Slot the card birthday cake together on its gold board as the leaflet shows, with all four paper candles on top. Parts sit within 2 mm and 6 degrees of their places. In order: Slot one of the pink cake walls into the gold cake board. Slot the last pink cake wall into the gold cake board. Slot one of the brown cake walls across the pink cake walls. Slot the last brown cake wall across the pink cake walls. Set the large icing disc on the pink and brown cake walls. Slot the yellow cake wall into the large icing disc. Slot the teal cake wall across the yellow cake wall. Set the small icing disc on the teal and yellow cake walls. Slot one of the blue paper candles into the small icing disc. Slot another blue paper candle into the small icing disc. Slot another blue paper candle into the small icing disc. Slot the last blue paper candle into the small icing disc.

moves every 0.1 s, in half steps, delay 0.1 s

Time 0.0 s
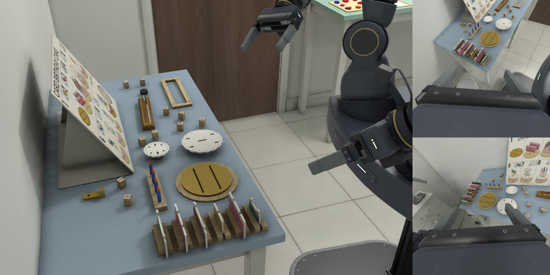C533 R537604512447548430433526569110e624524541 L556612403440568542570518570110e648525404

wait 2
L492500502500496500500
L479500504500492500500
L468502507503488501500
L458502510504482500500
L449502514504476500500
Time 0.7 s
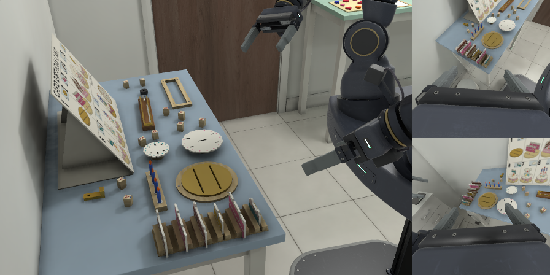C533 R536604512447548430433527569110e624524541 L552612404438568540566517573110e646525403

L442502518505472502500
L440502523507468501500
L442502527509464500500
L446504530509462500500
L452506533511460499500
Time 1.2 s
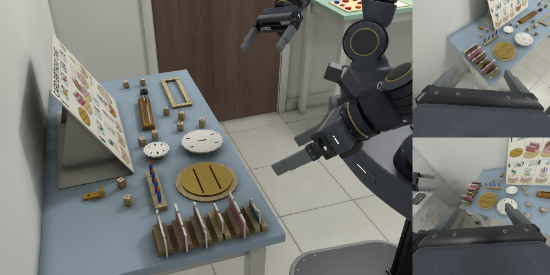C533 R536604512447548430433527569110e624524541 L536613409429566526544512589110e639525398

L463506534511458499500
L473508536511456499500
R503498501 L486510534511458499500
L495508530508460498500
L505508527504460500500
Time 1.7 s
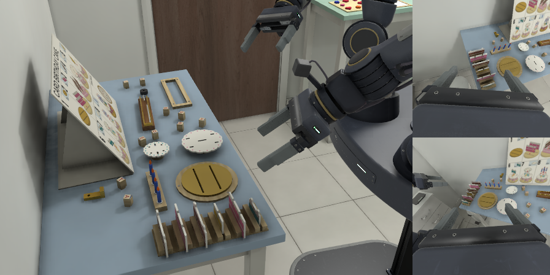C533 R536604512447548430433527569110e624524541 L527616418424565504506502600110e626525395

L513508522503464501500
L517508516501468502500e463498516
L521506514500472500500
L522504512498476501500
L520502508498480501500
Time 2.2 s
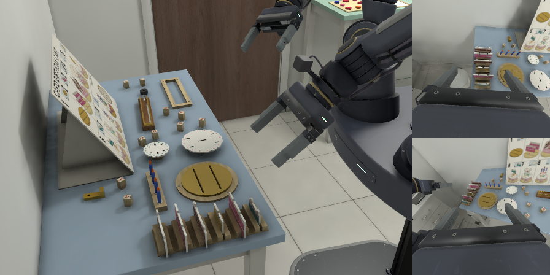C533 R536604513447548430433527569110e625524541 L530618424427565479472499596110e614525399

L515500504498486501500
L510498502498492501500
hold
L503500501
hold
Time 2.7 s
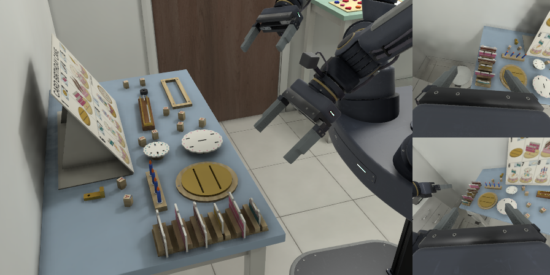C533 R536604513447548430433527569110e625524541 L533618425429564472463500593110e612525400

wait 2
L502498499
R502500499 L502500499
R502508499e498508501 L502508499e499508498
R502520499e500522500 L502520499e499522498
R502534499e500536500 L502534499e501536497
R502544499e496542502 L502544499e496542500
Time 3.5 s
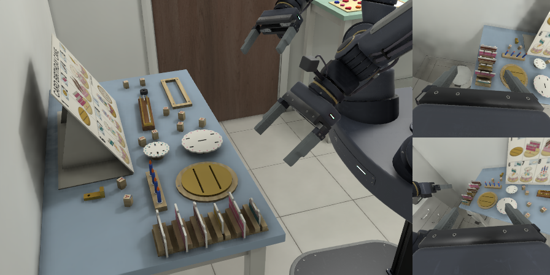C533 R536606512448548430433527569110e624526542 L533621425429564472463500593110e611527400

R500550500e491542505 L500550500e490544503
R500550500e491542505 L501550502e490544503
R503542501e498540501 L503542501e498542501
R503540501e500540500 L502540499e500540500
R502540499e500540500 L502538499e502540499
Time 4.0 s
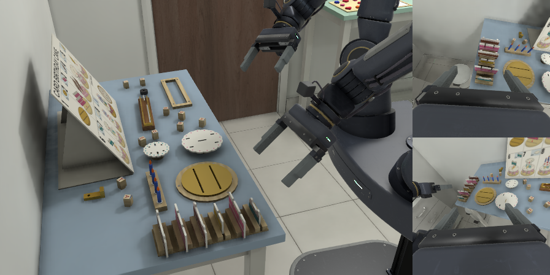C533 R536619513448548430433527569110e623537542 L533634425429565472463500593110e609539400

R502540499e502542499 L502538499e502542499
R502538499e504542498 L502538499e504542498
R502538499e504542498 L502540499e502542499
R502538499e502542499 L500540500e500540500
R503540501e500542500 L500540500e500540500
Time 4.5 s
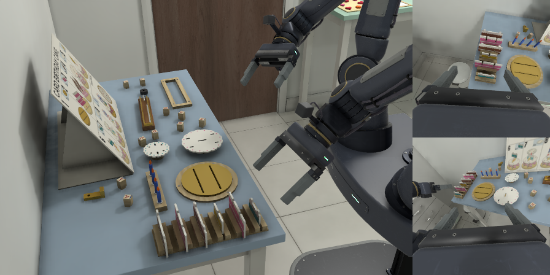C533 R536630512447548430433527569110e623548542 L533644425429564472463500593110e610550400

R501536502e504542498 L503534501e506540499
R500526500e511540495 L503524501e516536496
Re511522495 L502510499e513520498
hold
hold
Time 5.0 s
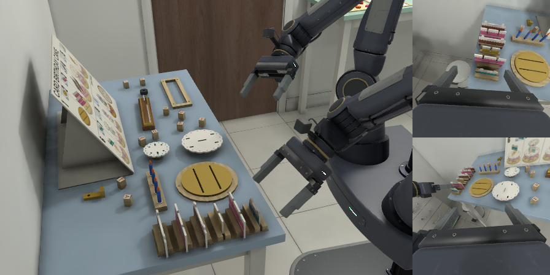C533 R536638512448548430433527569110e625558541 L533652425429564472463500593110e612560400

hold
hold
hold
B500494501
B501482503
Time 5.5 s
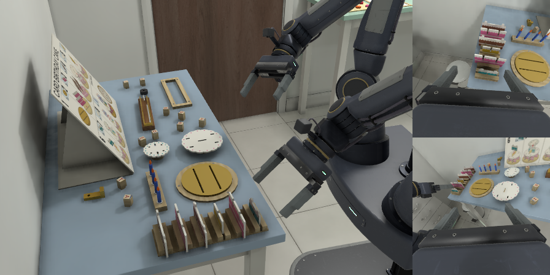C533 R536638513447548430433527569110e624558541 L533652425429564472463500593110e612559400

B501469506
B501457508
B502447510
B503441511
B503438512
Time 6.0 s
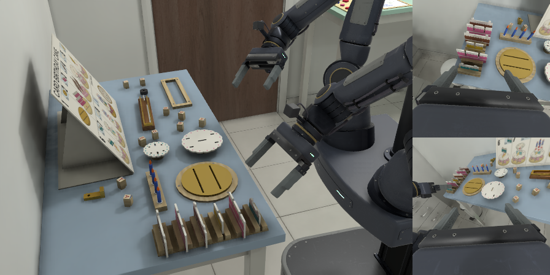C533 R530638530449548429431526567110e619558559 L530652443430564470461500592110e609559417

B502438512
B502441512
B502447510
B502456508
B501467506
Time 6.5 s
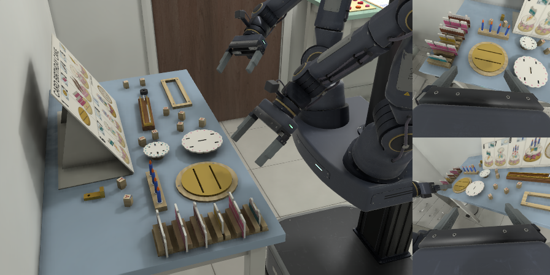C533 R520638557453548426428527564110e607558589 L523652470431564467457501590110e604559447

B500479504
hold
hold
hold
hold
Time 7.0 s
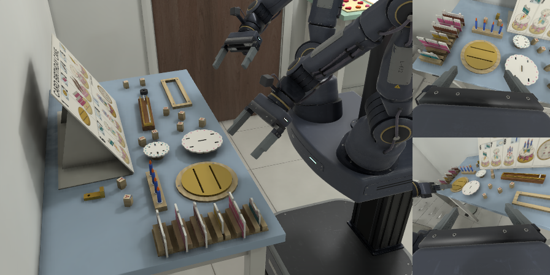C533 R518638562453548426427526563110e604558599 L522652475431564466456500590110e602559456

hold
hold
hold
L501494497500494500460
L500492491500488500460
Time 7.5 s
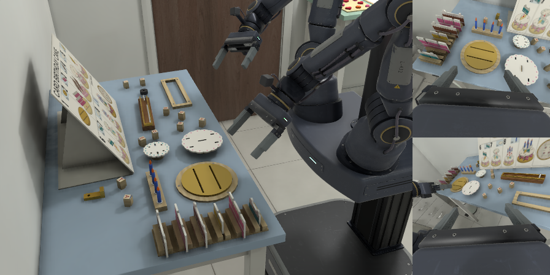C533 R518638563453548426427527563110e603558599 L522652475432564466456500590110e602559456

L500492478500472500460
L498494461500458500500
L495498446500448500500
L493500437500444500460
L491500428500442500460
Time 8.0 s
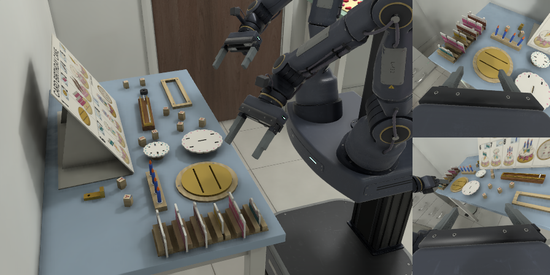C533 R518638563453548426427527563110e603558599 L521651466447565445428500570074e596560458

L491498424500442500460
L494498427500444500465
L494498427500442500500
L493500428500442500500
L493500428501442502500
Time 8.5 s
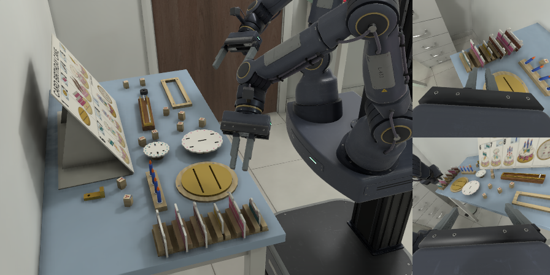C533 R518638563453548426427527563110e603558599 L518651446483565426403500522018e584564459

L494498431501442502500
L495498437500446500500
L495502451500460500500
L495504464500472500500
L499508480500486500500
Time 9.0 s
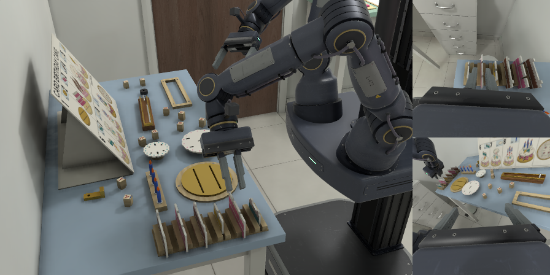C533 R518638563453548426427527563110e603558599 L517651430518566427403500476018e572571457

L500514491
L500510496
hold
hold
hold
hold
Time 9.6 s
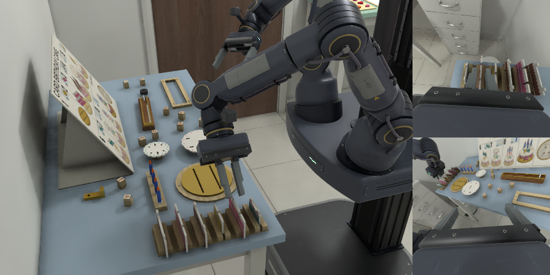C533 R518638563453548426427527563110e604558599 L516654428521566428404500472018e569573457

hold
L503498501
hold
L503498501
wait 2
L503506496
L505514493
L506526486
L506532481498500501492
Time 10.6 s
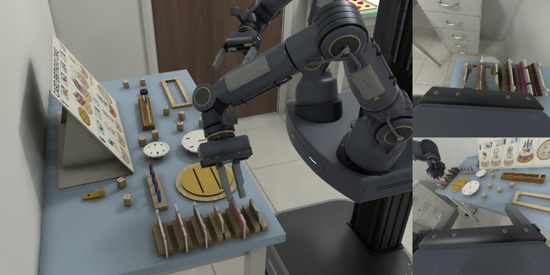C533 R518638563453548426427527563110e603558599 L517657426521566428404500473018e568574456

L507528483
L505518488
hold
L502502499
L501500502501500502490
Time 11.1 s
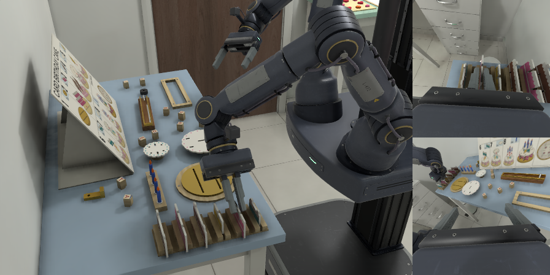C533 R518638563453548426427527563110e603558599 L518661424521565427404500472010e567575455

hold
hold
hold
L502488499
L502474499
L501464502
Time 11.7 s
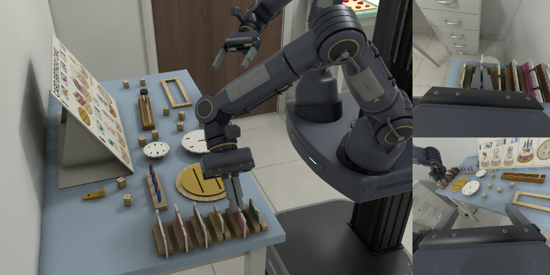C533 R518638563453548426427527563110e603558599 L518660424520565427404499472003e567575455

L500462509
L492474533
L483490560499500498500
L476498586
L472500604
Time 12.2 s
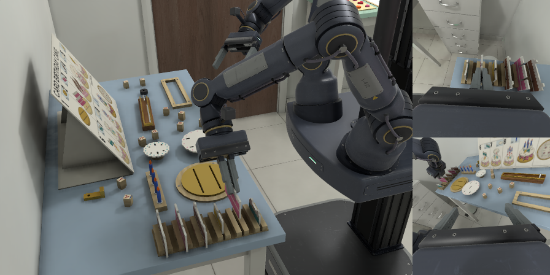C533 R518638563453548426427527563110e604558599 L515654433521565427404500472003e568573458

L471498611
L472500608
L476508590
L481518570
L489522537
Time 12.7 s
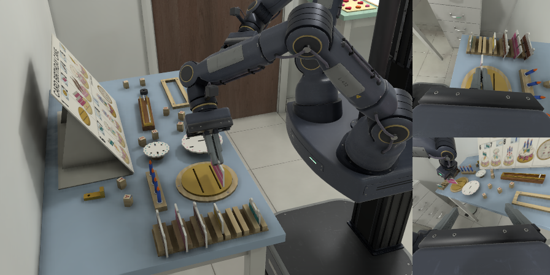C533 R518638563453548426427527563110e604558599 L506656462521565427404500472003e556580474

L497520513
L503512501
hold
hold
hold
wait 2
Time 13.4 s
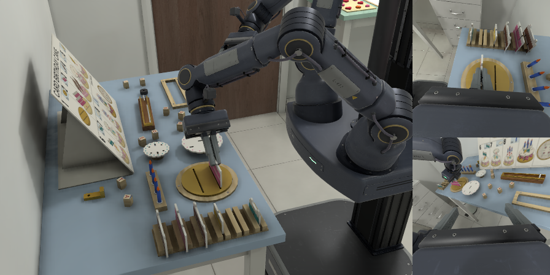C533 R518638563453548426427527563110e604558599 L506659463521565427404500472003e554581475

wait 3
L500500500
hold
L503502501
L503504501
L502506499
L502506499
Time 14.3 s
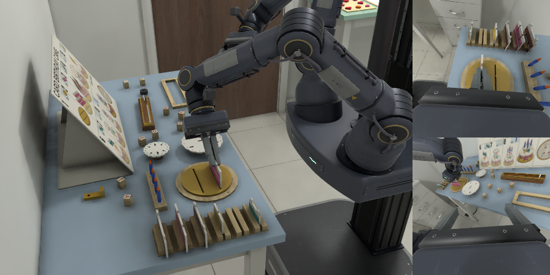C533 R518638563453548426427527563110e604558599 L506660464521565427404500472003e554582475

L502506499
L502504499
L502502499500498500500
hold
L502500499
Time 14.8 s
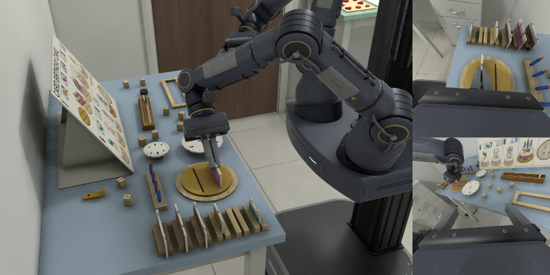C533 R518638563453548426427527563110e604558599 L506661464522565427404500472003e553582475

hold
hold
L502498499500500500510
L502498499500500500509
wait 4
L502492499501500502506
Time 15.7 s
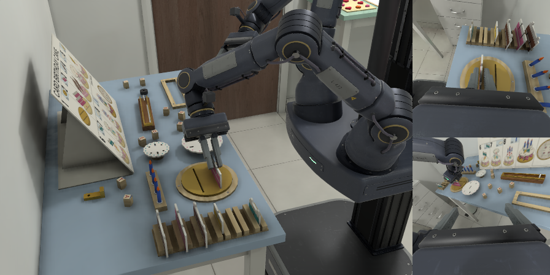C533 R518638563453548426427527563110e604558599 L506661463522565427404500471012e553583475

L502480499
L501466497
L498452492
L488456468499500498500
L472476436
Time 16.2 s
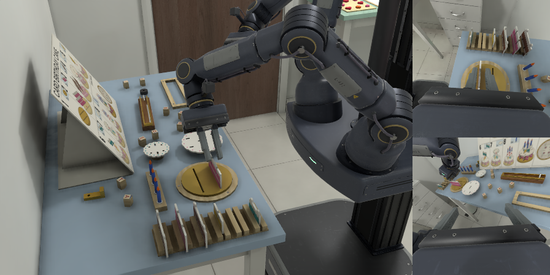C533 R518638563453548426427527563110e604558599 L504652461521565427404500472018e556580473

L459492406497500499500
L452498392496500500500
L452498387496502500500
L451498386496502500500
L457500396496500500500
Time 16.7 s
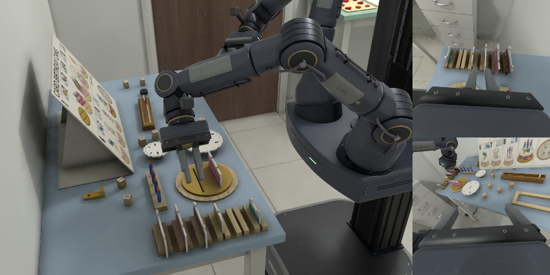C533 R518638563453548426427527563110e604558599 L493651436522563426404500472018e553584467

L462502416
L475506441497502499500
L489510474
L497510495
L502506499
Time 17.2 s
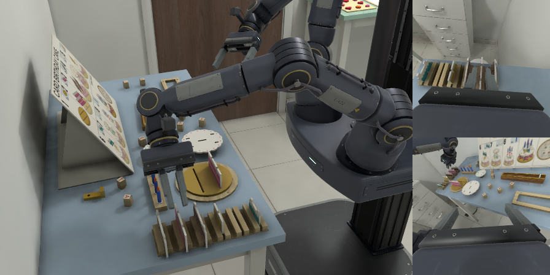C533 R518638563453548426427527563110e604558599 L486653420522562424404501472018e548593461

hold
hold
hold
L503506496
L503514492
L506524486
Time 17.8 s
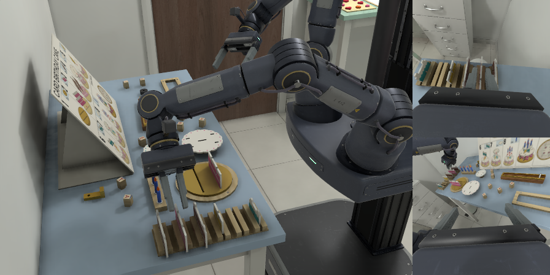C533 R518638563453548426427527563110e604558599 L486654419522561424404500472018e548593461

L506532481501500502492
L507528483
L505518488
L504508496
hold
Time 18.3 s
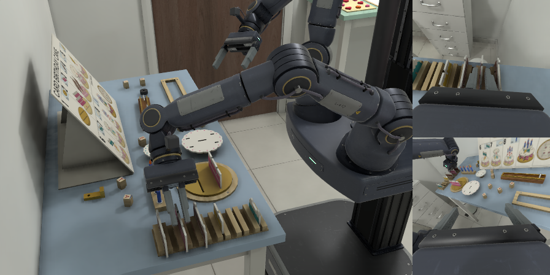C533 R518638563453548426427527563110e604558599 L487661415522562425404500472010e547595459

hold
L500498500500500500490
hold
hold
hold
L503488501
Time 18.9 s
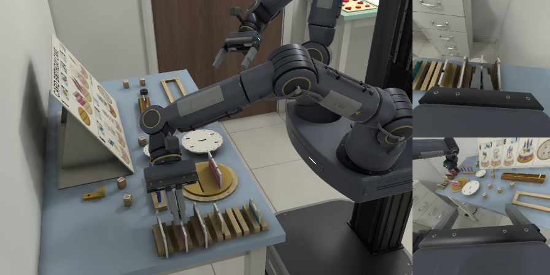C533 R518638563453548426427527563110e604558599 L487661415522562425404500472003e547595459

L503474501
L504450503
L504432507
L506438530
L512458559
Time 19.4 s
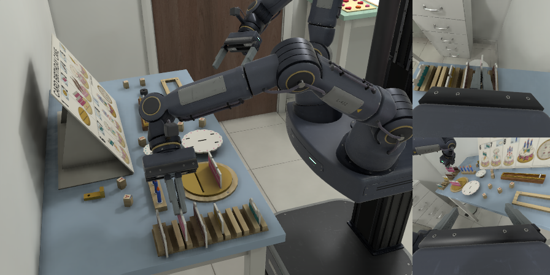C533 R518638563453548426427527563110e604558599 L487652416522562425404500472003e549591459

L518478589
L523490607
L523498616
L524502618
L523512607
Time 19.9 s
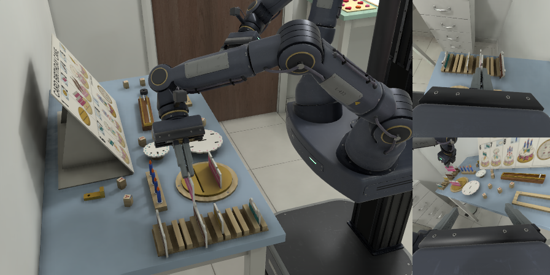C533 R518638563453548426427527563110e604558599 L491646440521562424404500472003e552585468

L520524593
L513542561
L506556530
L505548509
L504528503
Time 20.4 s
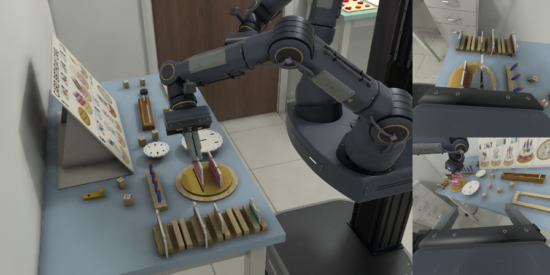C533 R518638563453548426427527563110e604558599 L495655460522562424404500472003e549587477

L502510499
hold
hold
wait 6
L502500499
L502502499
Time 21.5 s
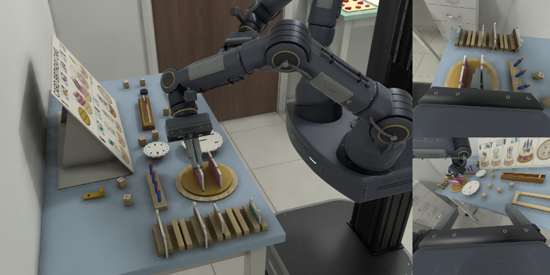C533 R518638563453548426427527563110e604558599 L495659461522562425404500472003e548589477

L502504499
L502504499
L503504501
L503506501
L502506499
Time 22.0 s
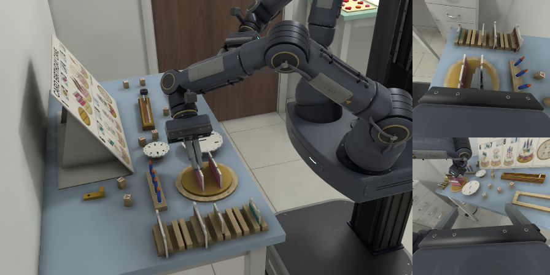C533 R518638563453548426427527563110e604558599 L495660461522562424404500472003e547589477

L502506499
hold
hold
L502500499500500500510
L502500499500500500509
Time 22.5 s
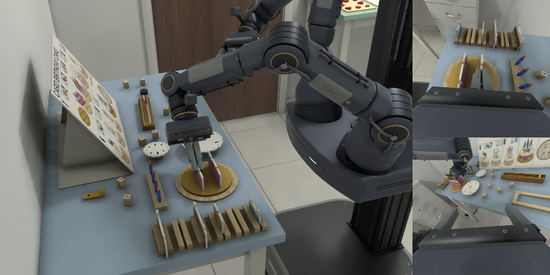C533 R518638563453548426427527563110e604558599 L495661461522562424404500472003e547590477

hold
hold
L502496499500500500505
L502484499
L504470498
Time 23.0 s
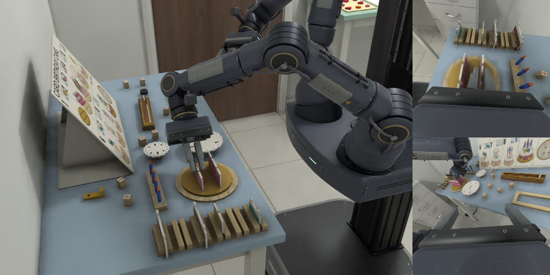C533 R518638563453548426427527563110e604558599 L495661461522562425404500472012e547590477

L503456492
L502450477
L502466441503500501500
L503486404505500502500
L505498381508500503500
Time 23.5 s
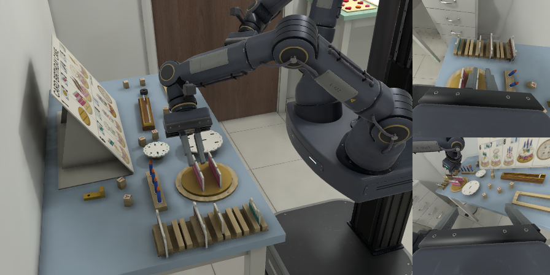C533 R518638563453548426427527563110e604558599 L495651452522563425404500472017e551585474

L505500377508500503500
L505504390508500503500
L503506413505500502500
L503512447
L501518479501500502500
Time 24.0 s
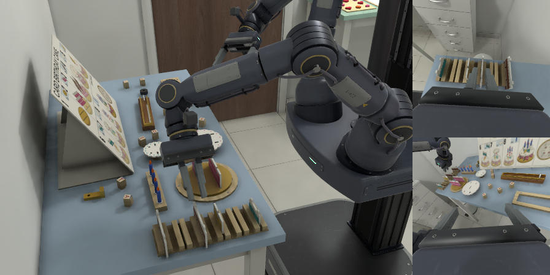C533 R518638563453548426427527563110e604558599 L496653423521568430404500472017e556584458

L501514497
L503504501
hold
hold
L503504496
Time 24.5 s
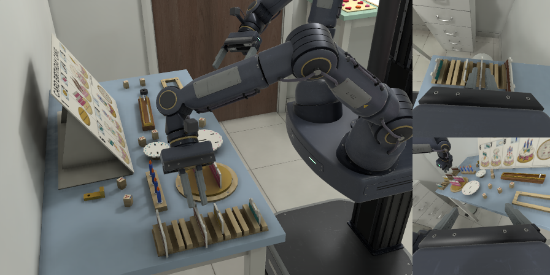C533 R518638563453548426427527563110e604558599 L496655422521568430404500472017e556584457

L503512492
L505524484
L508530480500500500493
L507526483
L504516491
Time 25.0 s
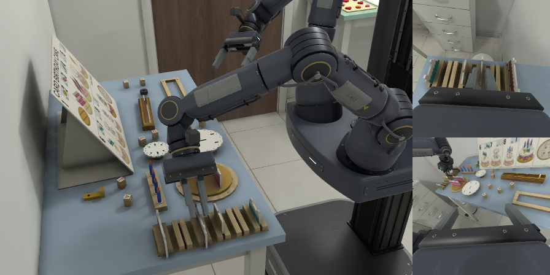C533 R518638563453548426427527563110e604558599 L497661419521568430404500472017e556586456

L504508496
hold
hold
L500498500500500500490
hold
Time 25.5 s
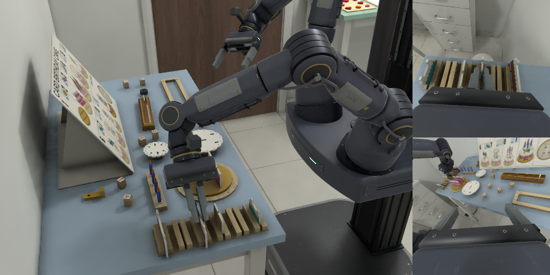C533 R518638563453548426427527563110e604558599 L497662418521568430404500472004e555586455

hold
L503498501
hold
hold
L503486501
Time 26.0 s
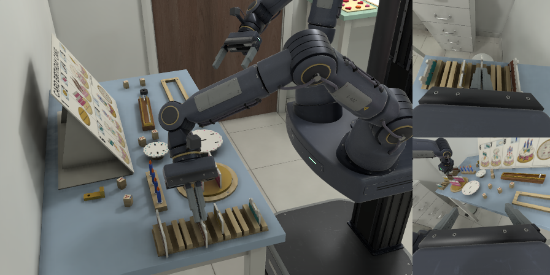C533 R518638563453548426427527563110e604558599 L497662418521568430404500472003e555587455

L503470501
L503444501
L501428502
L501438511500506500500
L501460520500514500500
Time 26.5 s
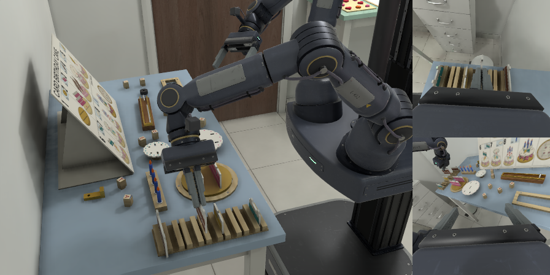C533 R518638563453548426427527563110e604558599 L497650419520568430404500472003e558583455

L501480533500530500500
L499492547500546500500
L499498561498556501500
L498500568500560500500
L498500572500562500500
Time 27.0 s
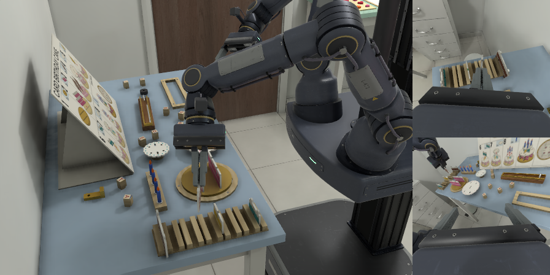C533 R518638563453548426427527563110e603558599 L497647433489568427401500515003e571572457

L499500574500562500500
L500498576503562501500
L500498576502560499500
L502498575500560500500
L502500575500560500500
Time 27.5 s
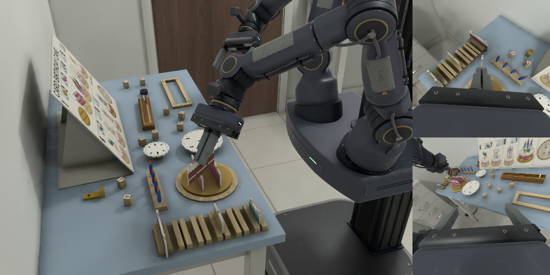C533 R518638563453548426427527563110e603558599 L496647451454568443422500563003e582566456

L503500572500560500500
L502498566500560500500
L502500548503554501500
L502502530503542501500
L502506517500526500500
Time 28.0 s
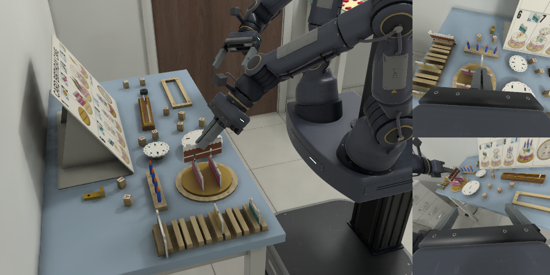C533 R518638563453548426427527563110e603558599 L496647467432568474464500593003e593563454

L502510508500512500500
L503508501
hold
L501500497
hold
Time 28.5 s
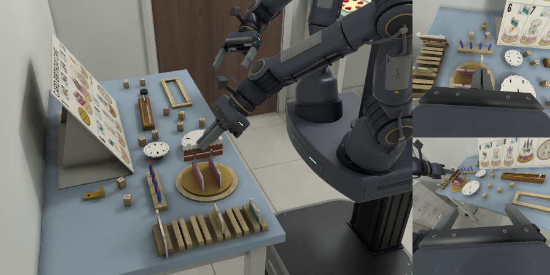C533 R518638563453548426427527563110e603558599 L496649469430568480472500596003e594563452

hold
hold
hold
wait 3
L503502501
L503504501
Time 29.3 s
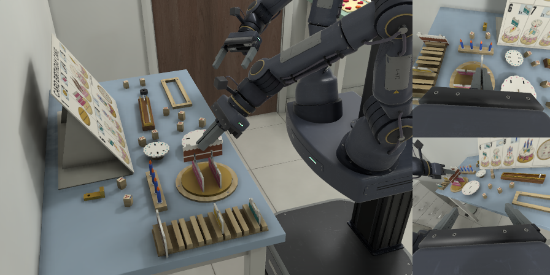C533 R518638563453548426427527563110e603558599 L496649469430568480472500596003e594563452

L502504499
L502506499
L503508501
L501510502
L500508500
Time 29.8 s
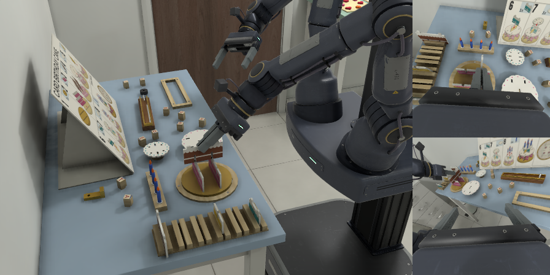C533 R518638563453548426427527563110e603558599 L496651469430568480472500596003e593563452

L502508499
L502508499
L503510501
L503510501
L503510501
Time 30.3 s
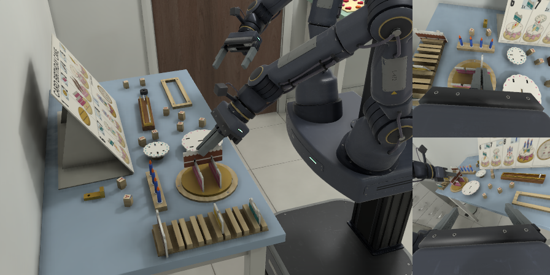C533 R518638563453548426427527563110e603558599 L496653469430568480472500596003e591564452

L502508499
L502508499
L502508499
L503508501
L503508501
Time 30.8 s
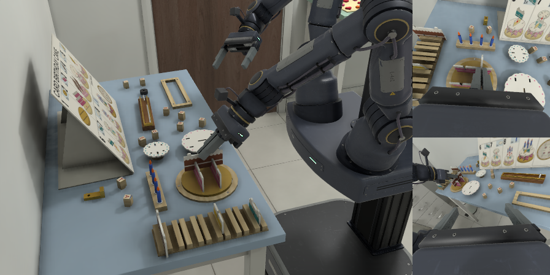C533 R518638563453548426427527563110e603558599 L496656469430568480472500596003e589564452

L500508500
L500510500
L502508499
L503508501
L503508501
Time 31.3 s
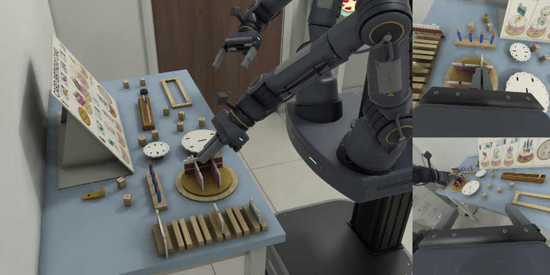C533 R518638563453548426427527563110e603558599 L496659469430568480472500596003e587565452

L502508499
L502504499
hold
hold
L503500501500500500510
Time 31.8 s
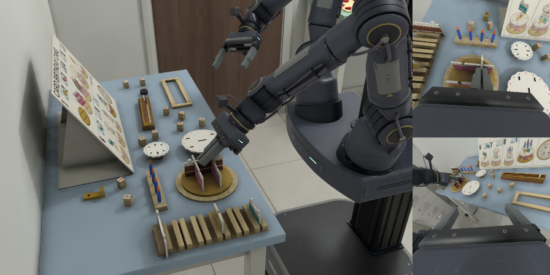C533 R518638563453548426427527563110e603558599 L496661469430568480472500596003e586566452

L503500501500500500509
hold
hold
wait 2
L500492500500500500506
L500482500
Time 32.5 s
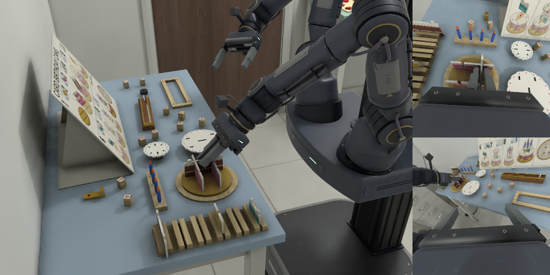C533 R518638563453548426427527563110e603558599 L496661469430568480472500596012e585566452

L502468499
L502454499500498500500
L498454492500490500500
L494472479498478501500
L485490461498464501500
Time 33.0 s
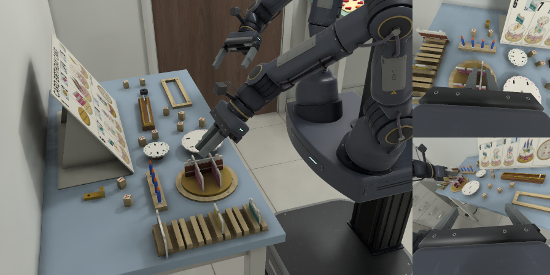C533 R518638563453548426427527563110e603558599 L496652468431568476467500594018e591564453

L477498442500452500500
L474500430500444500500
L473500424498442501500
L471498425498442501500
L471498425498442501500
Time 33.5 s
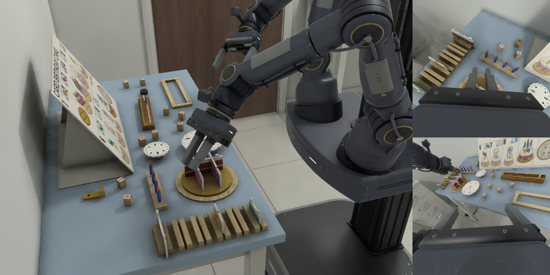C533 R518638563453548426427527563110e603558599 L489651451450568447428501569018e580567455

L473498424498442501500
L473498424498442501500e435546504
L474498426499442503500
L473498429499444503500
L474496430498442501500
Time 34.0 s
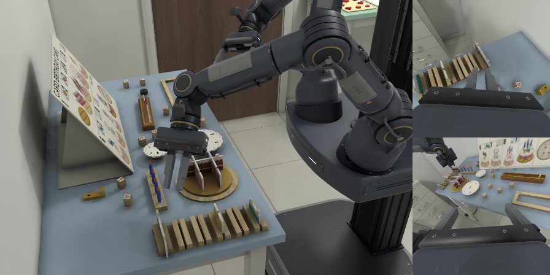C533 R518638563453548426427527563110e604558599 L481651430484568428402500521018e562578457

L477498437498444501500
L483500448498448501500
L489504465498458501500
L495512480498470501500
L500516491499486503500
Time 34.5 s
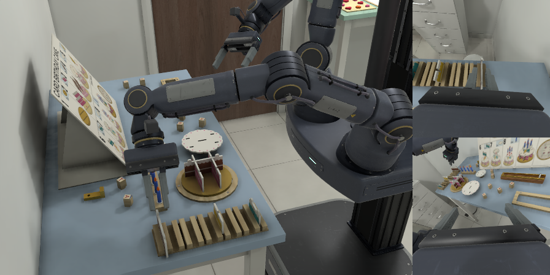C533 R518638563453548426427527563110e604558599 L476653417519567428403501475018e544600461

L503514496
L502506499
hold
hold
L503504496
L503512492
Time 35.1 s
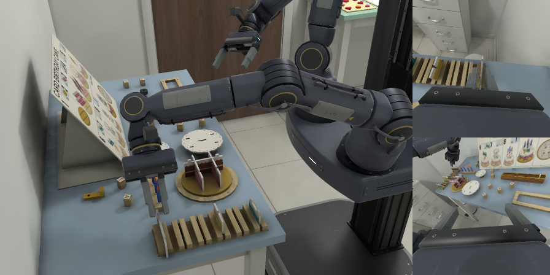C533 R518638563453548426427527563110e604558599 L476655416521567429404500472018e542604461

L505522484
L506530481500500500492
L507526483
L505516488
hold
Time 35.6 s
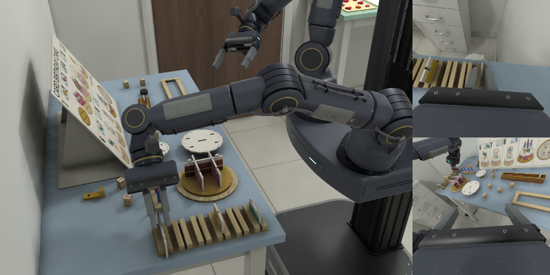C533 R518638563453548426427527563110e604558599 L477661413521567429404500472018e542606459

L502500499
L503500501500500500490
hold
hold
hold
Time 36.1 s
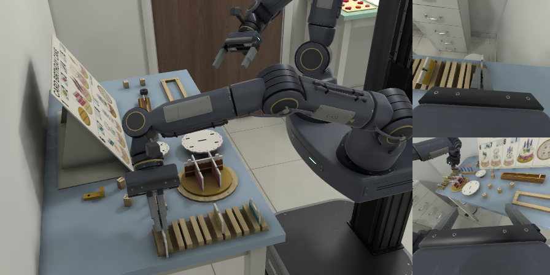C533 R518638563453548426427527563110e604558599 L477662412521567429404500472003e542606458

L503486501
L503470501
L503442501
L504424503500502500500
L507430510500508500500
L513450518500514500500
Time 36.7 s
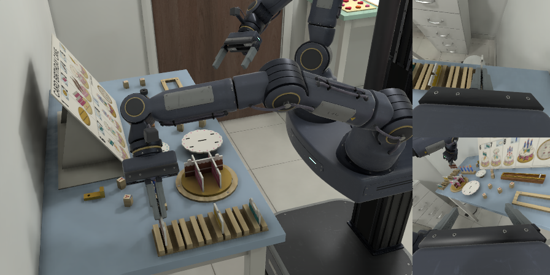C533 R518638563453548426427527563110e604558599 L477652413520567429404500472003e543602459

L519474529500528500500
L522490540500544500500
L528498551500554500500
L530500559500558500500
L533502566500560500500
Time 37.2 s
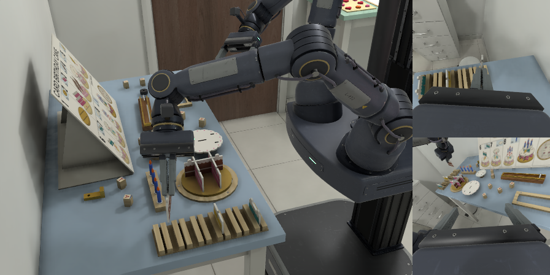C533 R518638563453548426427527563110e604558599 L482645421497567425400500503003e558583457

L537502569502562499500
L538500571502562499500
L537500569502562499500
L535500570501562497500
L536500571500562500500
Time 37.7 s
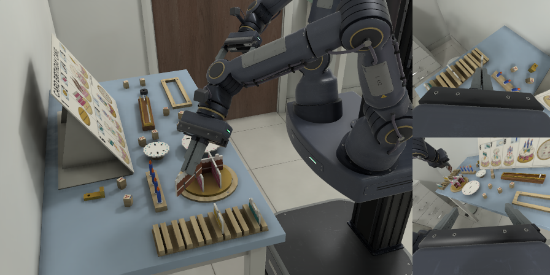C533 R518638563453548426427527563110e603558599 L491645440457567439418500557003e581568453

L533500566500562500500
L530500559500560500500
L523502546502554499500
L516504532502542499500
L509512518500526500500
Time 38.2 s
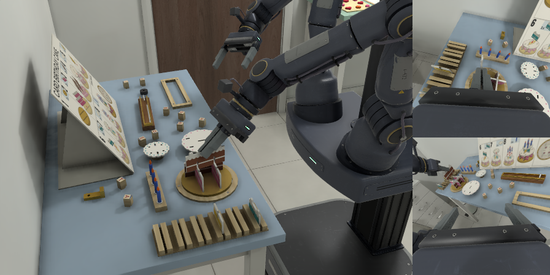C533 R518638563453548426427527563110e603558599 L498645456432567471461500592003e599562451

L504520507500510500500
L501518502
hold
hold
hold
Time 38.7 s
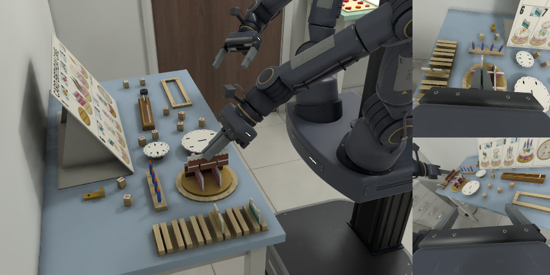C533 R518638563453548426427527563110e603558599 L499649459429567479472500596003e600562450

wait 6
L502500499
L502502499
L502506499
L502506499
L502508499
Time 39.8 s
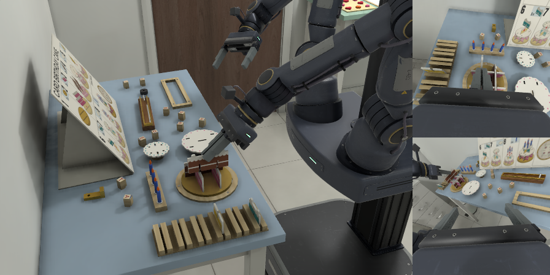C533 R518638563453548426427527563110e603558599 L499650458429567479472500596003e600562450

L501510502
L501510502
L502508499
L502508499
L503508501
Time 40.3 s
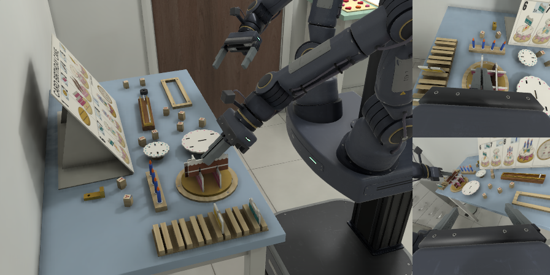C533 R518638563453548426427527563110e603558599 L499652458429567479472500596003e598563450

L503510501
L502510499
L500508500
L501508502
L503508501
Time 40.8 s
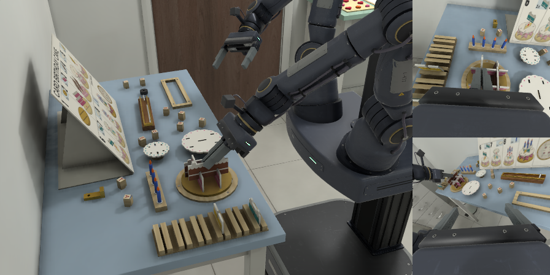C533 R518638563453548426427527563110e603558599 L499655458429567479472500596003e596564449

L502508499
L502508499
L503510501
L503510501
L500510500
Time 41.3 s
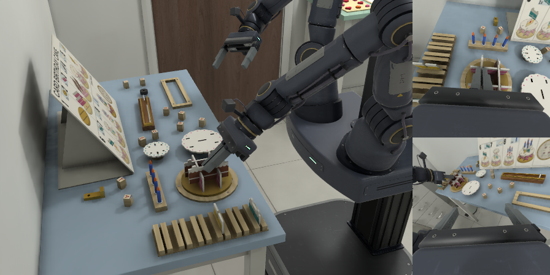C533 R518638563453548426427527563110e603558599 L499658458429567479472500596003e594565448

L500508500
L503508501
L503506501
L502504499
hold
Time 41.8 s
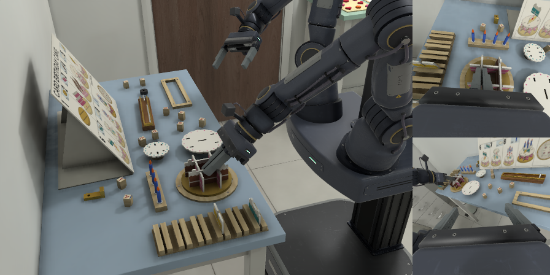C533 R518638563453548426427527563110e603558599 L499660458429567479472500596003e592566447

L503500501
hold
hold
L500498500500500500510
L500498500500500500509
hold
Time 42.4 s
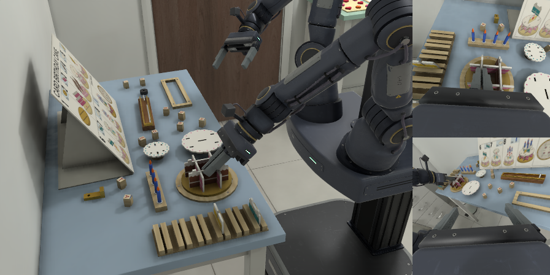C533 R518638563453548426427527563110e603558599 L499661458429567479472500596003e591566447

L503500501
hold
hold
L502494499500500500506
L502484499
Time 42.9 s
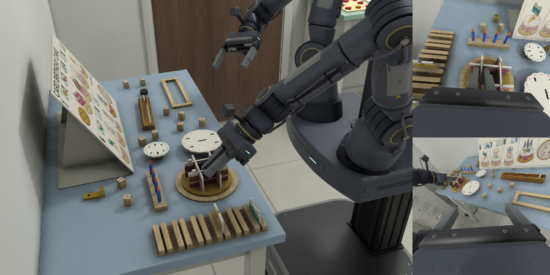C533 R518638563453548426427527563110e603558599 L499661458429567479472500596012e591566447

L501468502
L501450502498502501500
L504442503492504502500
L505460511479506504500
L509480522466512504500
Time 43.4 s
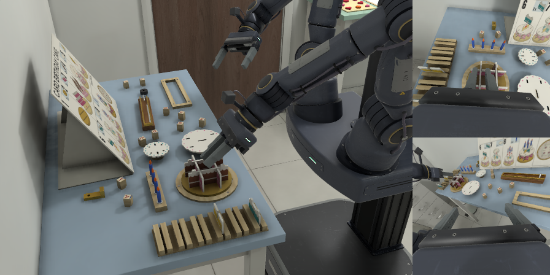C533 R518638563453548426427527563110e603558599 L499651459428566478473502596018e598563450

L512492537454516503500
L518492549446518505500
L521492559445520506500
L521492563445520506500
L521494568445520506500
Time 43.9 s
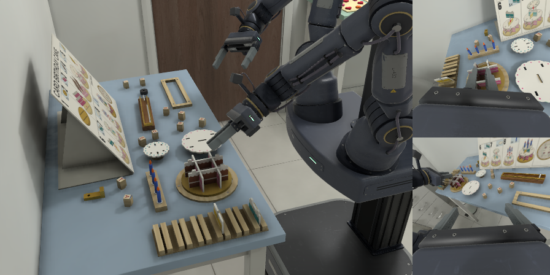C533 R518638563453548426427527563110e603558599 L503648469422551464487542590018e592562455

L522494570445520506496
L523492569445520506500
L522492565446518505500
L522492570445520506500
L522494570445520506500
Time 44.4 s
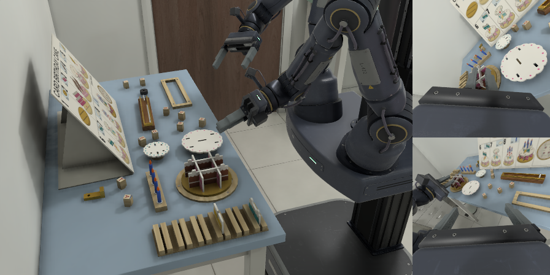C533 R518638563453548426427527563110e603558599 L508646488413528459498581559018e575565471

L521502563445520506500
L518518558446518505500
L514546546454516506500
L510568533460514505500e449572620
L506576517474510502500e470570618
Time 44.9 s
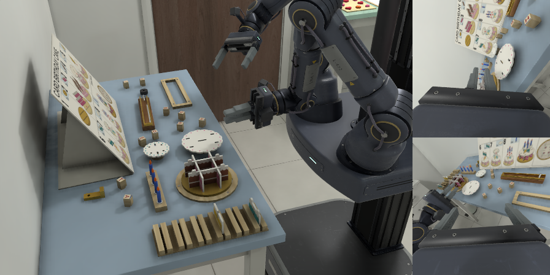C533 R518638563453548426427527563110e603558599 L513651505405505468501599512014e562575496

L504570507487506502500e485564599
L502550499e493546566
L501526497e499522534
hold
L504502498
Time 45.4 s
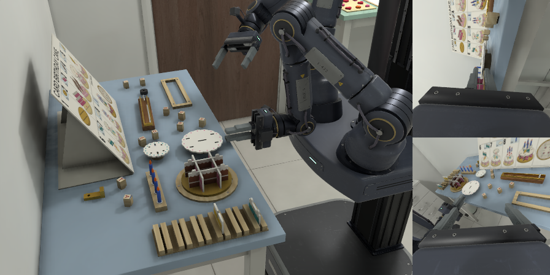C533 R518638563453548426427527563110e603558599 L513666507404499473499600500014e557589518

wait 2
L502500499
hold
L496500497
L491498496
L480498492
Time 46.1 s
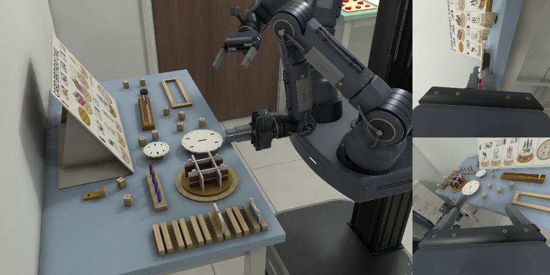C533 R518638563453548426427527563110e603558599 L513666507404500472500600500014e557589518

L468498489
L470500488
L480498492
L491498496
hold
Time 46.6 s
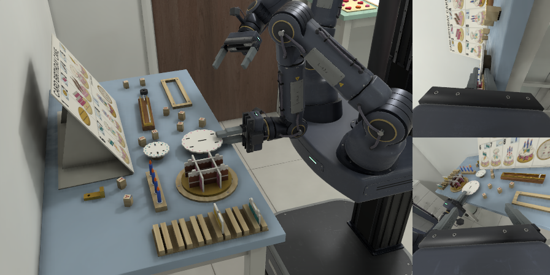C533 R518638563453548426427527563110e603558599 L506666505404500472500600500014e556589515

hold
L502498499500500500486
hold
hold
hold
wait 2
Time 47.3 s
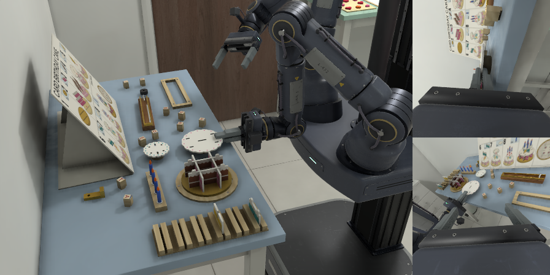C533 R518638563453548426427527563110e603558599 L506666505404500472500600500003e556588514

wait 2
L502488499
L502474499
L504448498
L503432492
L504442469
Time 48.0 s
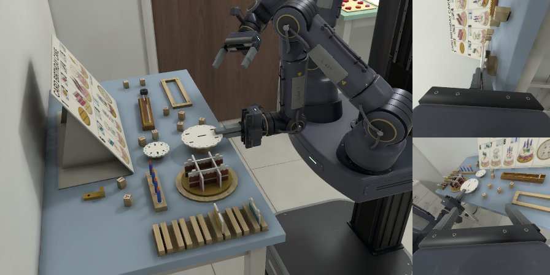C533 R518638563453548426427527563110e603558599 L506660505404500472500600500003e559583511

L507460438
L507482407
L510494387
L510498383
L511500385e489500434
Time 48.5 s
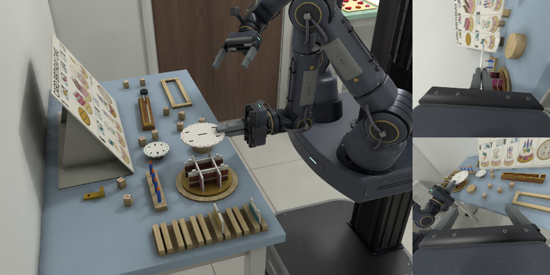C533 R518638563453548426427527563110e603558599 L507651487404500472500600500003e563573495

L509504415
L507508447
L504514478
L503520492
L500514500
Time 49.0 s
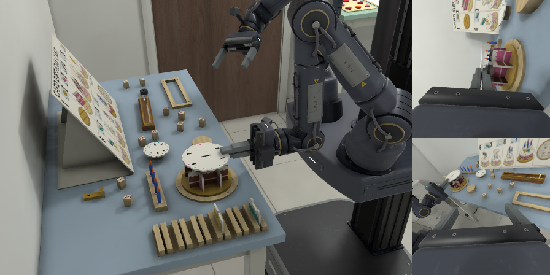C533 R518638563453548426427527563110e603558599 L509653467404500472500600500003e560575484

hold
hold
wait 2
L502500499
L502502499
L502504499
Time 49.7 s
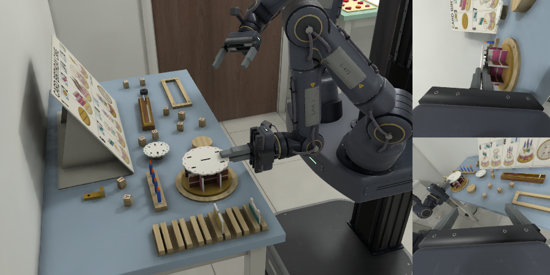C533 R518638563453548426427527563110e603558599 L509655467404500472500600500003e557578484

L503504501
L503506501
hold
L502502499
L502502499
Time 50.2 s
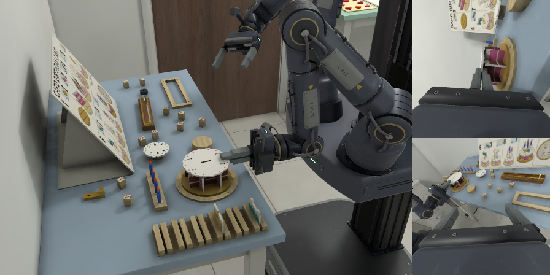C533 R518638563453548426427527563110e603558599 L509657467404500472500600500003e555579485

L502504499
hold
hold
L502500499
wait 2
L503498501500500500511
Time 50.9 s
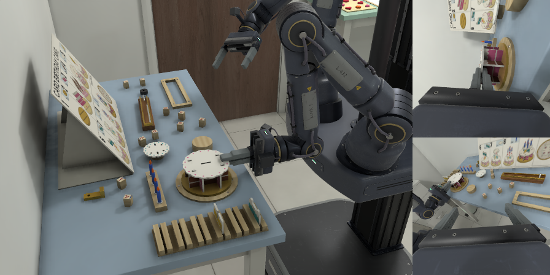C533 R518638563453548426427527563110e603558599 L509658467404500472500600500003e554581485

hold
hold
hold
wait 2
L504500500
L513500503
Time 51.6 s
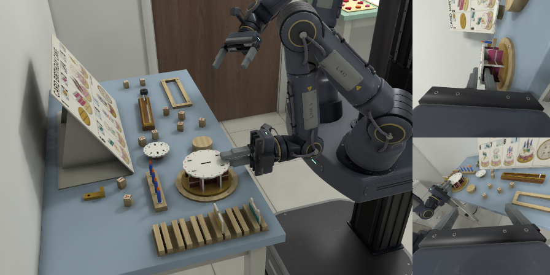C533 R518638563453548426427527563110e603558599 L509658467404500472500600500014e555580485

L525498505
L537496511
L536488509
L521470505e530470503
L507444501502498504500e565438492
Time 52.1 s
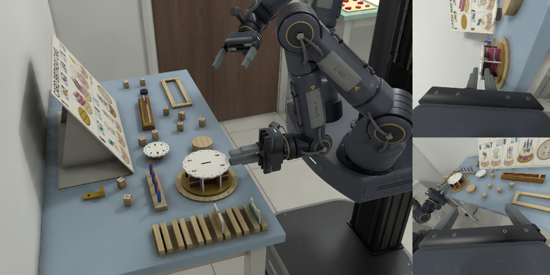C533 R518638563453548426427527563110e603558599 L515657469404500472500600500014e554581486

L503422496505494506500e600418476
L501420488512484510500e600428472
L500430482522474518500e572454484
L498452474529466526500
L497476468532460529500
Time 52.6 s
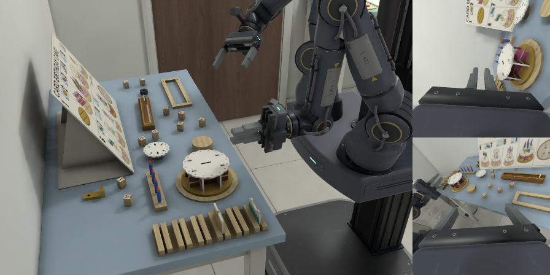C533 R518638563453548426427527563110e603558599 L516639467408496462492599509014e575564482

L495494462532460529500
L492498457532460529500
L491500451533458530500
L493500450535458529500
L493502450535460529503
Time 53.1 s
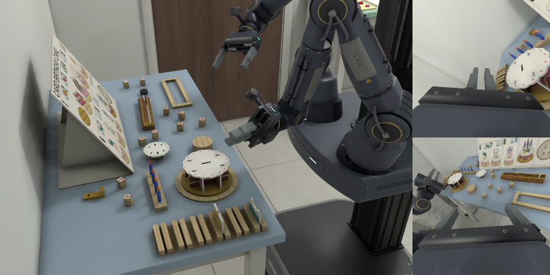C533 R518638563453548426427527563110e603558599 L514636457431490429459587528014e570567483

L492502453532462529500
L492504453533460530500
L493504454532460529500
L493504454535460529500
L493504454534460528500
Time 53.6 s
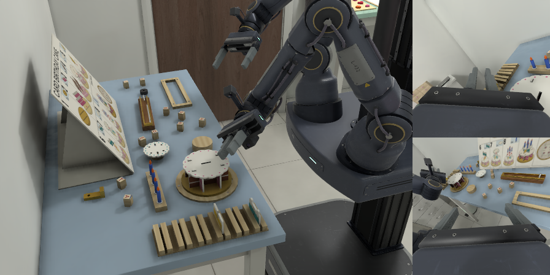C533 R518638563453548426427527563110e603558599 L511637444464502407426561530017e567569478

L492504457532460529500
L490506458532460529500
L492506462532462529500
L492506462533462530500
L493506468533460530500
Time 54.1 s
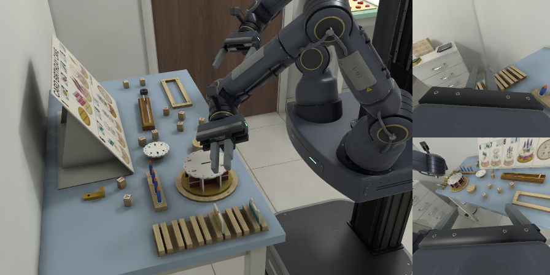C533 R518638563453548426427527563110e603558599 L508639432496526404406531512017e566571470

L495508471535460529500
L496514479534462528500
L498522487531462527500
L499538494525468523500
L501558497517480516500
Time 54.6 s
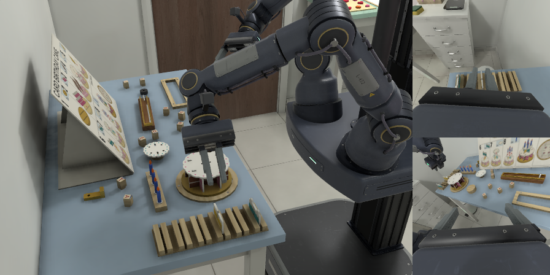C533 R518638563453548426427527563110e603558599 L507643426519556420402505481017e565574463

L502558499508490507500
L502540499504496503500
L503520501
L503506501
hold
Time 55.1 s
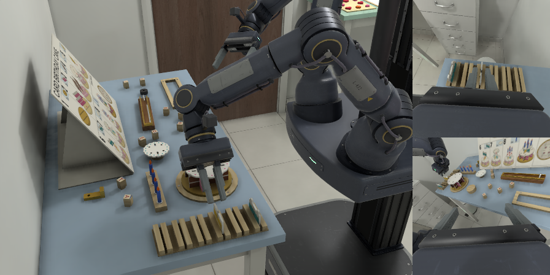C533 R518638563453548426427527563110e603558599 L506655425522564427404500471017e561578461

hold
L503504496
L504512491
L505524484
L506530481500500500493
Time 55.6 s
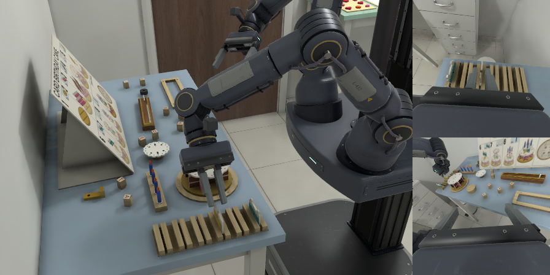C533 R518638563453548426427527563110e603558599 L507657424522564427404500471017e561578460

L505526484
L505518488
hold
L502500499
L503498501500502500490
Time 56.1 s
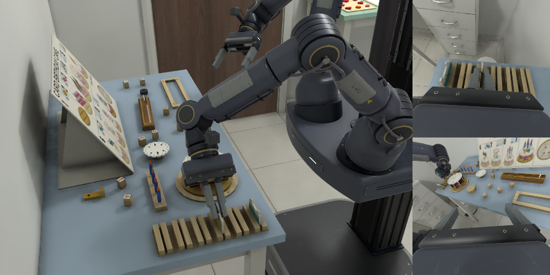C533 R518638563453548426427527563110e603558599 L508662421522564427404500471010e559580459

hold
L503498501500500500500
hold
hold
L503486501
L503470501
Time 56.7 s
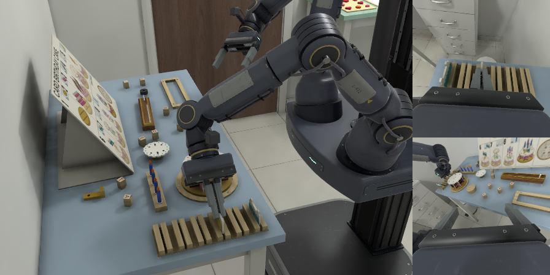C533 R518638563453548426427527563110e603558599 L507662421521564427404500472003e560580459

L503444501
L501424502
L499428507500506500500
L497446513500516500500
L494472523498532501500
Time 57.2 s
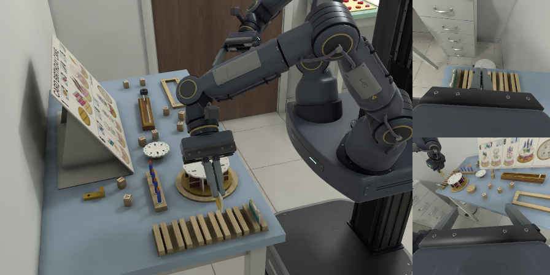C533 R518638563453548426427527563110e603558599 L507647422519565426403500475003e566575459

L489490537498548501500
L488498551500558500500
L487498558500560500500
L485500564500562500500
L486500565502562499500
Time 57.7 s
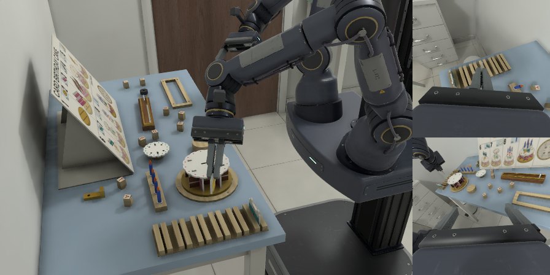C533 R518638563453548426427527563110e603558599 L504644434483564425403500523003e577567460

L488500569502562499500
L488498569501560502500
L488498569501560502500
L489498566500560500500
L490498561500562500500
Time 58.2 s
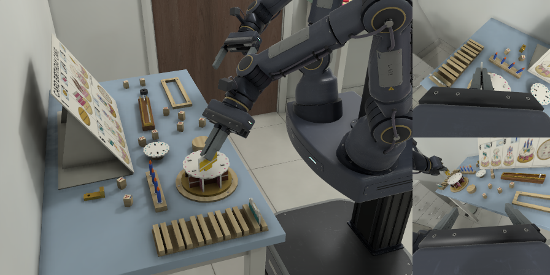C533 R518638563453548426427527563110e603558599 L500644453445564447431500572003e590562458

L494500550502560499500
L497502535502550499500
L498504523501540502500
L499512512501524502500
L500518504
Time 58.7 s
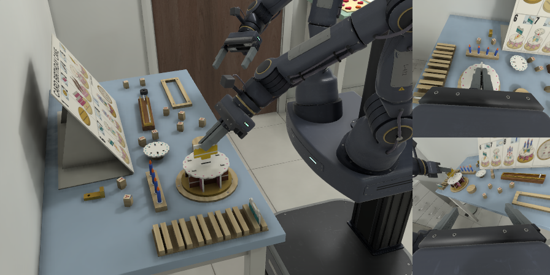C533 R518638563453548426427527563110e603558599 L498645463427564477471500596003e599561454

L501512502
hold
L502500499
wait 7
L503500501
L503502501
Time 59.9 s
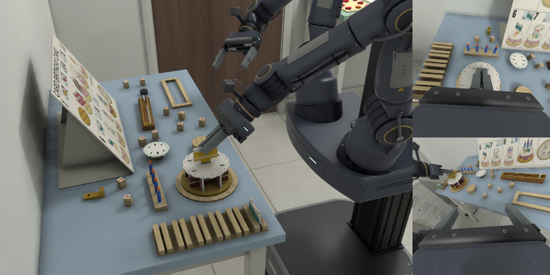C533 R518638563453548426427527563110e603558599 L498648464427564479472500596003e598561454

L502504499
L502506499
L503506501
L503504501
L502504499
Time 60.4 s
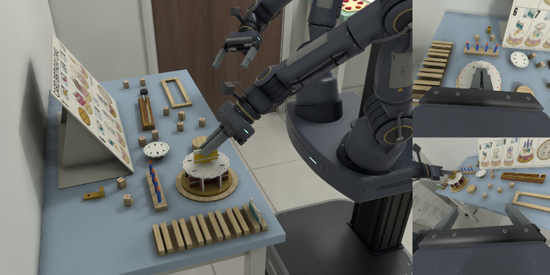C533 R518638563453548426427527563110e603558599 L498649464427564479472500596003e597561454

L500506500
L501506502
hold
L502500499
hold
hold
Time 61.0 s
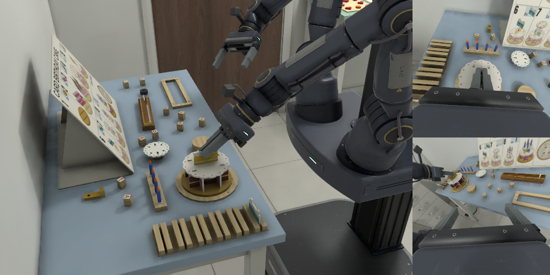C533 R518638563453548426427527563110e603558599 L498651464427564479472500596003e596562454

hold
L503498501500500500510
L503498501500500500509
hold
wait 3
L500494500500500500505
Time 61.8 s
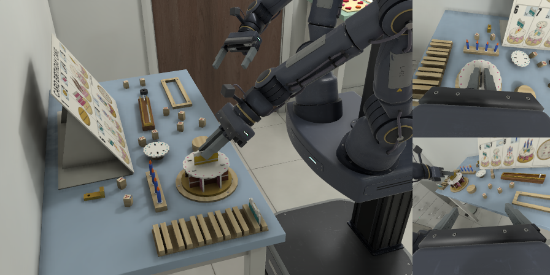C533 R518638563453548426427527563110e603558599 L498651464427564479472500596012e596562454

L500482500
L502470499
L504460500
L506464495500490500500
L509482487500476500500
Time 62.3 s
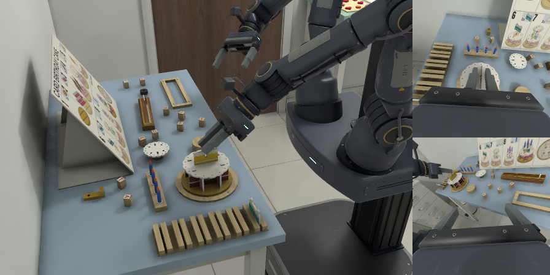C533 R518638563453548426427527563110e603558599 L498645464427565479472500596017e600560454

L515494477502462499500
L525500465504450498500
L531500455504444498500
L537500448504444498500
L542500445502444499500
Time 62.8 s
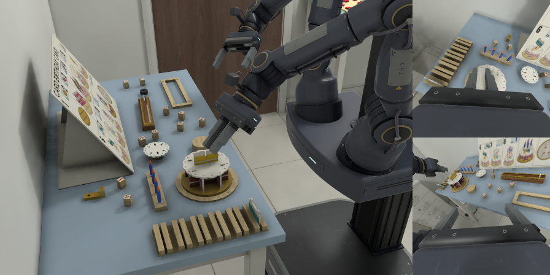C533 R518638563453548426427527563110e603558599 L503643456440566455439498579017e597560456

L544500444501442497500
L546500445503442496500
L545500446504442498500
L546500445502442499500
L545500448502442499500
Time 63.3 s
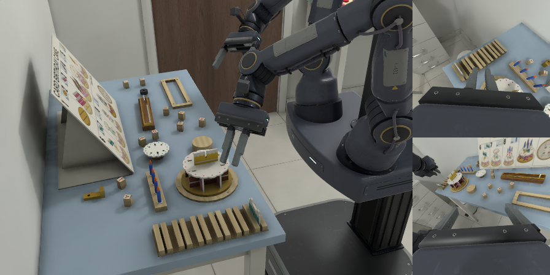C533 R518638563453548426427527563110e603558599 L514643442472568433407498537017e593561458

L545498452504444498500
L543500456503444496500
L536508464503448496500
L528524475502456499500
L521540483502470499500
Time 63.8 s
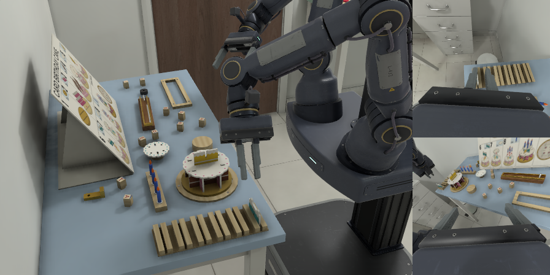C533 R518638563453548426427527563110e603558599 L525644429510570430401500486017e586564457

L511556490500486500500
L504556496
L504538498500500500500
L503518501
hold
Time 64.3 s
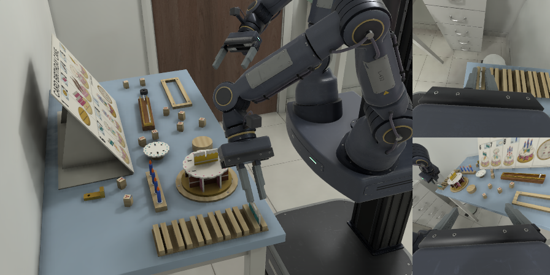C533 R518638563453548426427527563110e603558599 L528656427520570432404500472017e578568457

hold
hold
L503504496
L504512491
L506522486
L506528481500500500493
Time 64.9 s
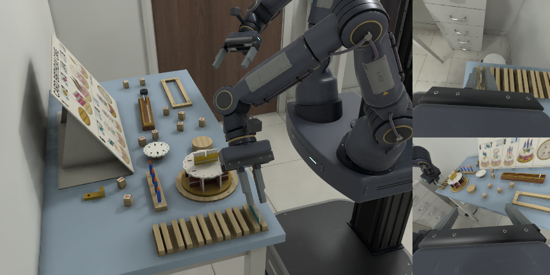C533 R518638563453548426427527563110e603558599 L528659426520571432404500472017e577568456

L505524484
L505514488
L504506494
hold
hold
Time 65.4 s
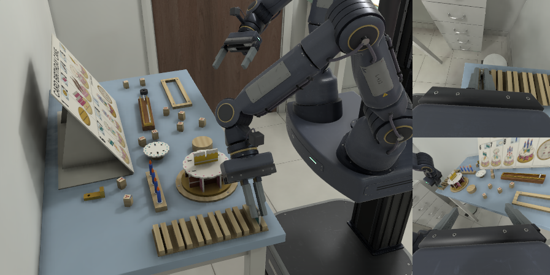C533 R518638563453548426427527563110e603558599 L529664422520571432404500472010e575570455

L503498501500500500490
hold
L503498501
hold
hold
L503486501
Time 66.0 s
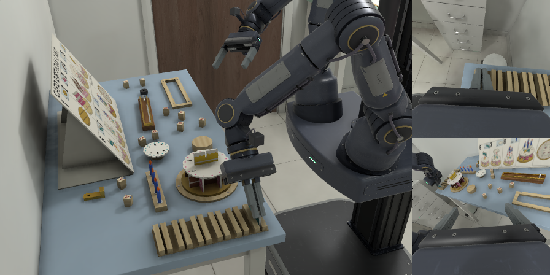C533 R518638563453548426427527563110e603558599 L529664422520571432404500472003e575570455

L503470501
L502444504
L496422509
L477408530
L459414556
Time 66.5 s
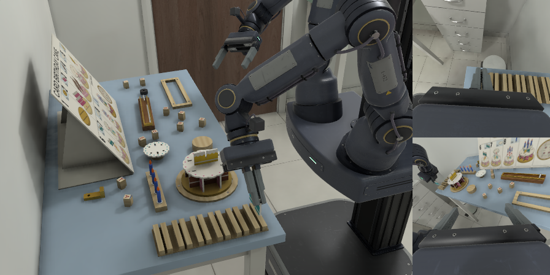C533 R518638563453548426427527563110e603558599 L528653423520571432404500472003e581566456

L441438579
L431464593
L425484600
L427496600
L442502581
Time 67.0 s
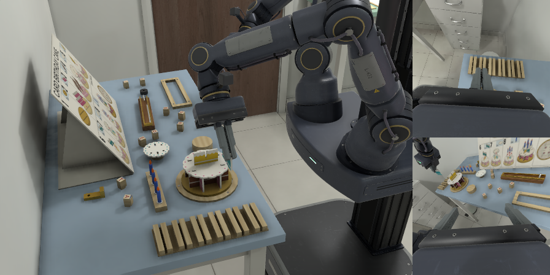C533 R518638563453548426427527563110e603558599 L512638444520571432404500472003e571569465

L458504559
L480506530
L494508510
hold
hold
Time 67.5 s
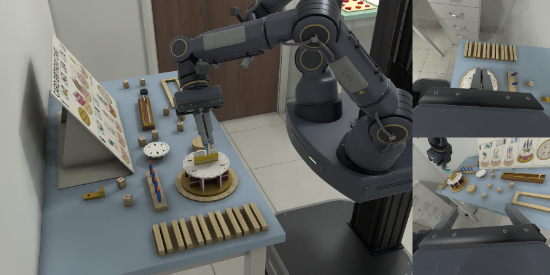C533 R518638563453548426427527563110e603558599 L502640458520571432404500472003e561575474

L502500499
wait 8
L502500499
L502502499
L502504499
L502506499
L502508499
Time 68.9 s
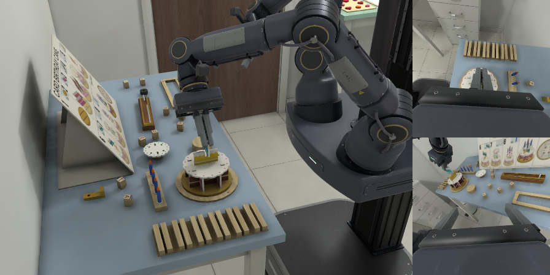C533 R518638563453548426427527563110e603558599 L502641458520571432404500472003e561575474

L502510499
L502510499
L502508499
L502508499
L503510501
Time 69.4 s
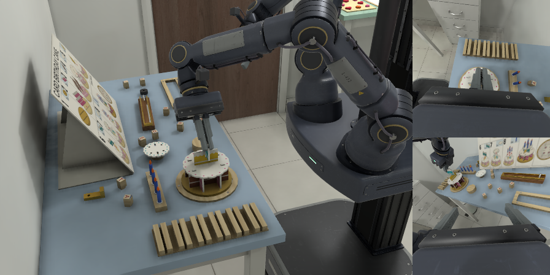C533 R518638563453548426427527563110e603558599 L502644458520571432404500472003e560576474

L503510501
L502510499
L502508499
L502508499
L502510499
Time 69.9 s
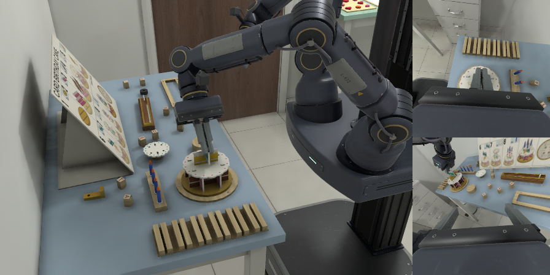C533 R518638563453548426427527563110e603558599 L502646458520571432404500472003e559576474

L502510499
L503508501
L503508501
L502508499
L504506498
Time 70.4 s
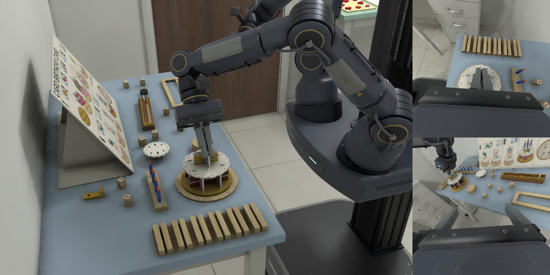C533 R518638563453548426427527563110e603558599 L502649458520571432404500472003e558577474

hold
L502500499
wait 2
L502498499500500500510
L502498499500500500509
hold
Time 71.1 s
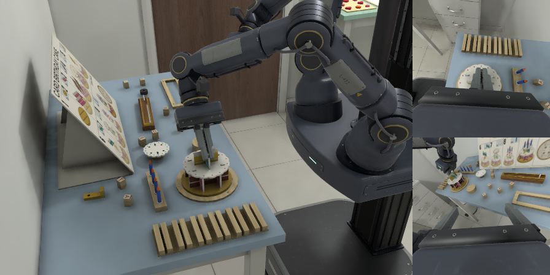C533 R518638563453548426427527563110e603558599 L502650458520571432404500472003e558577474

hold
hold
hold
L503498501501500502505
L503488501
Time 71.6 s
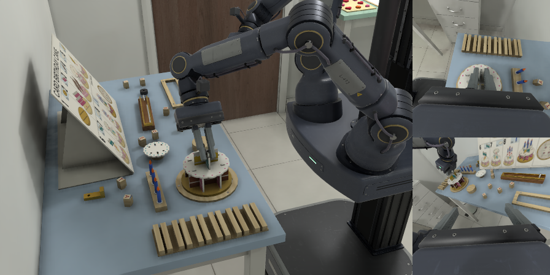C533 R518638563453548426427527563110e603558599 L502650458520571432404500472012e558577474

L502474499
L502462499500502500500
L500458500500504500500
L492470506498516501500
L486488512498530501500
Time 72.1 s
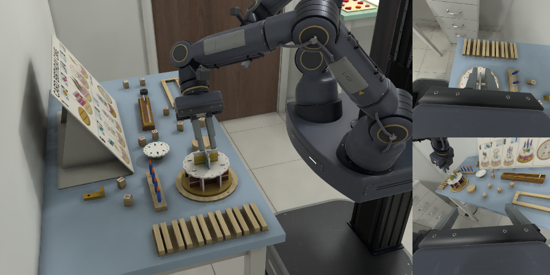C533 R518638563453548426427527563110e603558599 L501642458518571432403500474017e561575473

L475496522498542501500
L465498529496552502500
L457500539496556502500
L452498547496558502500
L449498550497558504500
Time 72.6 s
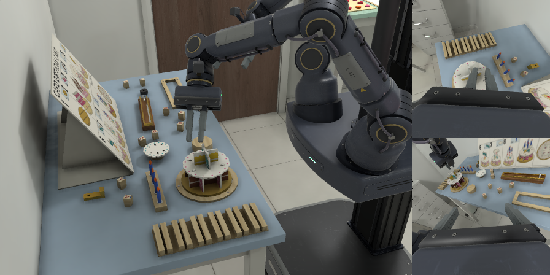C533 R518638563453548426427527563110e603558599 L492642466486569429402499518017e565572474

L450498552497558504540
L450498552497558504540
L451498554496558502540
L453498553498558501540
L454498555499558503540
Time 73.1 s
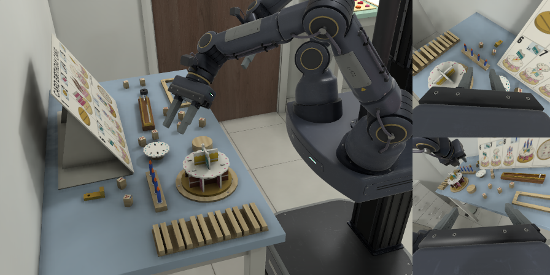C533 R518638563453548426427527563110e603558599 L478642480450566444425499566045e567570474

L458500550497558504530
L463508546497556504500
L472530534498546501500
L483554524498536501500
L493568513501522502500
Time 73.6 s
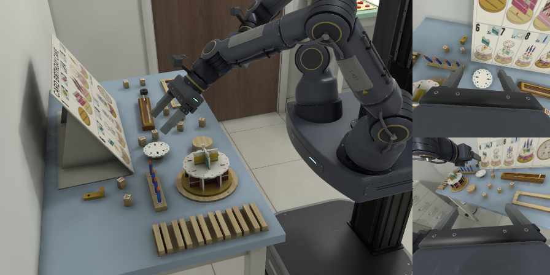C533 R518638563453548426427527563110e603558599 L468646492429565473465500594082e567571469

L500568504501510502500
L502552499500502500500
L502526499
L502510499
hold
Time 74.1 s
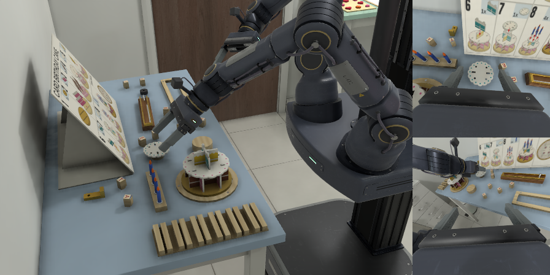C533 R518638563453548426427527563110e603558599 L467660493427564479472500596082e562575469

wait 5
L501498497
hold
hold
hold
L499506498
L495514498
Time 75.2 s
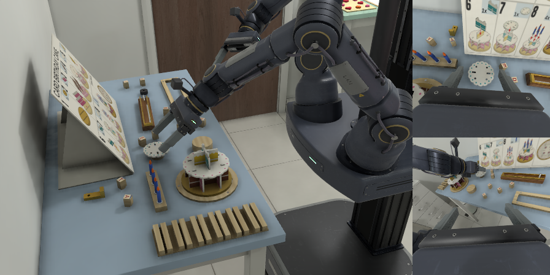C533 R518638563453548426427527563110e603558599 L467660493427564478472500596082e561575469

L489528496
L486534494500500500496
L487530496
L491520496
hold
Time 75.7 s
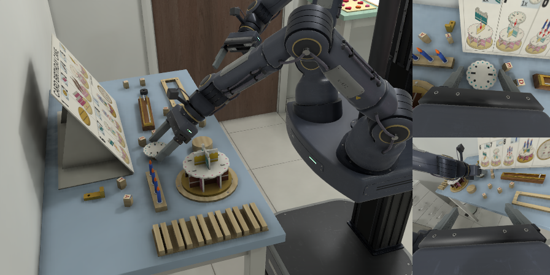C533 R518638563453548426427527563110e603558599 L463667492427565478472500596078e557579470

hold
L502498499
L502498499501500502488
hold
L502500499500500500500
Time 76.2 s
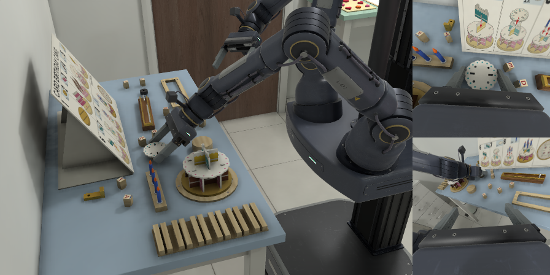C533 R518638563453548426427527563110e603558599 L463668492427564479472500596070e556580470

hold
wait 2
L503488501
L503472501
L500444500
L502422499
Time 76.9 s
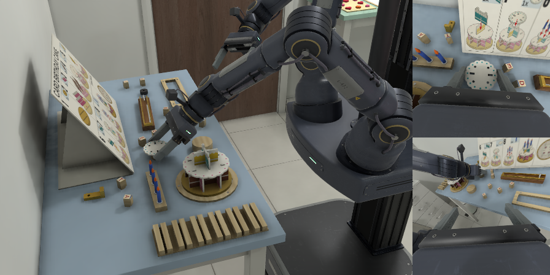C533 R518638563453548426427527563110e603558599 L463666492427564478472500596070e557579470

L512406492
L524408481
L551428459
L576450437
L591474423
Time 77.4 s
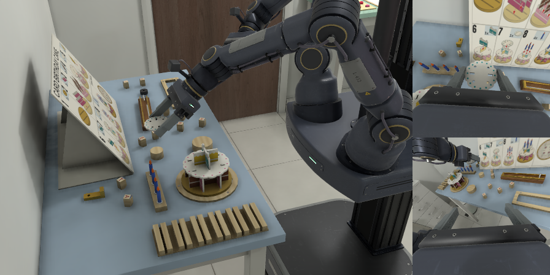C533 R518638563453548426427527563110e603558599 L468645488427564478472500596070e571569464

L596492420
L595500421
L586502430
L563512448
L540522469
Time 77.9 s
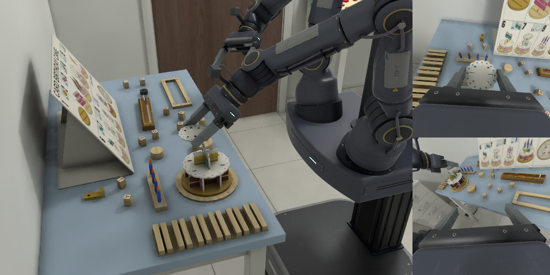C533 R518638563453548426427527563110e603558599 L492641468426564479472500596070e596561454

L518528487
L505524497
L500516500
hold
hold
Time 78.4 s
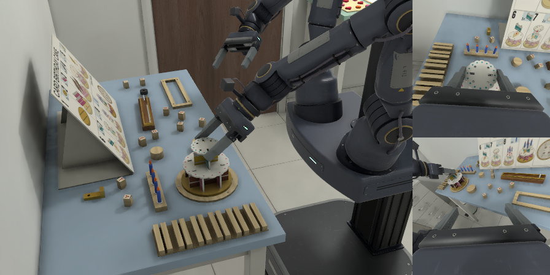C533 R518638563453548426427527563110e603558599 L497647463427565479472500596070e598561453

L503498501
hold
L500500500
L500502500
L500504500
L502504499
L502504499
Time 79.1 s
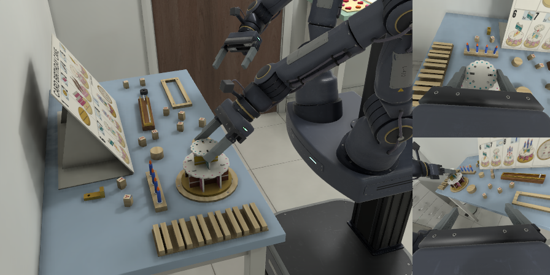C533 R518638563453548426427527563110e603558599 L497648464427564479472500596070e597561453

L503506501
hold
L502502499
L502502499
L502504499
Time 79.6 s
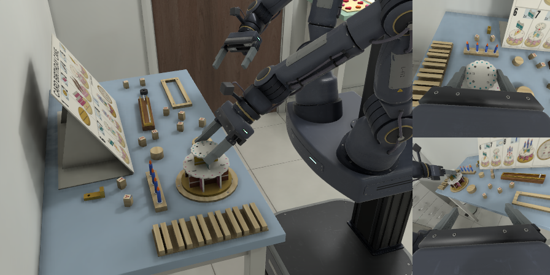C533 R518638563453548426427527563110e603558599 L497649463427564479472500596070e596562453

hold
hold
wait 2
L501500502
hold
hold
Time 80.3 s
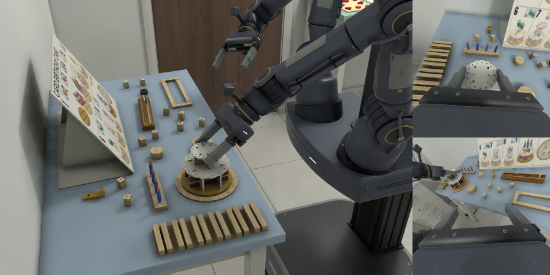C533 R518638563453548426427527563110e603558599 L497650463427564478472500596070e596562453

hold
L503500501500500500511
hold
hold
hold
L500494500
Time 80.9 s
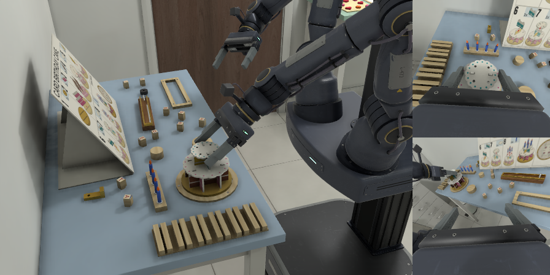C533 R518638563453548426427527563110e603558599 L497650464427564478472500596081e596562453

L500482500
L501466502
L500448500500498500500
L494450501500490500500
L485468501500476500500
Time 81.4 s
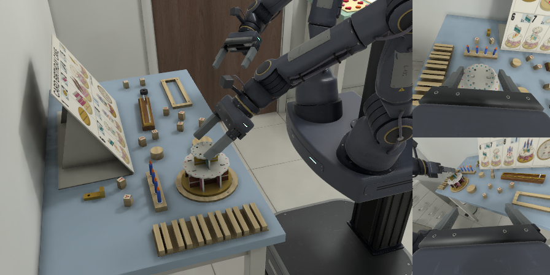C533 R518638563453548426427527563110e603558599 L497642463427564477470500595081e600560454

L471486505500462500500
L457496508500452500500
L448500513500444500500
L443500515498442501500
L443498515498444501460
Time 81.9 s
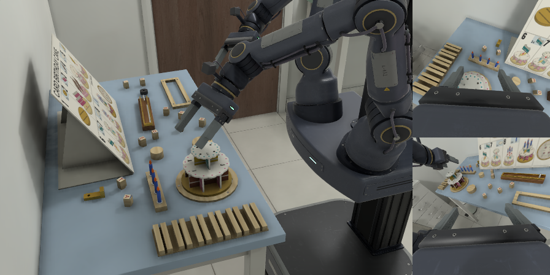C533 R518638563453548426427527563110e603558599 L488640465440565453439500579081e584564460

L443498515500444500460
L444500517500442500460
L446504518498442501460
L454520516499450503460
L464542514499460503470
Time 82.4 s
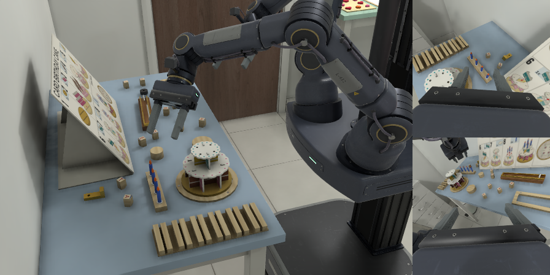C533 R518638563453548426427527563110e603558599 L472640470473565429407501536050e556579479

L474560506498472501500
L486568503
L496558500501496502500
L499538498
L502516499
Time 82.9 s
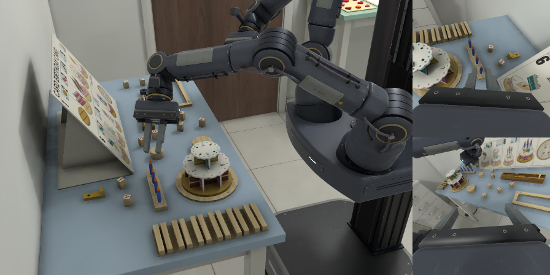C533 R518638563453548426427527563110e604558599 L466656472489564424401500515020e542597488

L502506499
hold
hold
hold
L502502495
L501510488
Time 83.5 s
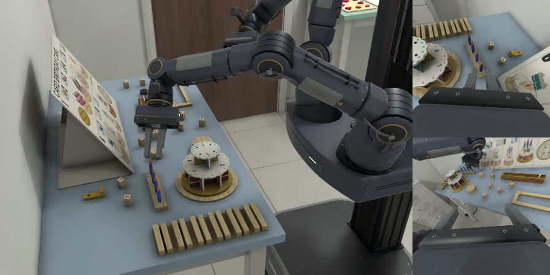C533 R518638563453548426427527563110e603558599 L466658472489564424401500515020e542598488

L498520479
L497528472500500500495
L499524476
L501514484
hold
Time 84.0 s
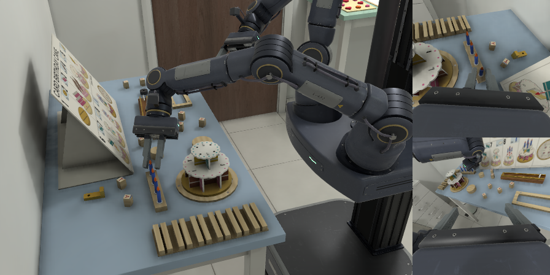C533 R518638563453548426427527563110e603558599 L465664467489565424401500515019e541600485

L501500497
hold
L502498499500500500493
hold
hold
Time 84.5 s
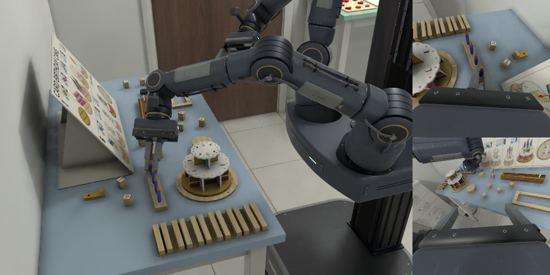C533 R518638563453548426427527563110e604558599 L465664467489564424401500515008e541600485

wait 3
L502490499
L502476499
L502452499
L504432498
L508420498
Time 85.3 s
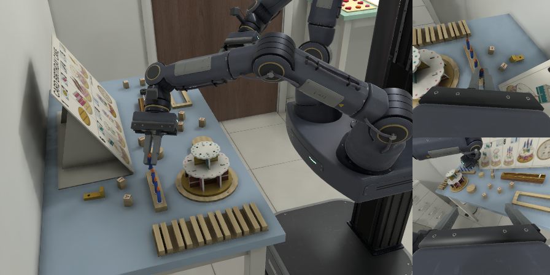C533 R518638563453548426427527563110e604558599 L465657466489564424401500515008e542598484

L517416498
L546424493
L574438487
L597462484
L610484483
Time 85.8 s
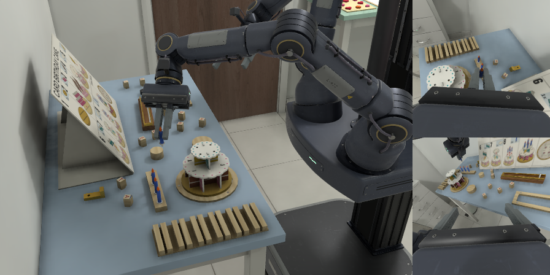C533 R518638563453548426427527563110e603558599 L476638465488564424401500515008e551584480

L614496481
L610500483
L588504487
L561508492
L533512495
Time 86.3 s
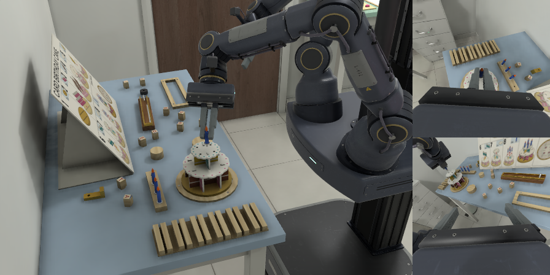C533 R518638563453548426427527563110e603558599 L502638461488564424401500516008e571568471

L513514498
hold
hold
hold
hold
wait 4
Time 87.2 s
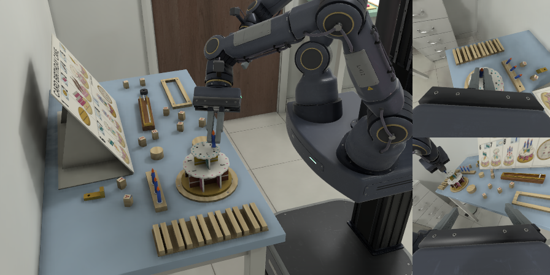C533 R518638563453548426427527563110e603558599 L505640461489565424401500515008e572567470

hold
L502500499
L503502501
L503502501
L503504501
L502504499
L502504499
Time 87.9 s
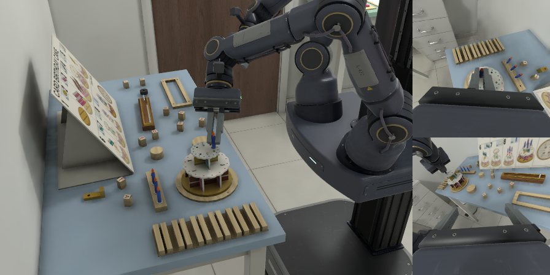C533 R518638563453548426427527563110e603558599 L505641461489565424401500515008e572567470

L502504499
L504506498
L504506498
L503506501
hold
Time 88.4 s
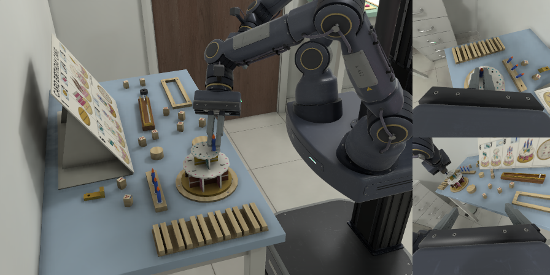C533 R518638563453548426427527563110e603558599 L505643461489565424401500515008e571568470

L502500499
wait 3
L503498501500500500510
hold
hold
L502500499
hold
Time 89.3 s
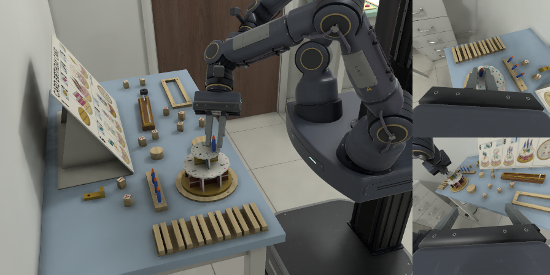C533 R518638563453548426427527563110e603558599 L505643461489564424401500515018e571568470

hold
L504496503
L504492507
L504486512
L505482509
L504470507
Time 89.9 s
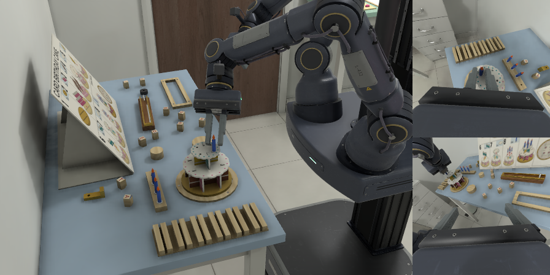C533 R518638563453548426427527563110e603558599 L505642462489564424401500515018e571568470

L501454502
L496450500
L482462500500498500500
L458482501500494500500
L428502500498490501500
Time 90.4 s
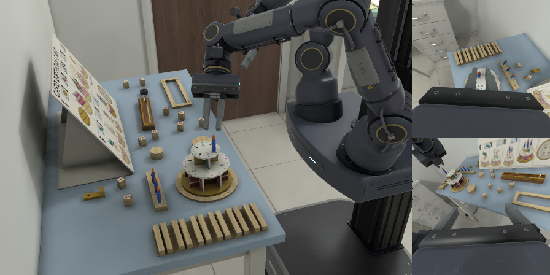C533 R518638563453548426427527563110e603558599 L503632463489565425401500514018e573566471

L406524500498488501500
L398550502500486500500
L400568501500486500500
L404578501499488503500
L424576500499490503500
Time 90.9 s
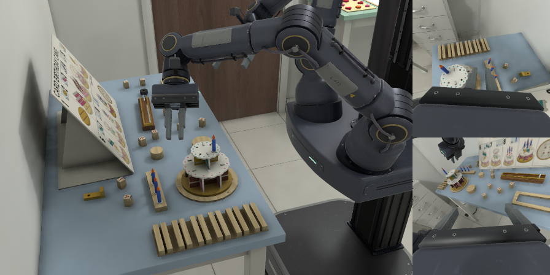C533 R518638563453548426427527563110e603558599 L479641463499565424400501503018e551584480

L454572498
L479558497
L495532498
L500514500
hold
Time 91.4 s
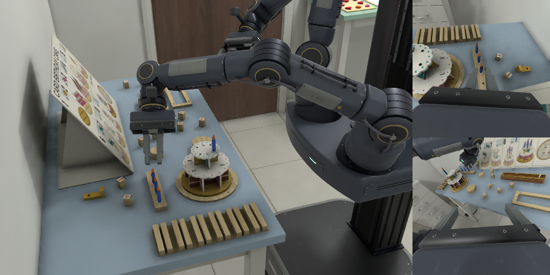C533 R518638563453548426427527563110e604558599 L467657464502564423400500498018e540602485

hold
hold
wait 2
L504498498
hold
hold
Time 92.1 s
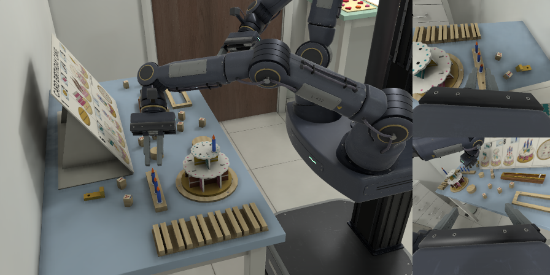C533 R518638563453548426427527563110e604558599 L467658464501564423400500498018e540602485

hold
L502504495
L503510487
L503522479
L502526472500498500497
L502524477
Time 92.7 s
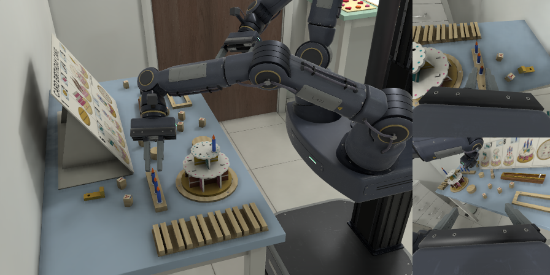C533 R518638563453548426427527563110e603558599 L468661460502564423400500498018e539602484

L503516483
hold
hold
hold
L502498499500500500492
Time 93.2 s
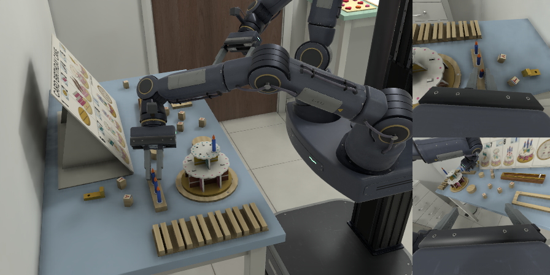C533 R518638563453548426427527563110e604558599 L468664458502564423400500497015e539604482

hold
hold
hold
hold
hold
L502490499
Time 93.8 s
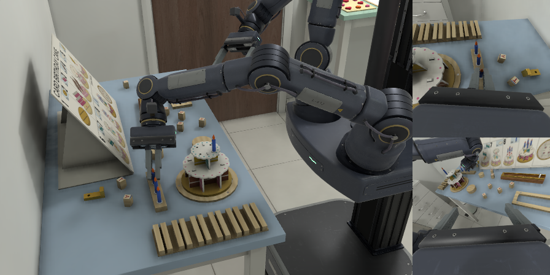C533 R518638563453548426427527563110e604558599 L468664458502564423400500497008e539604482

L502476499
L502450499
L504428500
L509416500
L520416499
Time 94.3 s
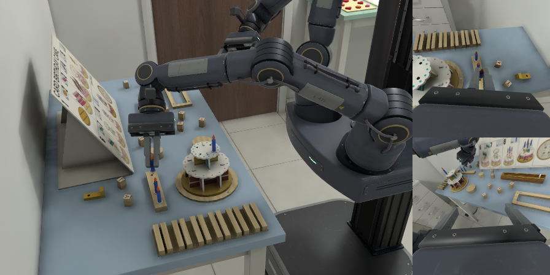C533 R518638563453548426427527563110e604558599 L468650458502564423400500497008e541598482

L548426498e545430491
L580438500e565410478
L603464500
L609486499
L589500500
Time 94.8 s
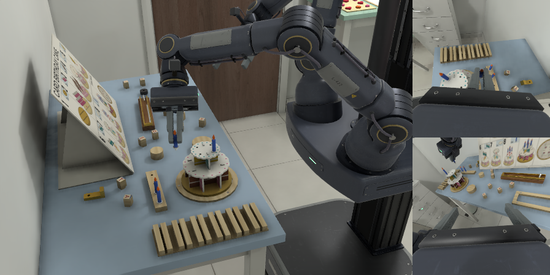C533 R518638563453548426427527563110e604558599 L486637458502564423400500498008e554581477

L563506500
L534512501
L513512500
L504508500
hold
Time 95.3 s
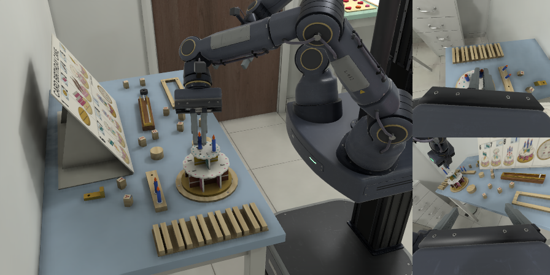C533 R518638563453548426427527563110e603558599 L497640458502564423400500498008e563573473

L502500499
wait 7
L502500499
L502502499
L503504501
L503506501
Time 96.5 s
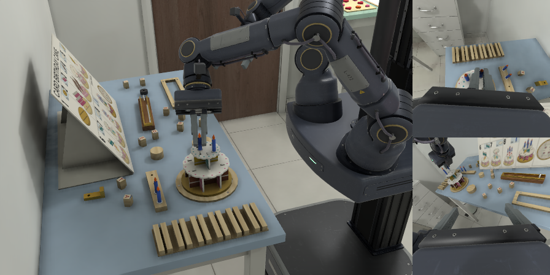C533 R518638563453548426427527563110e604558599 L497640458502564423400500497008e563574473

L502506499
L501506497
L502506499
L502506499
L502506499
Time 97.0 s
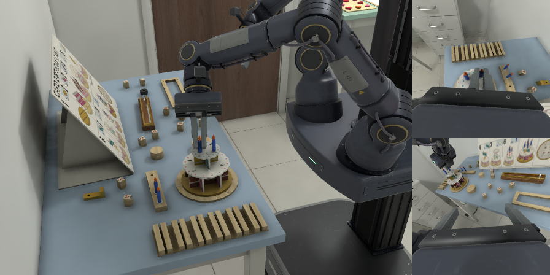C533 R518638563453548426427527563110e604558599 L497642458502564423400500497008e562574474

hold
hold
hold
L502498499500500500511
hold
hold
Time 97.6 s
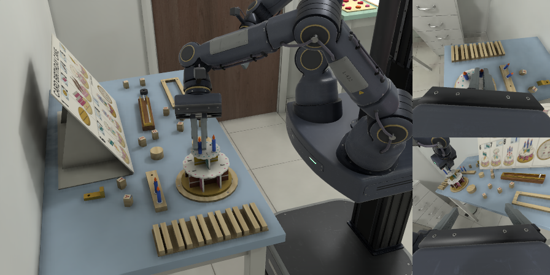C533 R518638563453548426427527563110e604558599 L497643458502564423400500497010e562574473

hold
L504496503
L502492508
L502486513
L503480510
L503466505
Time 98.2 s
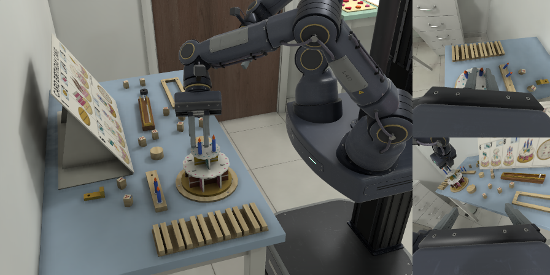C533 R518638563453548426427527563110e604558599 L497642459502564423400500497019e562574474

L501450502
L490452498500498500500
L477474494500496500500
L450506489498492501500
L425538484498486501500
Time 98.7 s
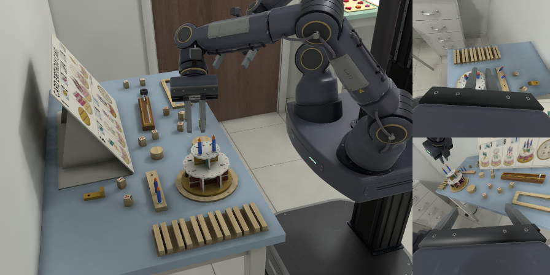C533 R518638563453548426427527563110e604558599 L494632460503564424400500496019e562574475

L412558481498484501500
L418568483498486501500
L430570486498488501500
L450574489498492501500
L471568492498496501500
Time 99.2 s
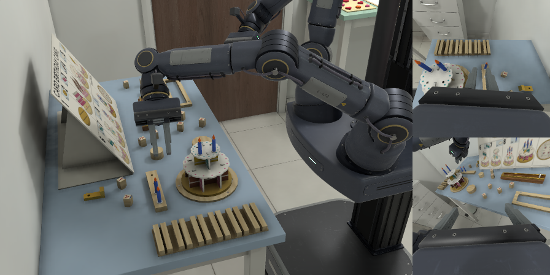C533 R518638563453548426427527563110e604558599 L473647456514563424402500483019e541599483

L489548496
L497526499
hold
hold
hold
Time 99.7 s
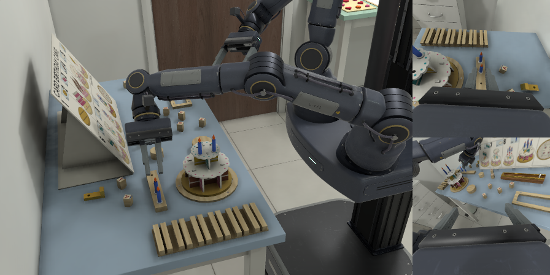C533 R518638563453548426427527563110e604558599 L469658455515563424402500481019e536609484

L504504494
L505512488
L505520479
L505526475500500500496
L506524477
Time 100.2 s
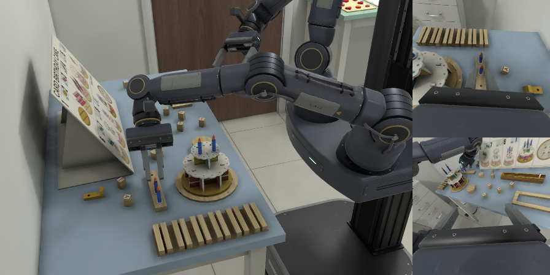C533 R518638563453548426427527563110e604558599 L470661452515563424402500481019e537609483

L505516484
hold
L503500496
hold
L502498499500500500492
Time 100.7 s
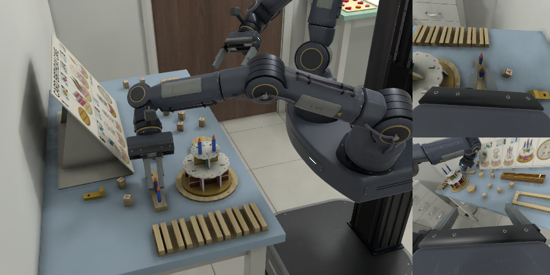C533 R518638563453548426427527563110e604558599 L470664449515563424402500481015e537609480

hold
hold
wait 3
L502486499
L502470499
L502442499
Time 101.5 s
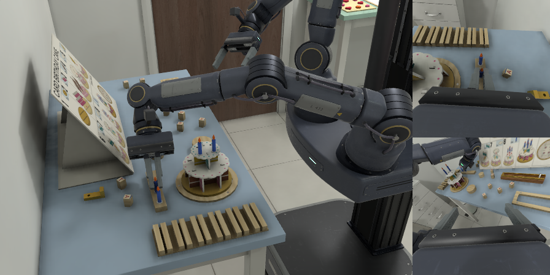C533 R518638563453548426427527563110e604558599 L470664449515563424402500481008e537609480

L505420502
L514408511
L530410523
L557428543
L582454560e556410505
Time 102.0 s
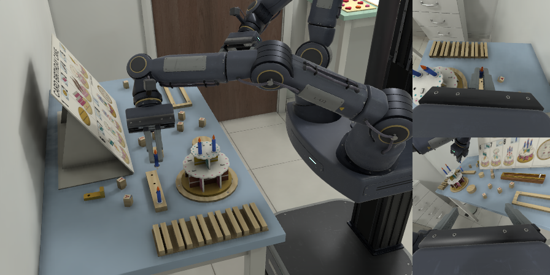C533 R518638563453548426427527563110e604558599 L473643452515563424402500481008e541599481

L599476560
L607492552
L599502537
L577506524
L547512512
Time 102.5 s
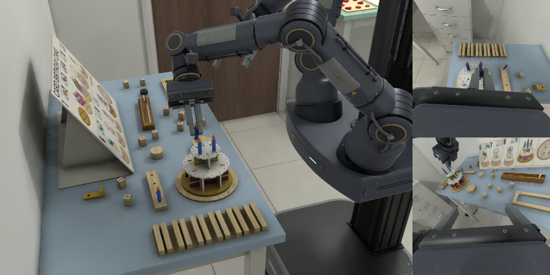C533 R518638563453548426427527563110e603558599 L499637466514562423402500481008e559576479

L520516504
L504512500
hold
hold
hold
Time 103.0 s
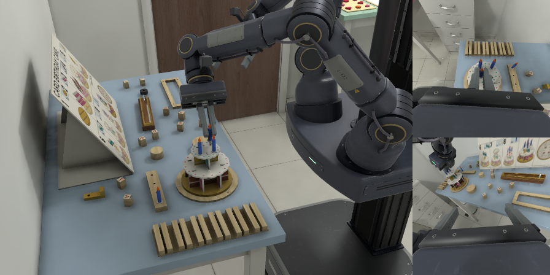C533 R518638563453548426427527563110e603558599 L503640468515563423402500481008e560575479

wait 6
L502500499
L502502499
L502504499
L504506498
L504506498
L502506499
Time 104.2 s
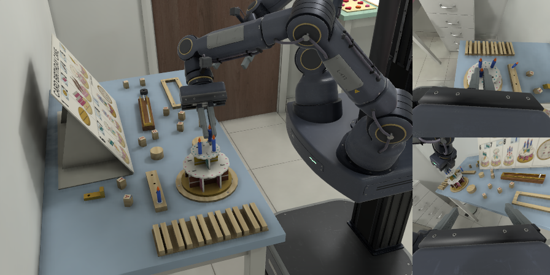C533 R518638563453548426427527563110e603558599 L503641468515563424402500481008e559576479

L502506499
L502506499
L503504501
L503504501
hold
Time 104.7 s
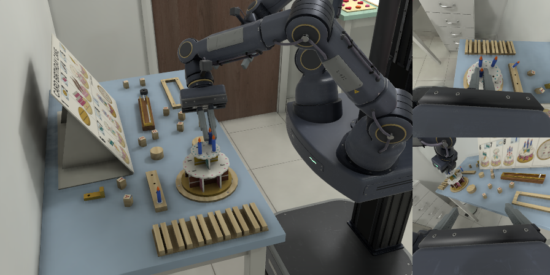C533 R518638563453548426427527563110e603558599 L503643468515563424402500481008e559576479

hold
hold
L504498498500500500511
hold
L502498499
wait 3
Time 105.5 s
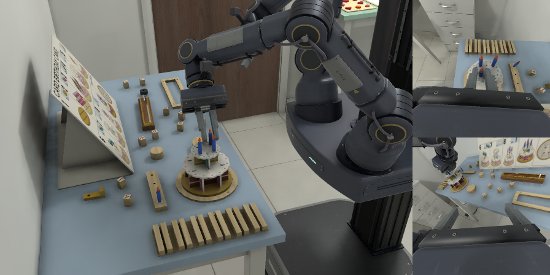C533 R518638563453548426427527563110e603558599 L503643468515563424402500481019e559576479

L501496502
L501492506
L500488509
L500484509
L501472506
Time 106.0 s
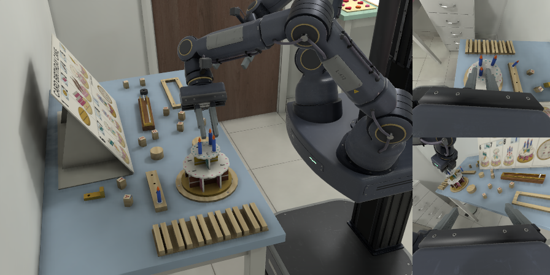C533 R518638563453548426427527563110e603558599 L503641469515563424402500481019e559576480

L502454504
L496450497
L487460487
L467480470500498500500
L443500453500494500500
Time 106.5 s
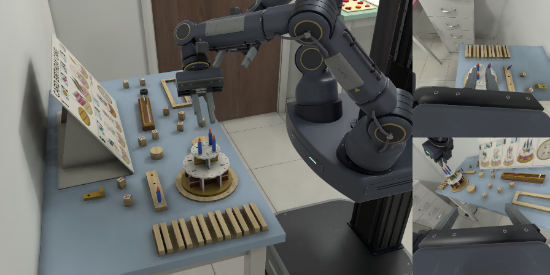C533 R518638563453548426427527563110e603558599 L500631468515563424402500481019e561575480

L423522440500492500500
L416546435500492500500
L418564436499494503500
L423576440499494503500
L435580450
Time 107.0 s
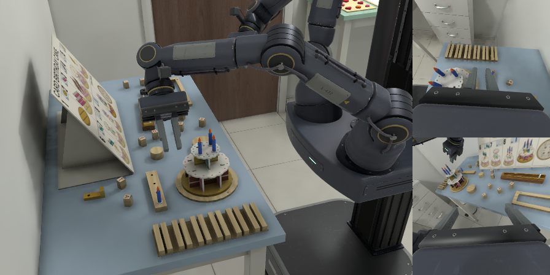C533 R518638563453548426427527563110e604558599 L480642452521563425404500473019e545592480

L456578466500498500500
L480560483
L495536494
L499516498
hold
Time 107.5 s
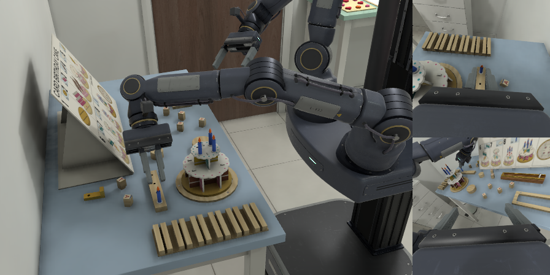C533 R518638563453548426427527563110e604558599 L471657446522563426404501472019e536611480

hold
hold
L504504496
L505512488
L508522480
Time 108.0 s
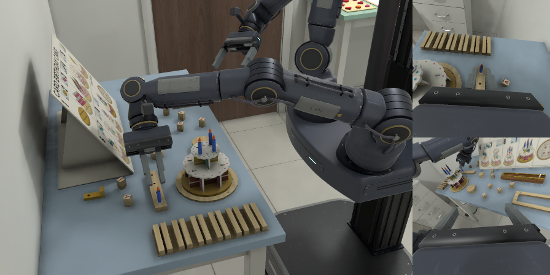C533 R518638563453548426427527563110e604558599 L471659446522563426404500472019e536611480

L510528475498500501496
L509522478
L506514486501500502500
L504504494
hold
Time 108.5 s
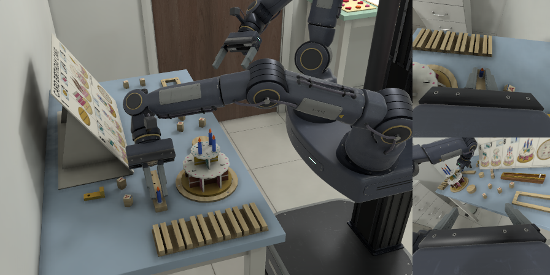C533 R518638563453548426427527563110e604558599 L473664441522563425404500472015e536610476

hold
L502500499500500500492
hold
hold
hold
L502488499
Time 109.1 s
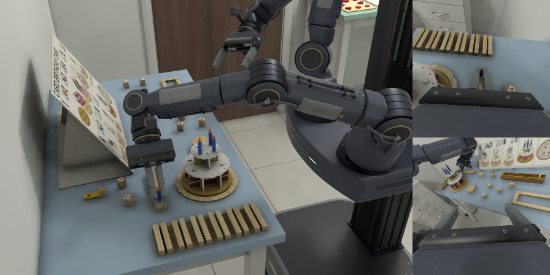C533 R518638563453548426427527563110e604558599 L473664441522563425404500472008e536610476

L502472499
L502444499
L504422503
L509408513
L518410531
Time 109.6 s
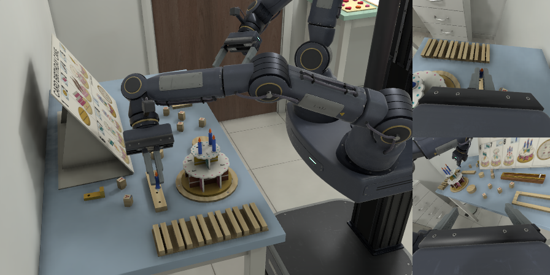C533 R518638563453548426427527563110e604558599 L473651441522563425404500472008e538607476

L536428562
L556450588e538430530
L572472589
L579490572
L571502547
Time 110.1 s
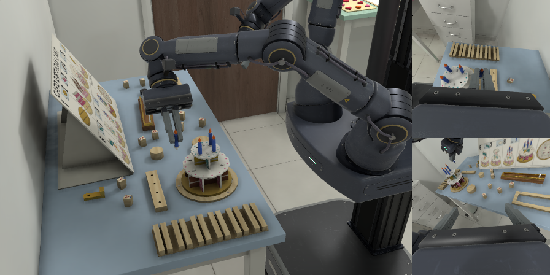C533 R518638563453548426427527563110e604558599 L486637460521563425404499473008e547590482

L556506526
L534512510
L513516500
L504512498
hold
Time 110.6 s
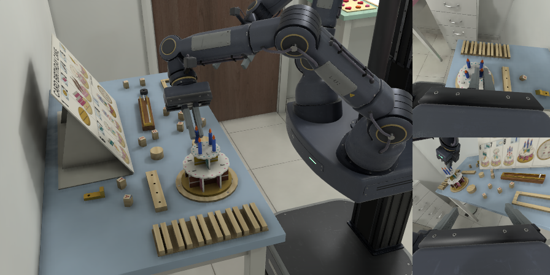C533 R518638563453548426427527563110e604558599 L495640465521563425404499472008e553582481

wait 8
L503500501
L503502501
L503504501
L502506499
L502506499
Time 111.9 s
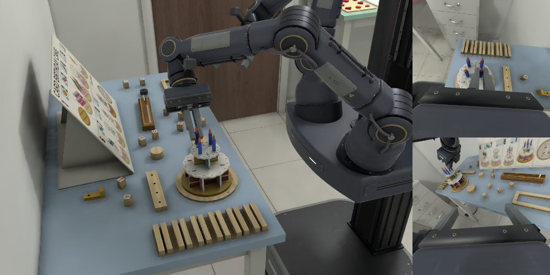C533 R518638563453548426427527563110e604558599 L495641465522563425404500472008e553582481

L502506499
L502506499
L501506497
L501504497
L504502498
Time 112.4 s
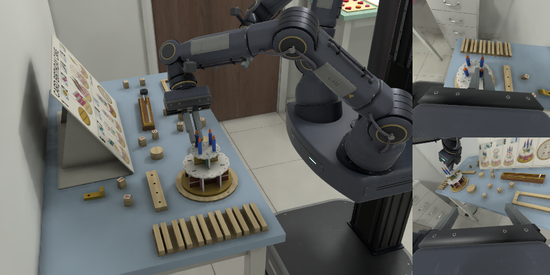C533 R518638563453548426427527563110e604558599 L495643465522563425404500472008e552583481

hold
L502500499
hold
hold
L503498501500500500511
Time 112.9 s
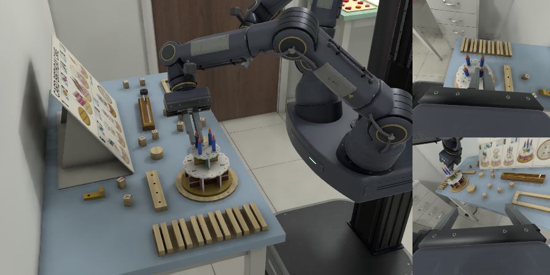C533 R518638563453548426427527563110e604558599 L495643465522563425404500472008e552583481

hold
L502500499
hold
hold
hold
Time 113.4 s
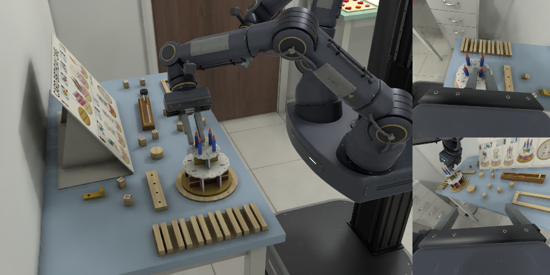C533 R518638563453548426427527563110e604558599 L495643465522563425404500472019e552583481

L502494504
L500484509
L496470520
L494452532e503498532
L491442540500500500540e506496551
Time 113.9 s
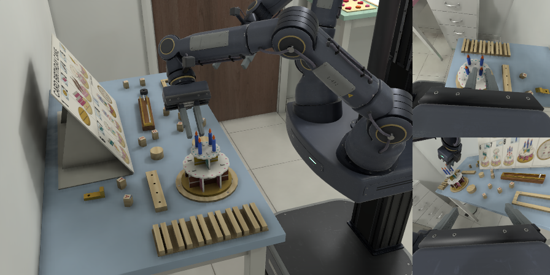C533 R518638563453548426427527563110e604558599 L494639468522563425404500472019e552583482

L490436543500500500540e505500558
L491444536500500500540e500508545
L494458528500500500540e499510534
L496476515500500500540e500506522
L500490504498500501535e501502511
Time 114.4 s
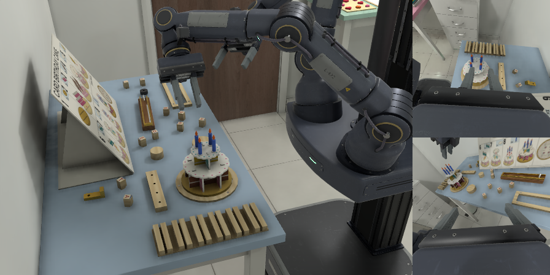C533 R518638563453548426427527563110e604558599 L492625478522563426404500472038e553584494

hold
hold
hold
L502498499
hold
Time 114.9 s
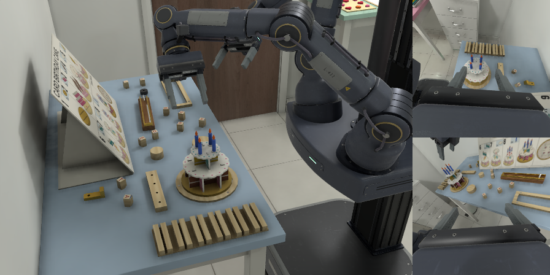C533 R518638563453548426427527563110e603558599 L491625478522563425404499472066e553584496

hold
hold
hold
hold
hold
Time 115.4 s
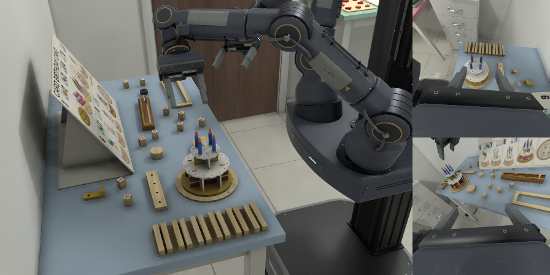C533 R518638563453548426427527563110e603558599 L491625478522563425404499472066e553584496

done
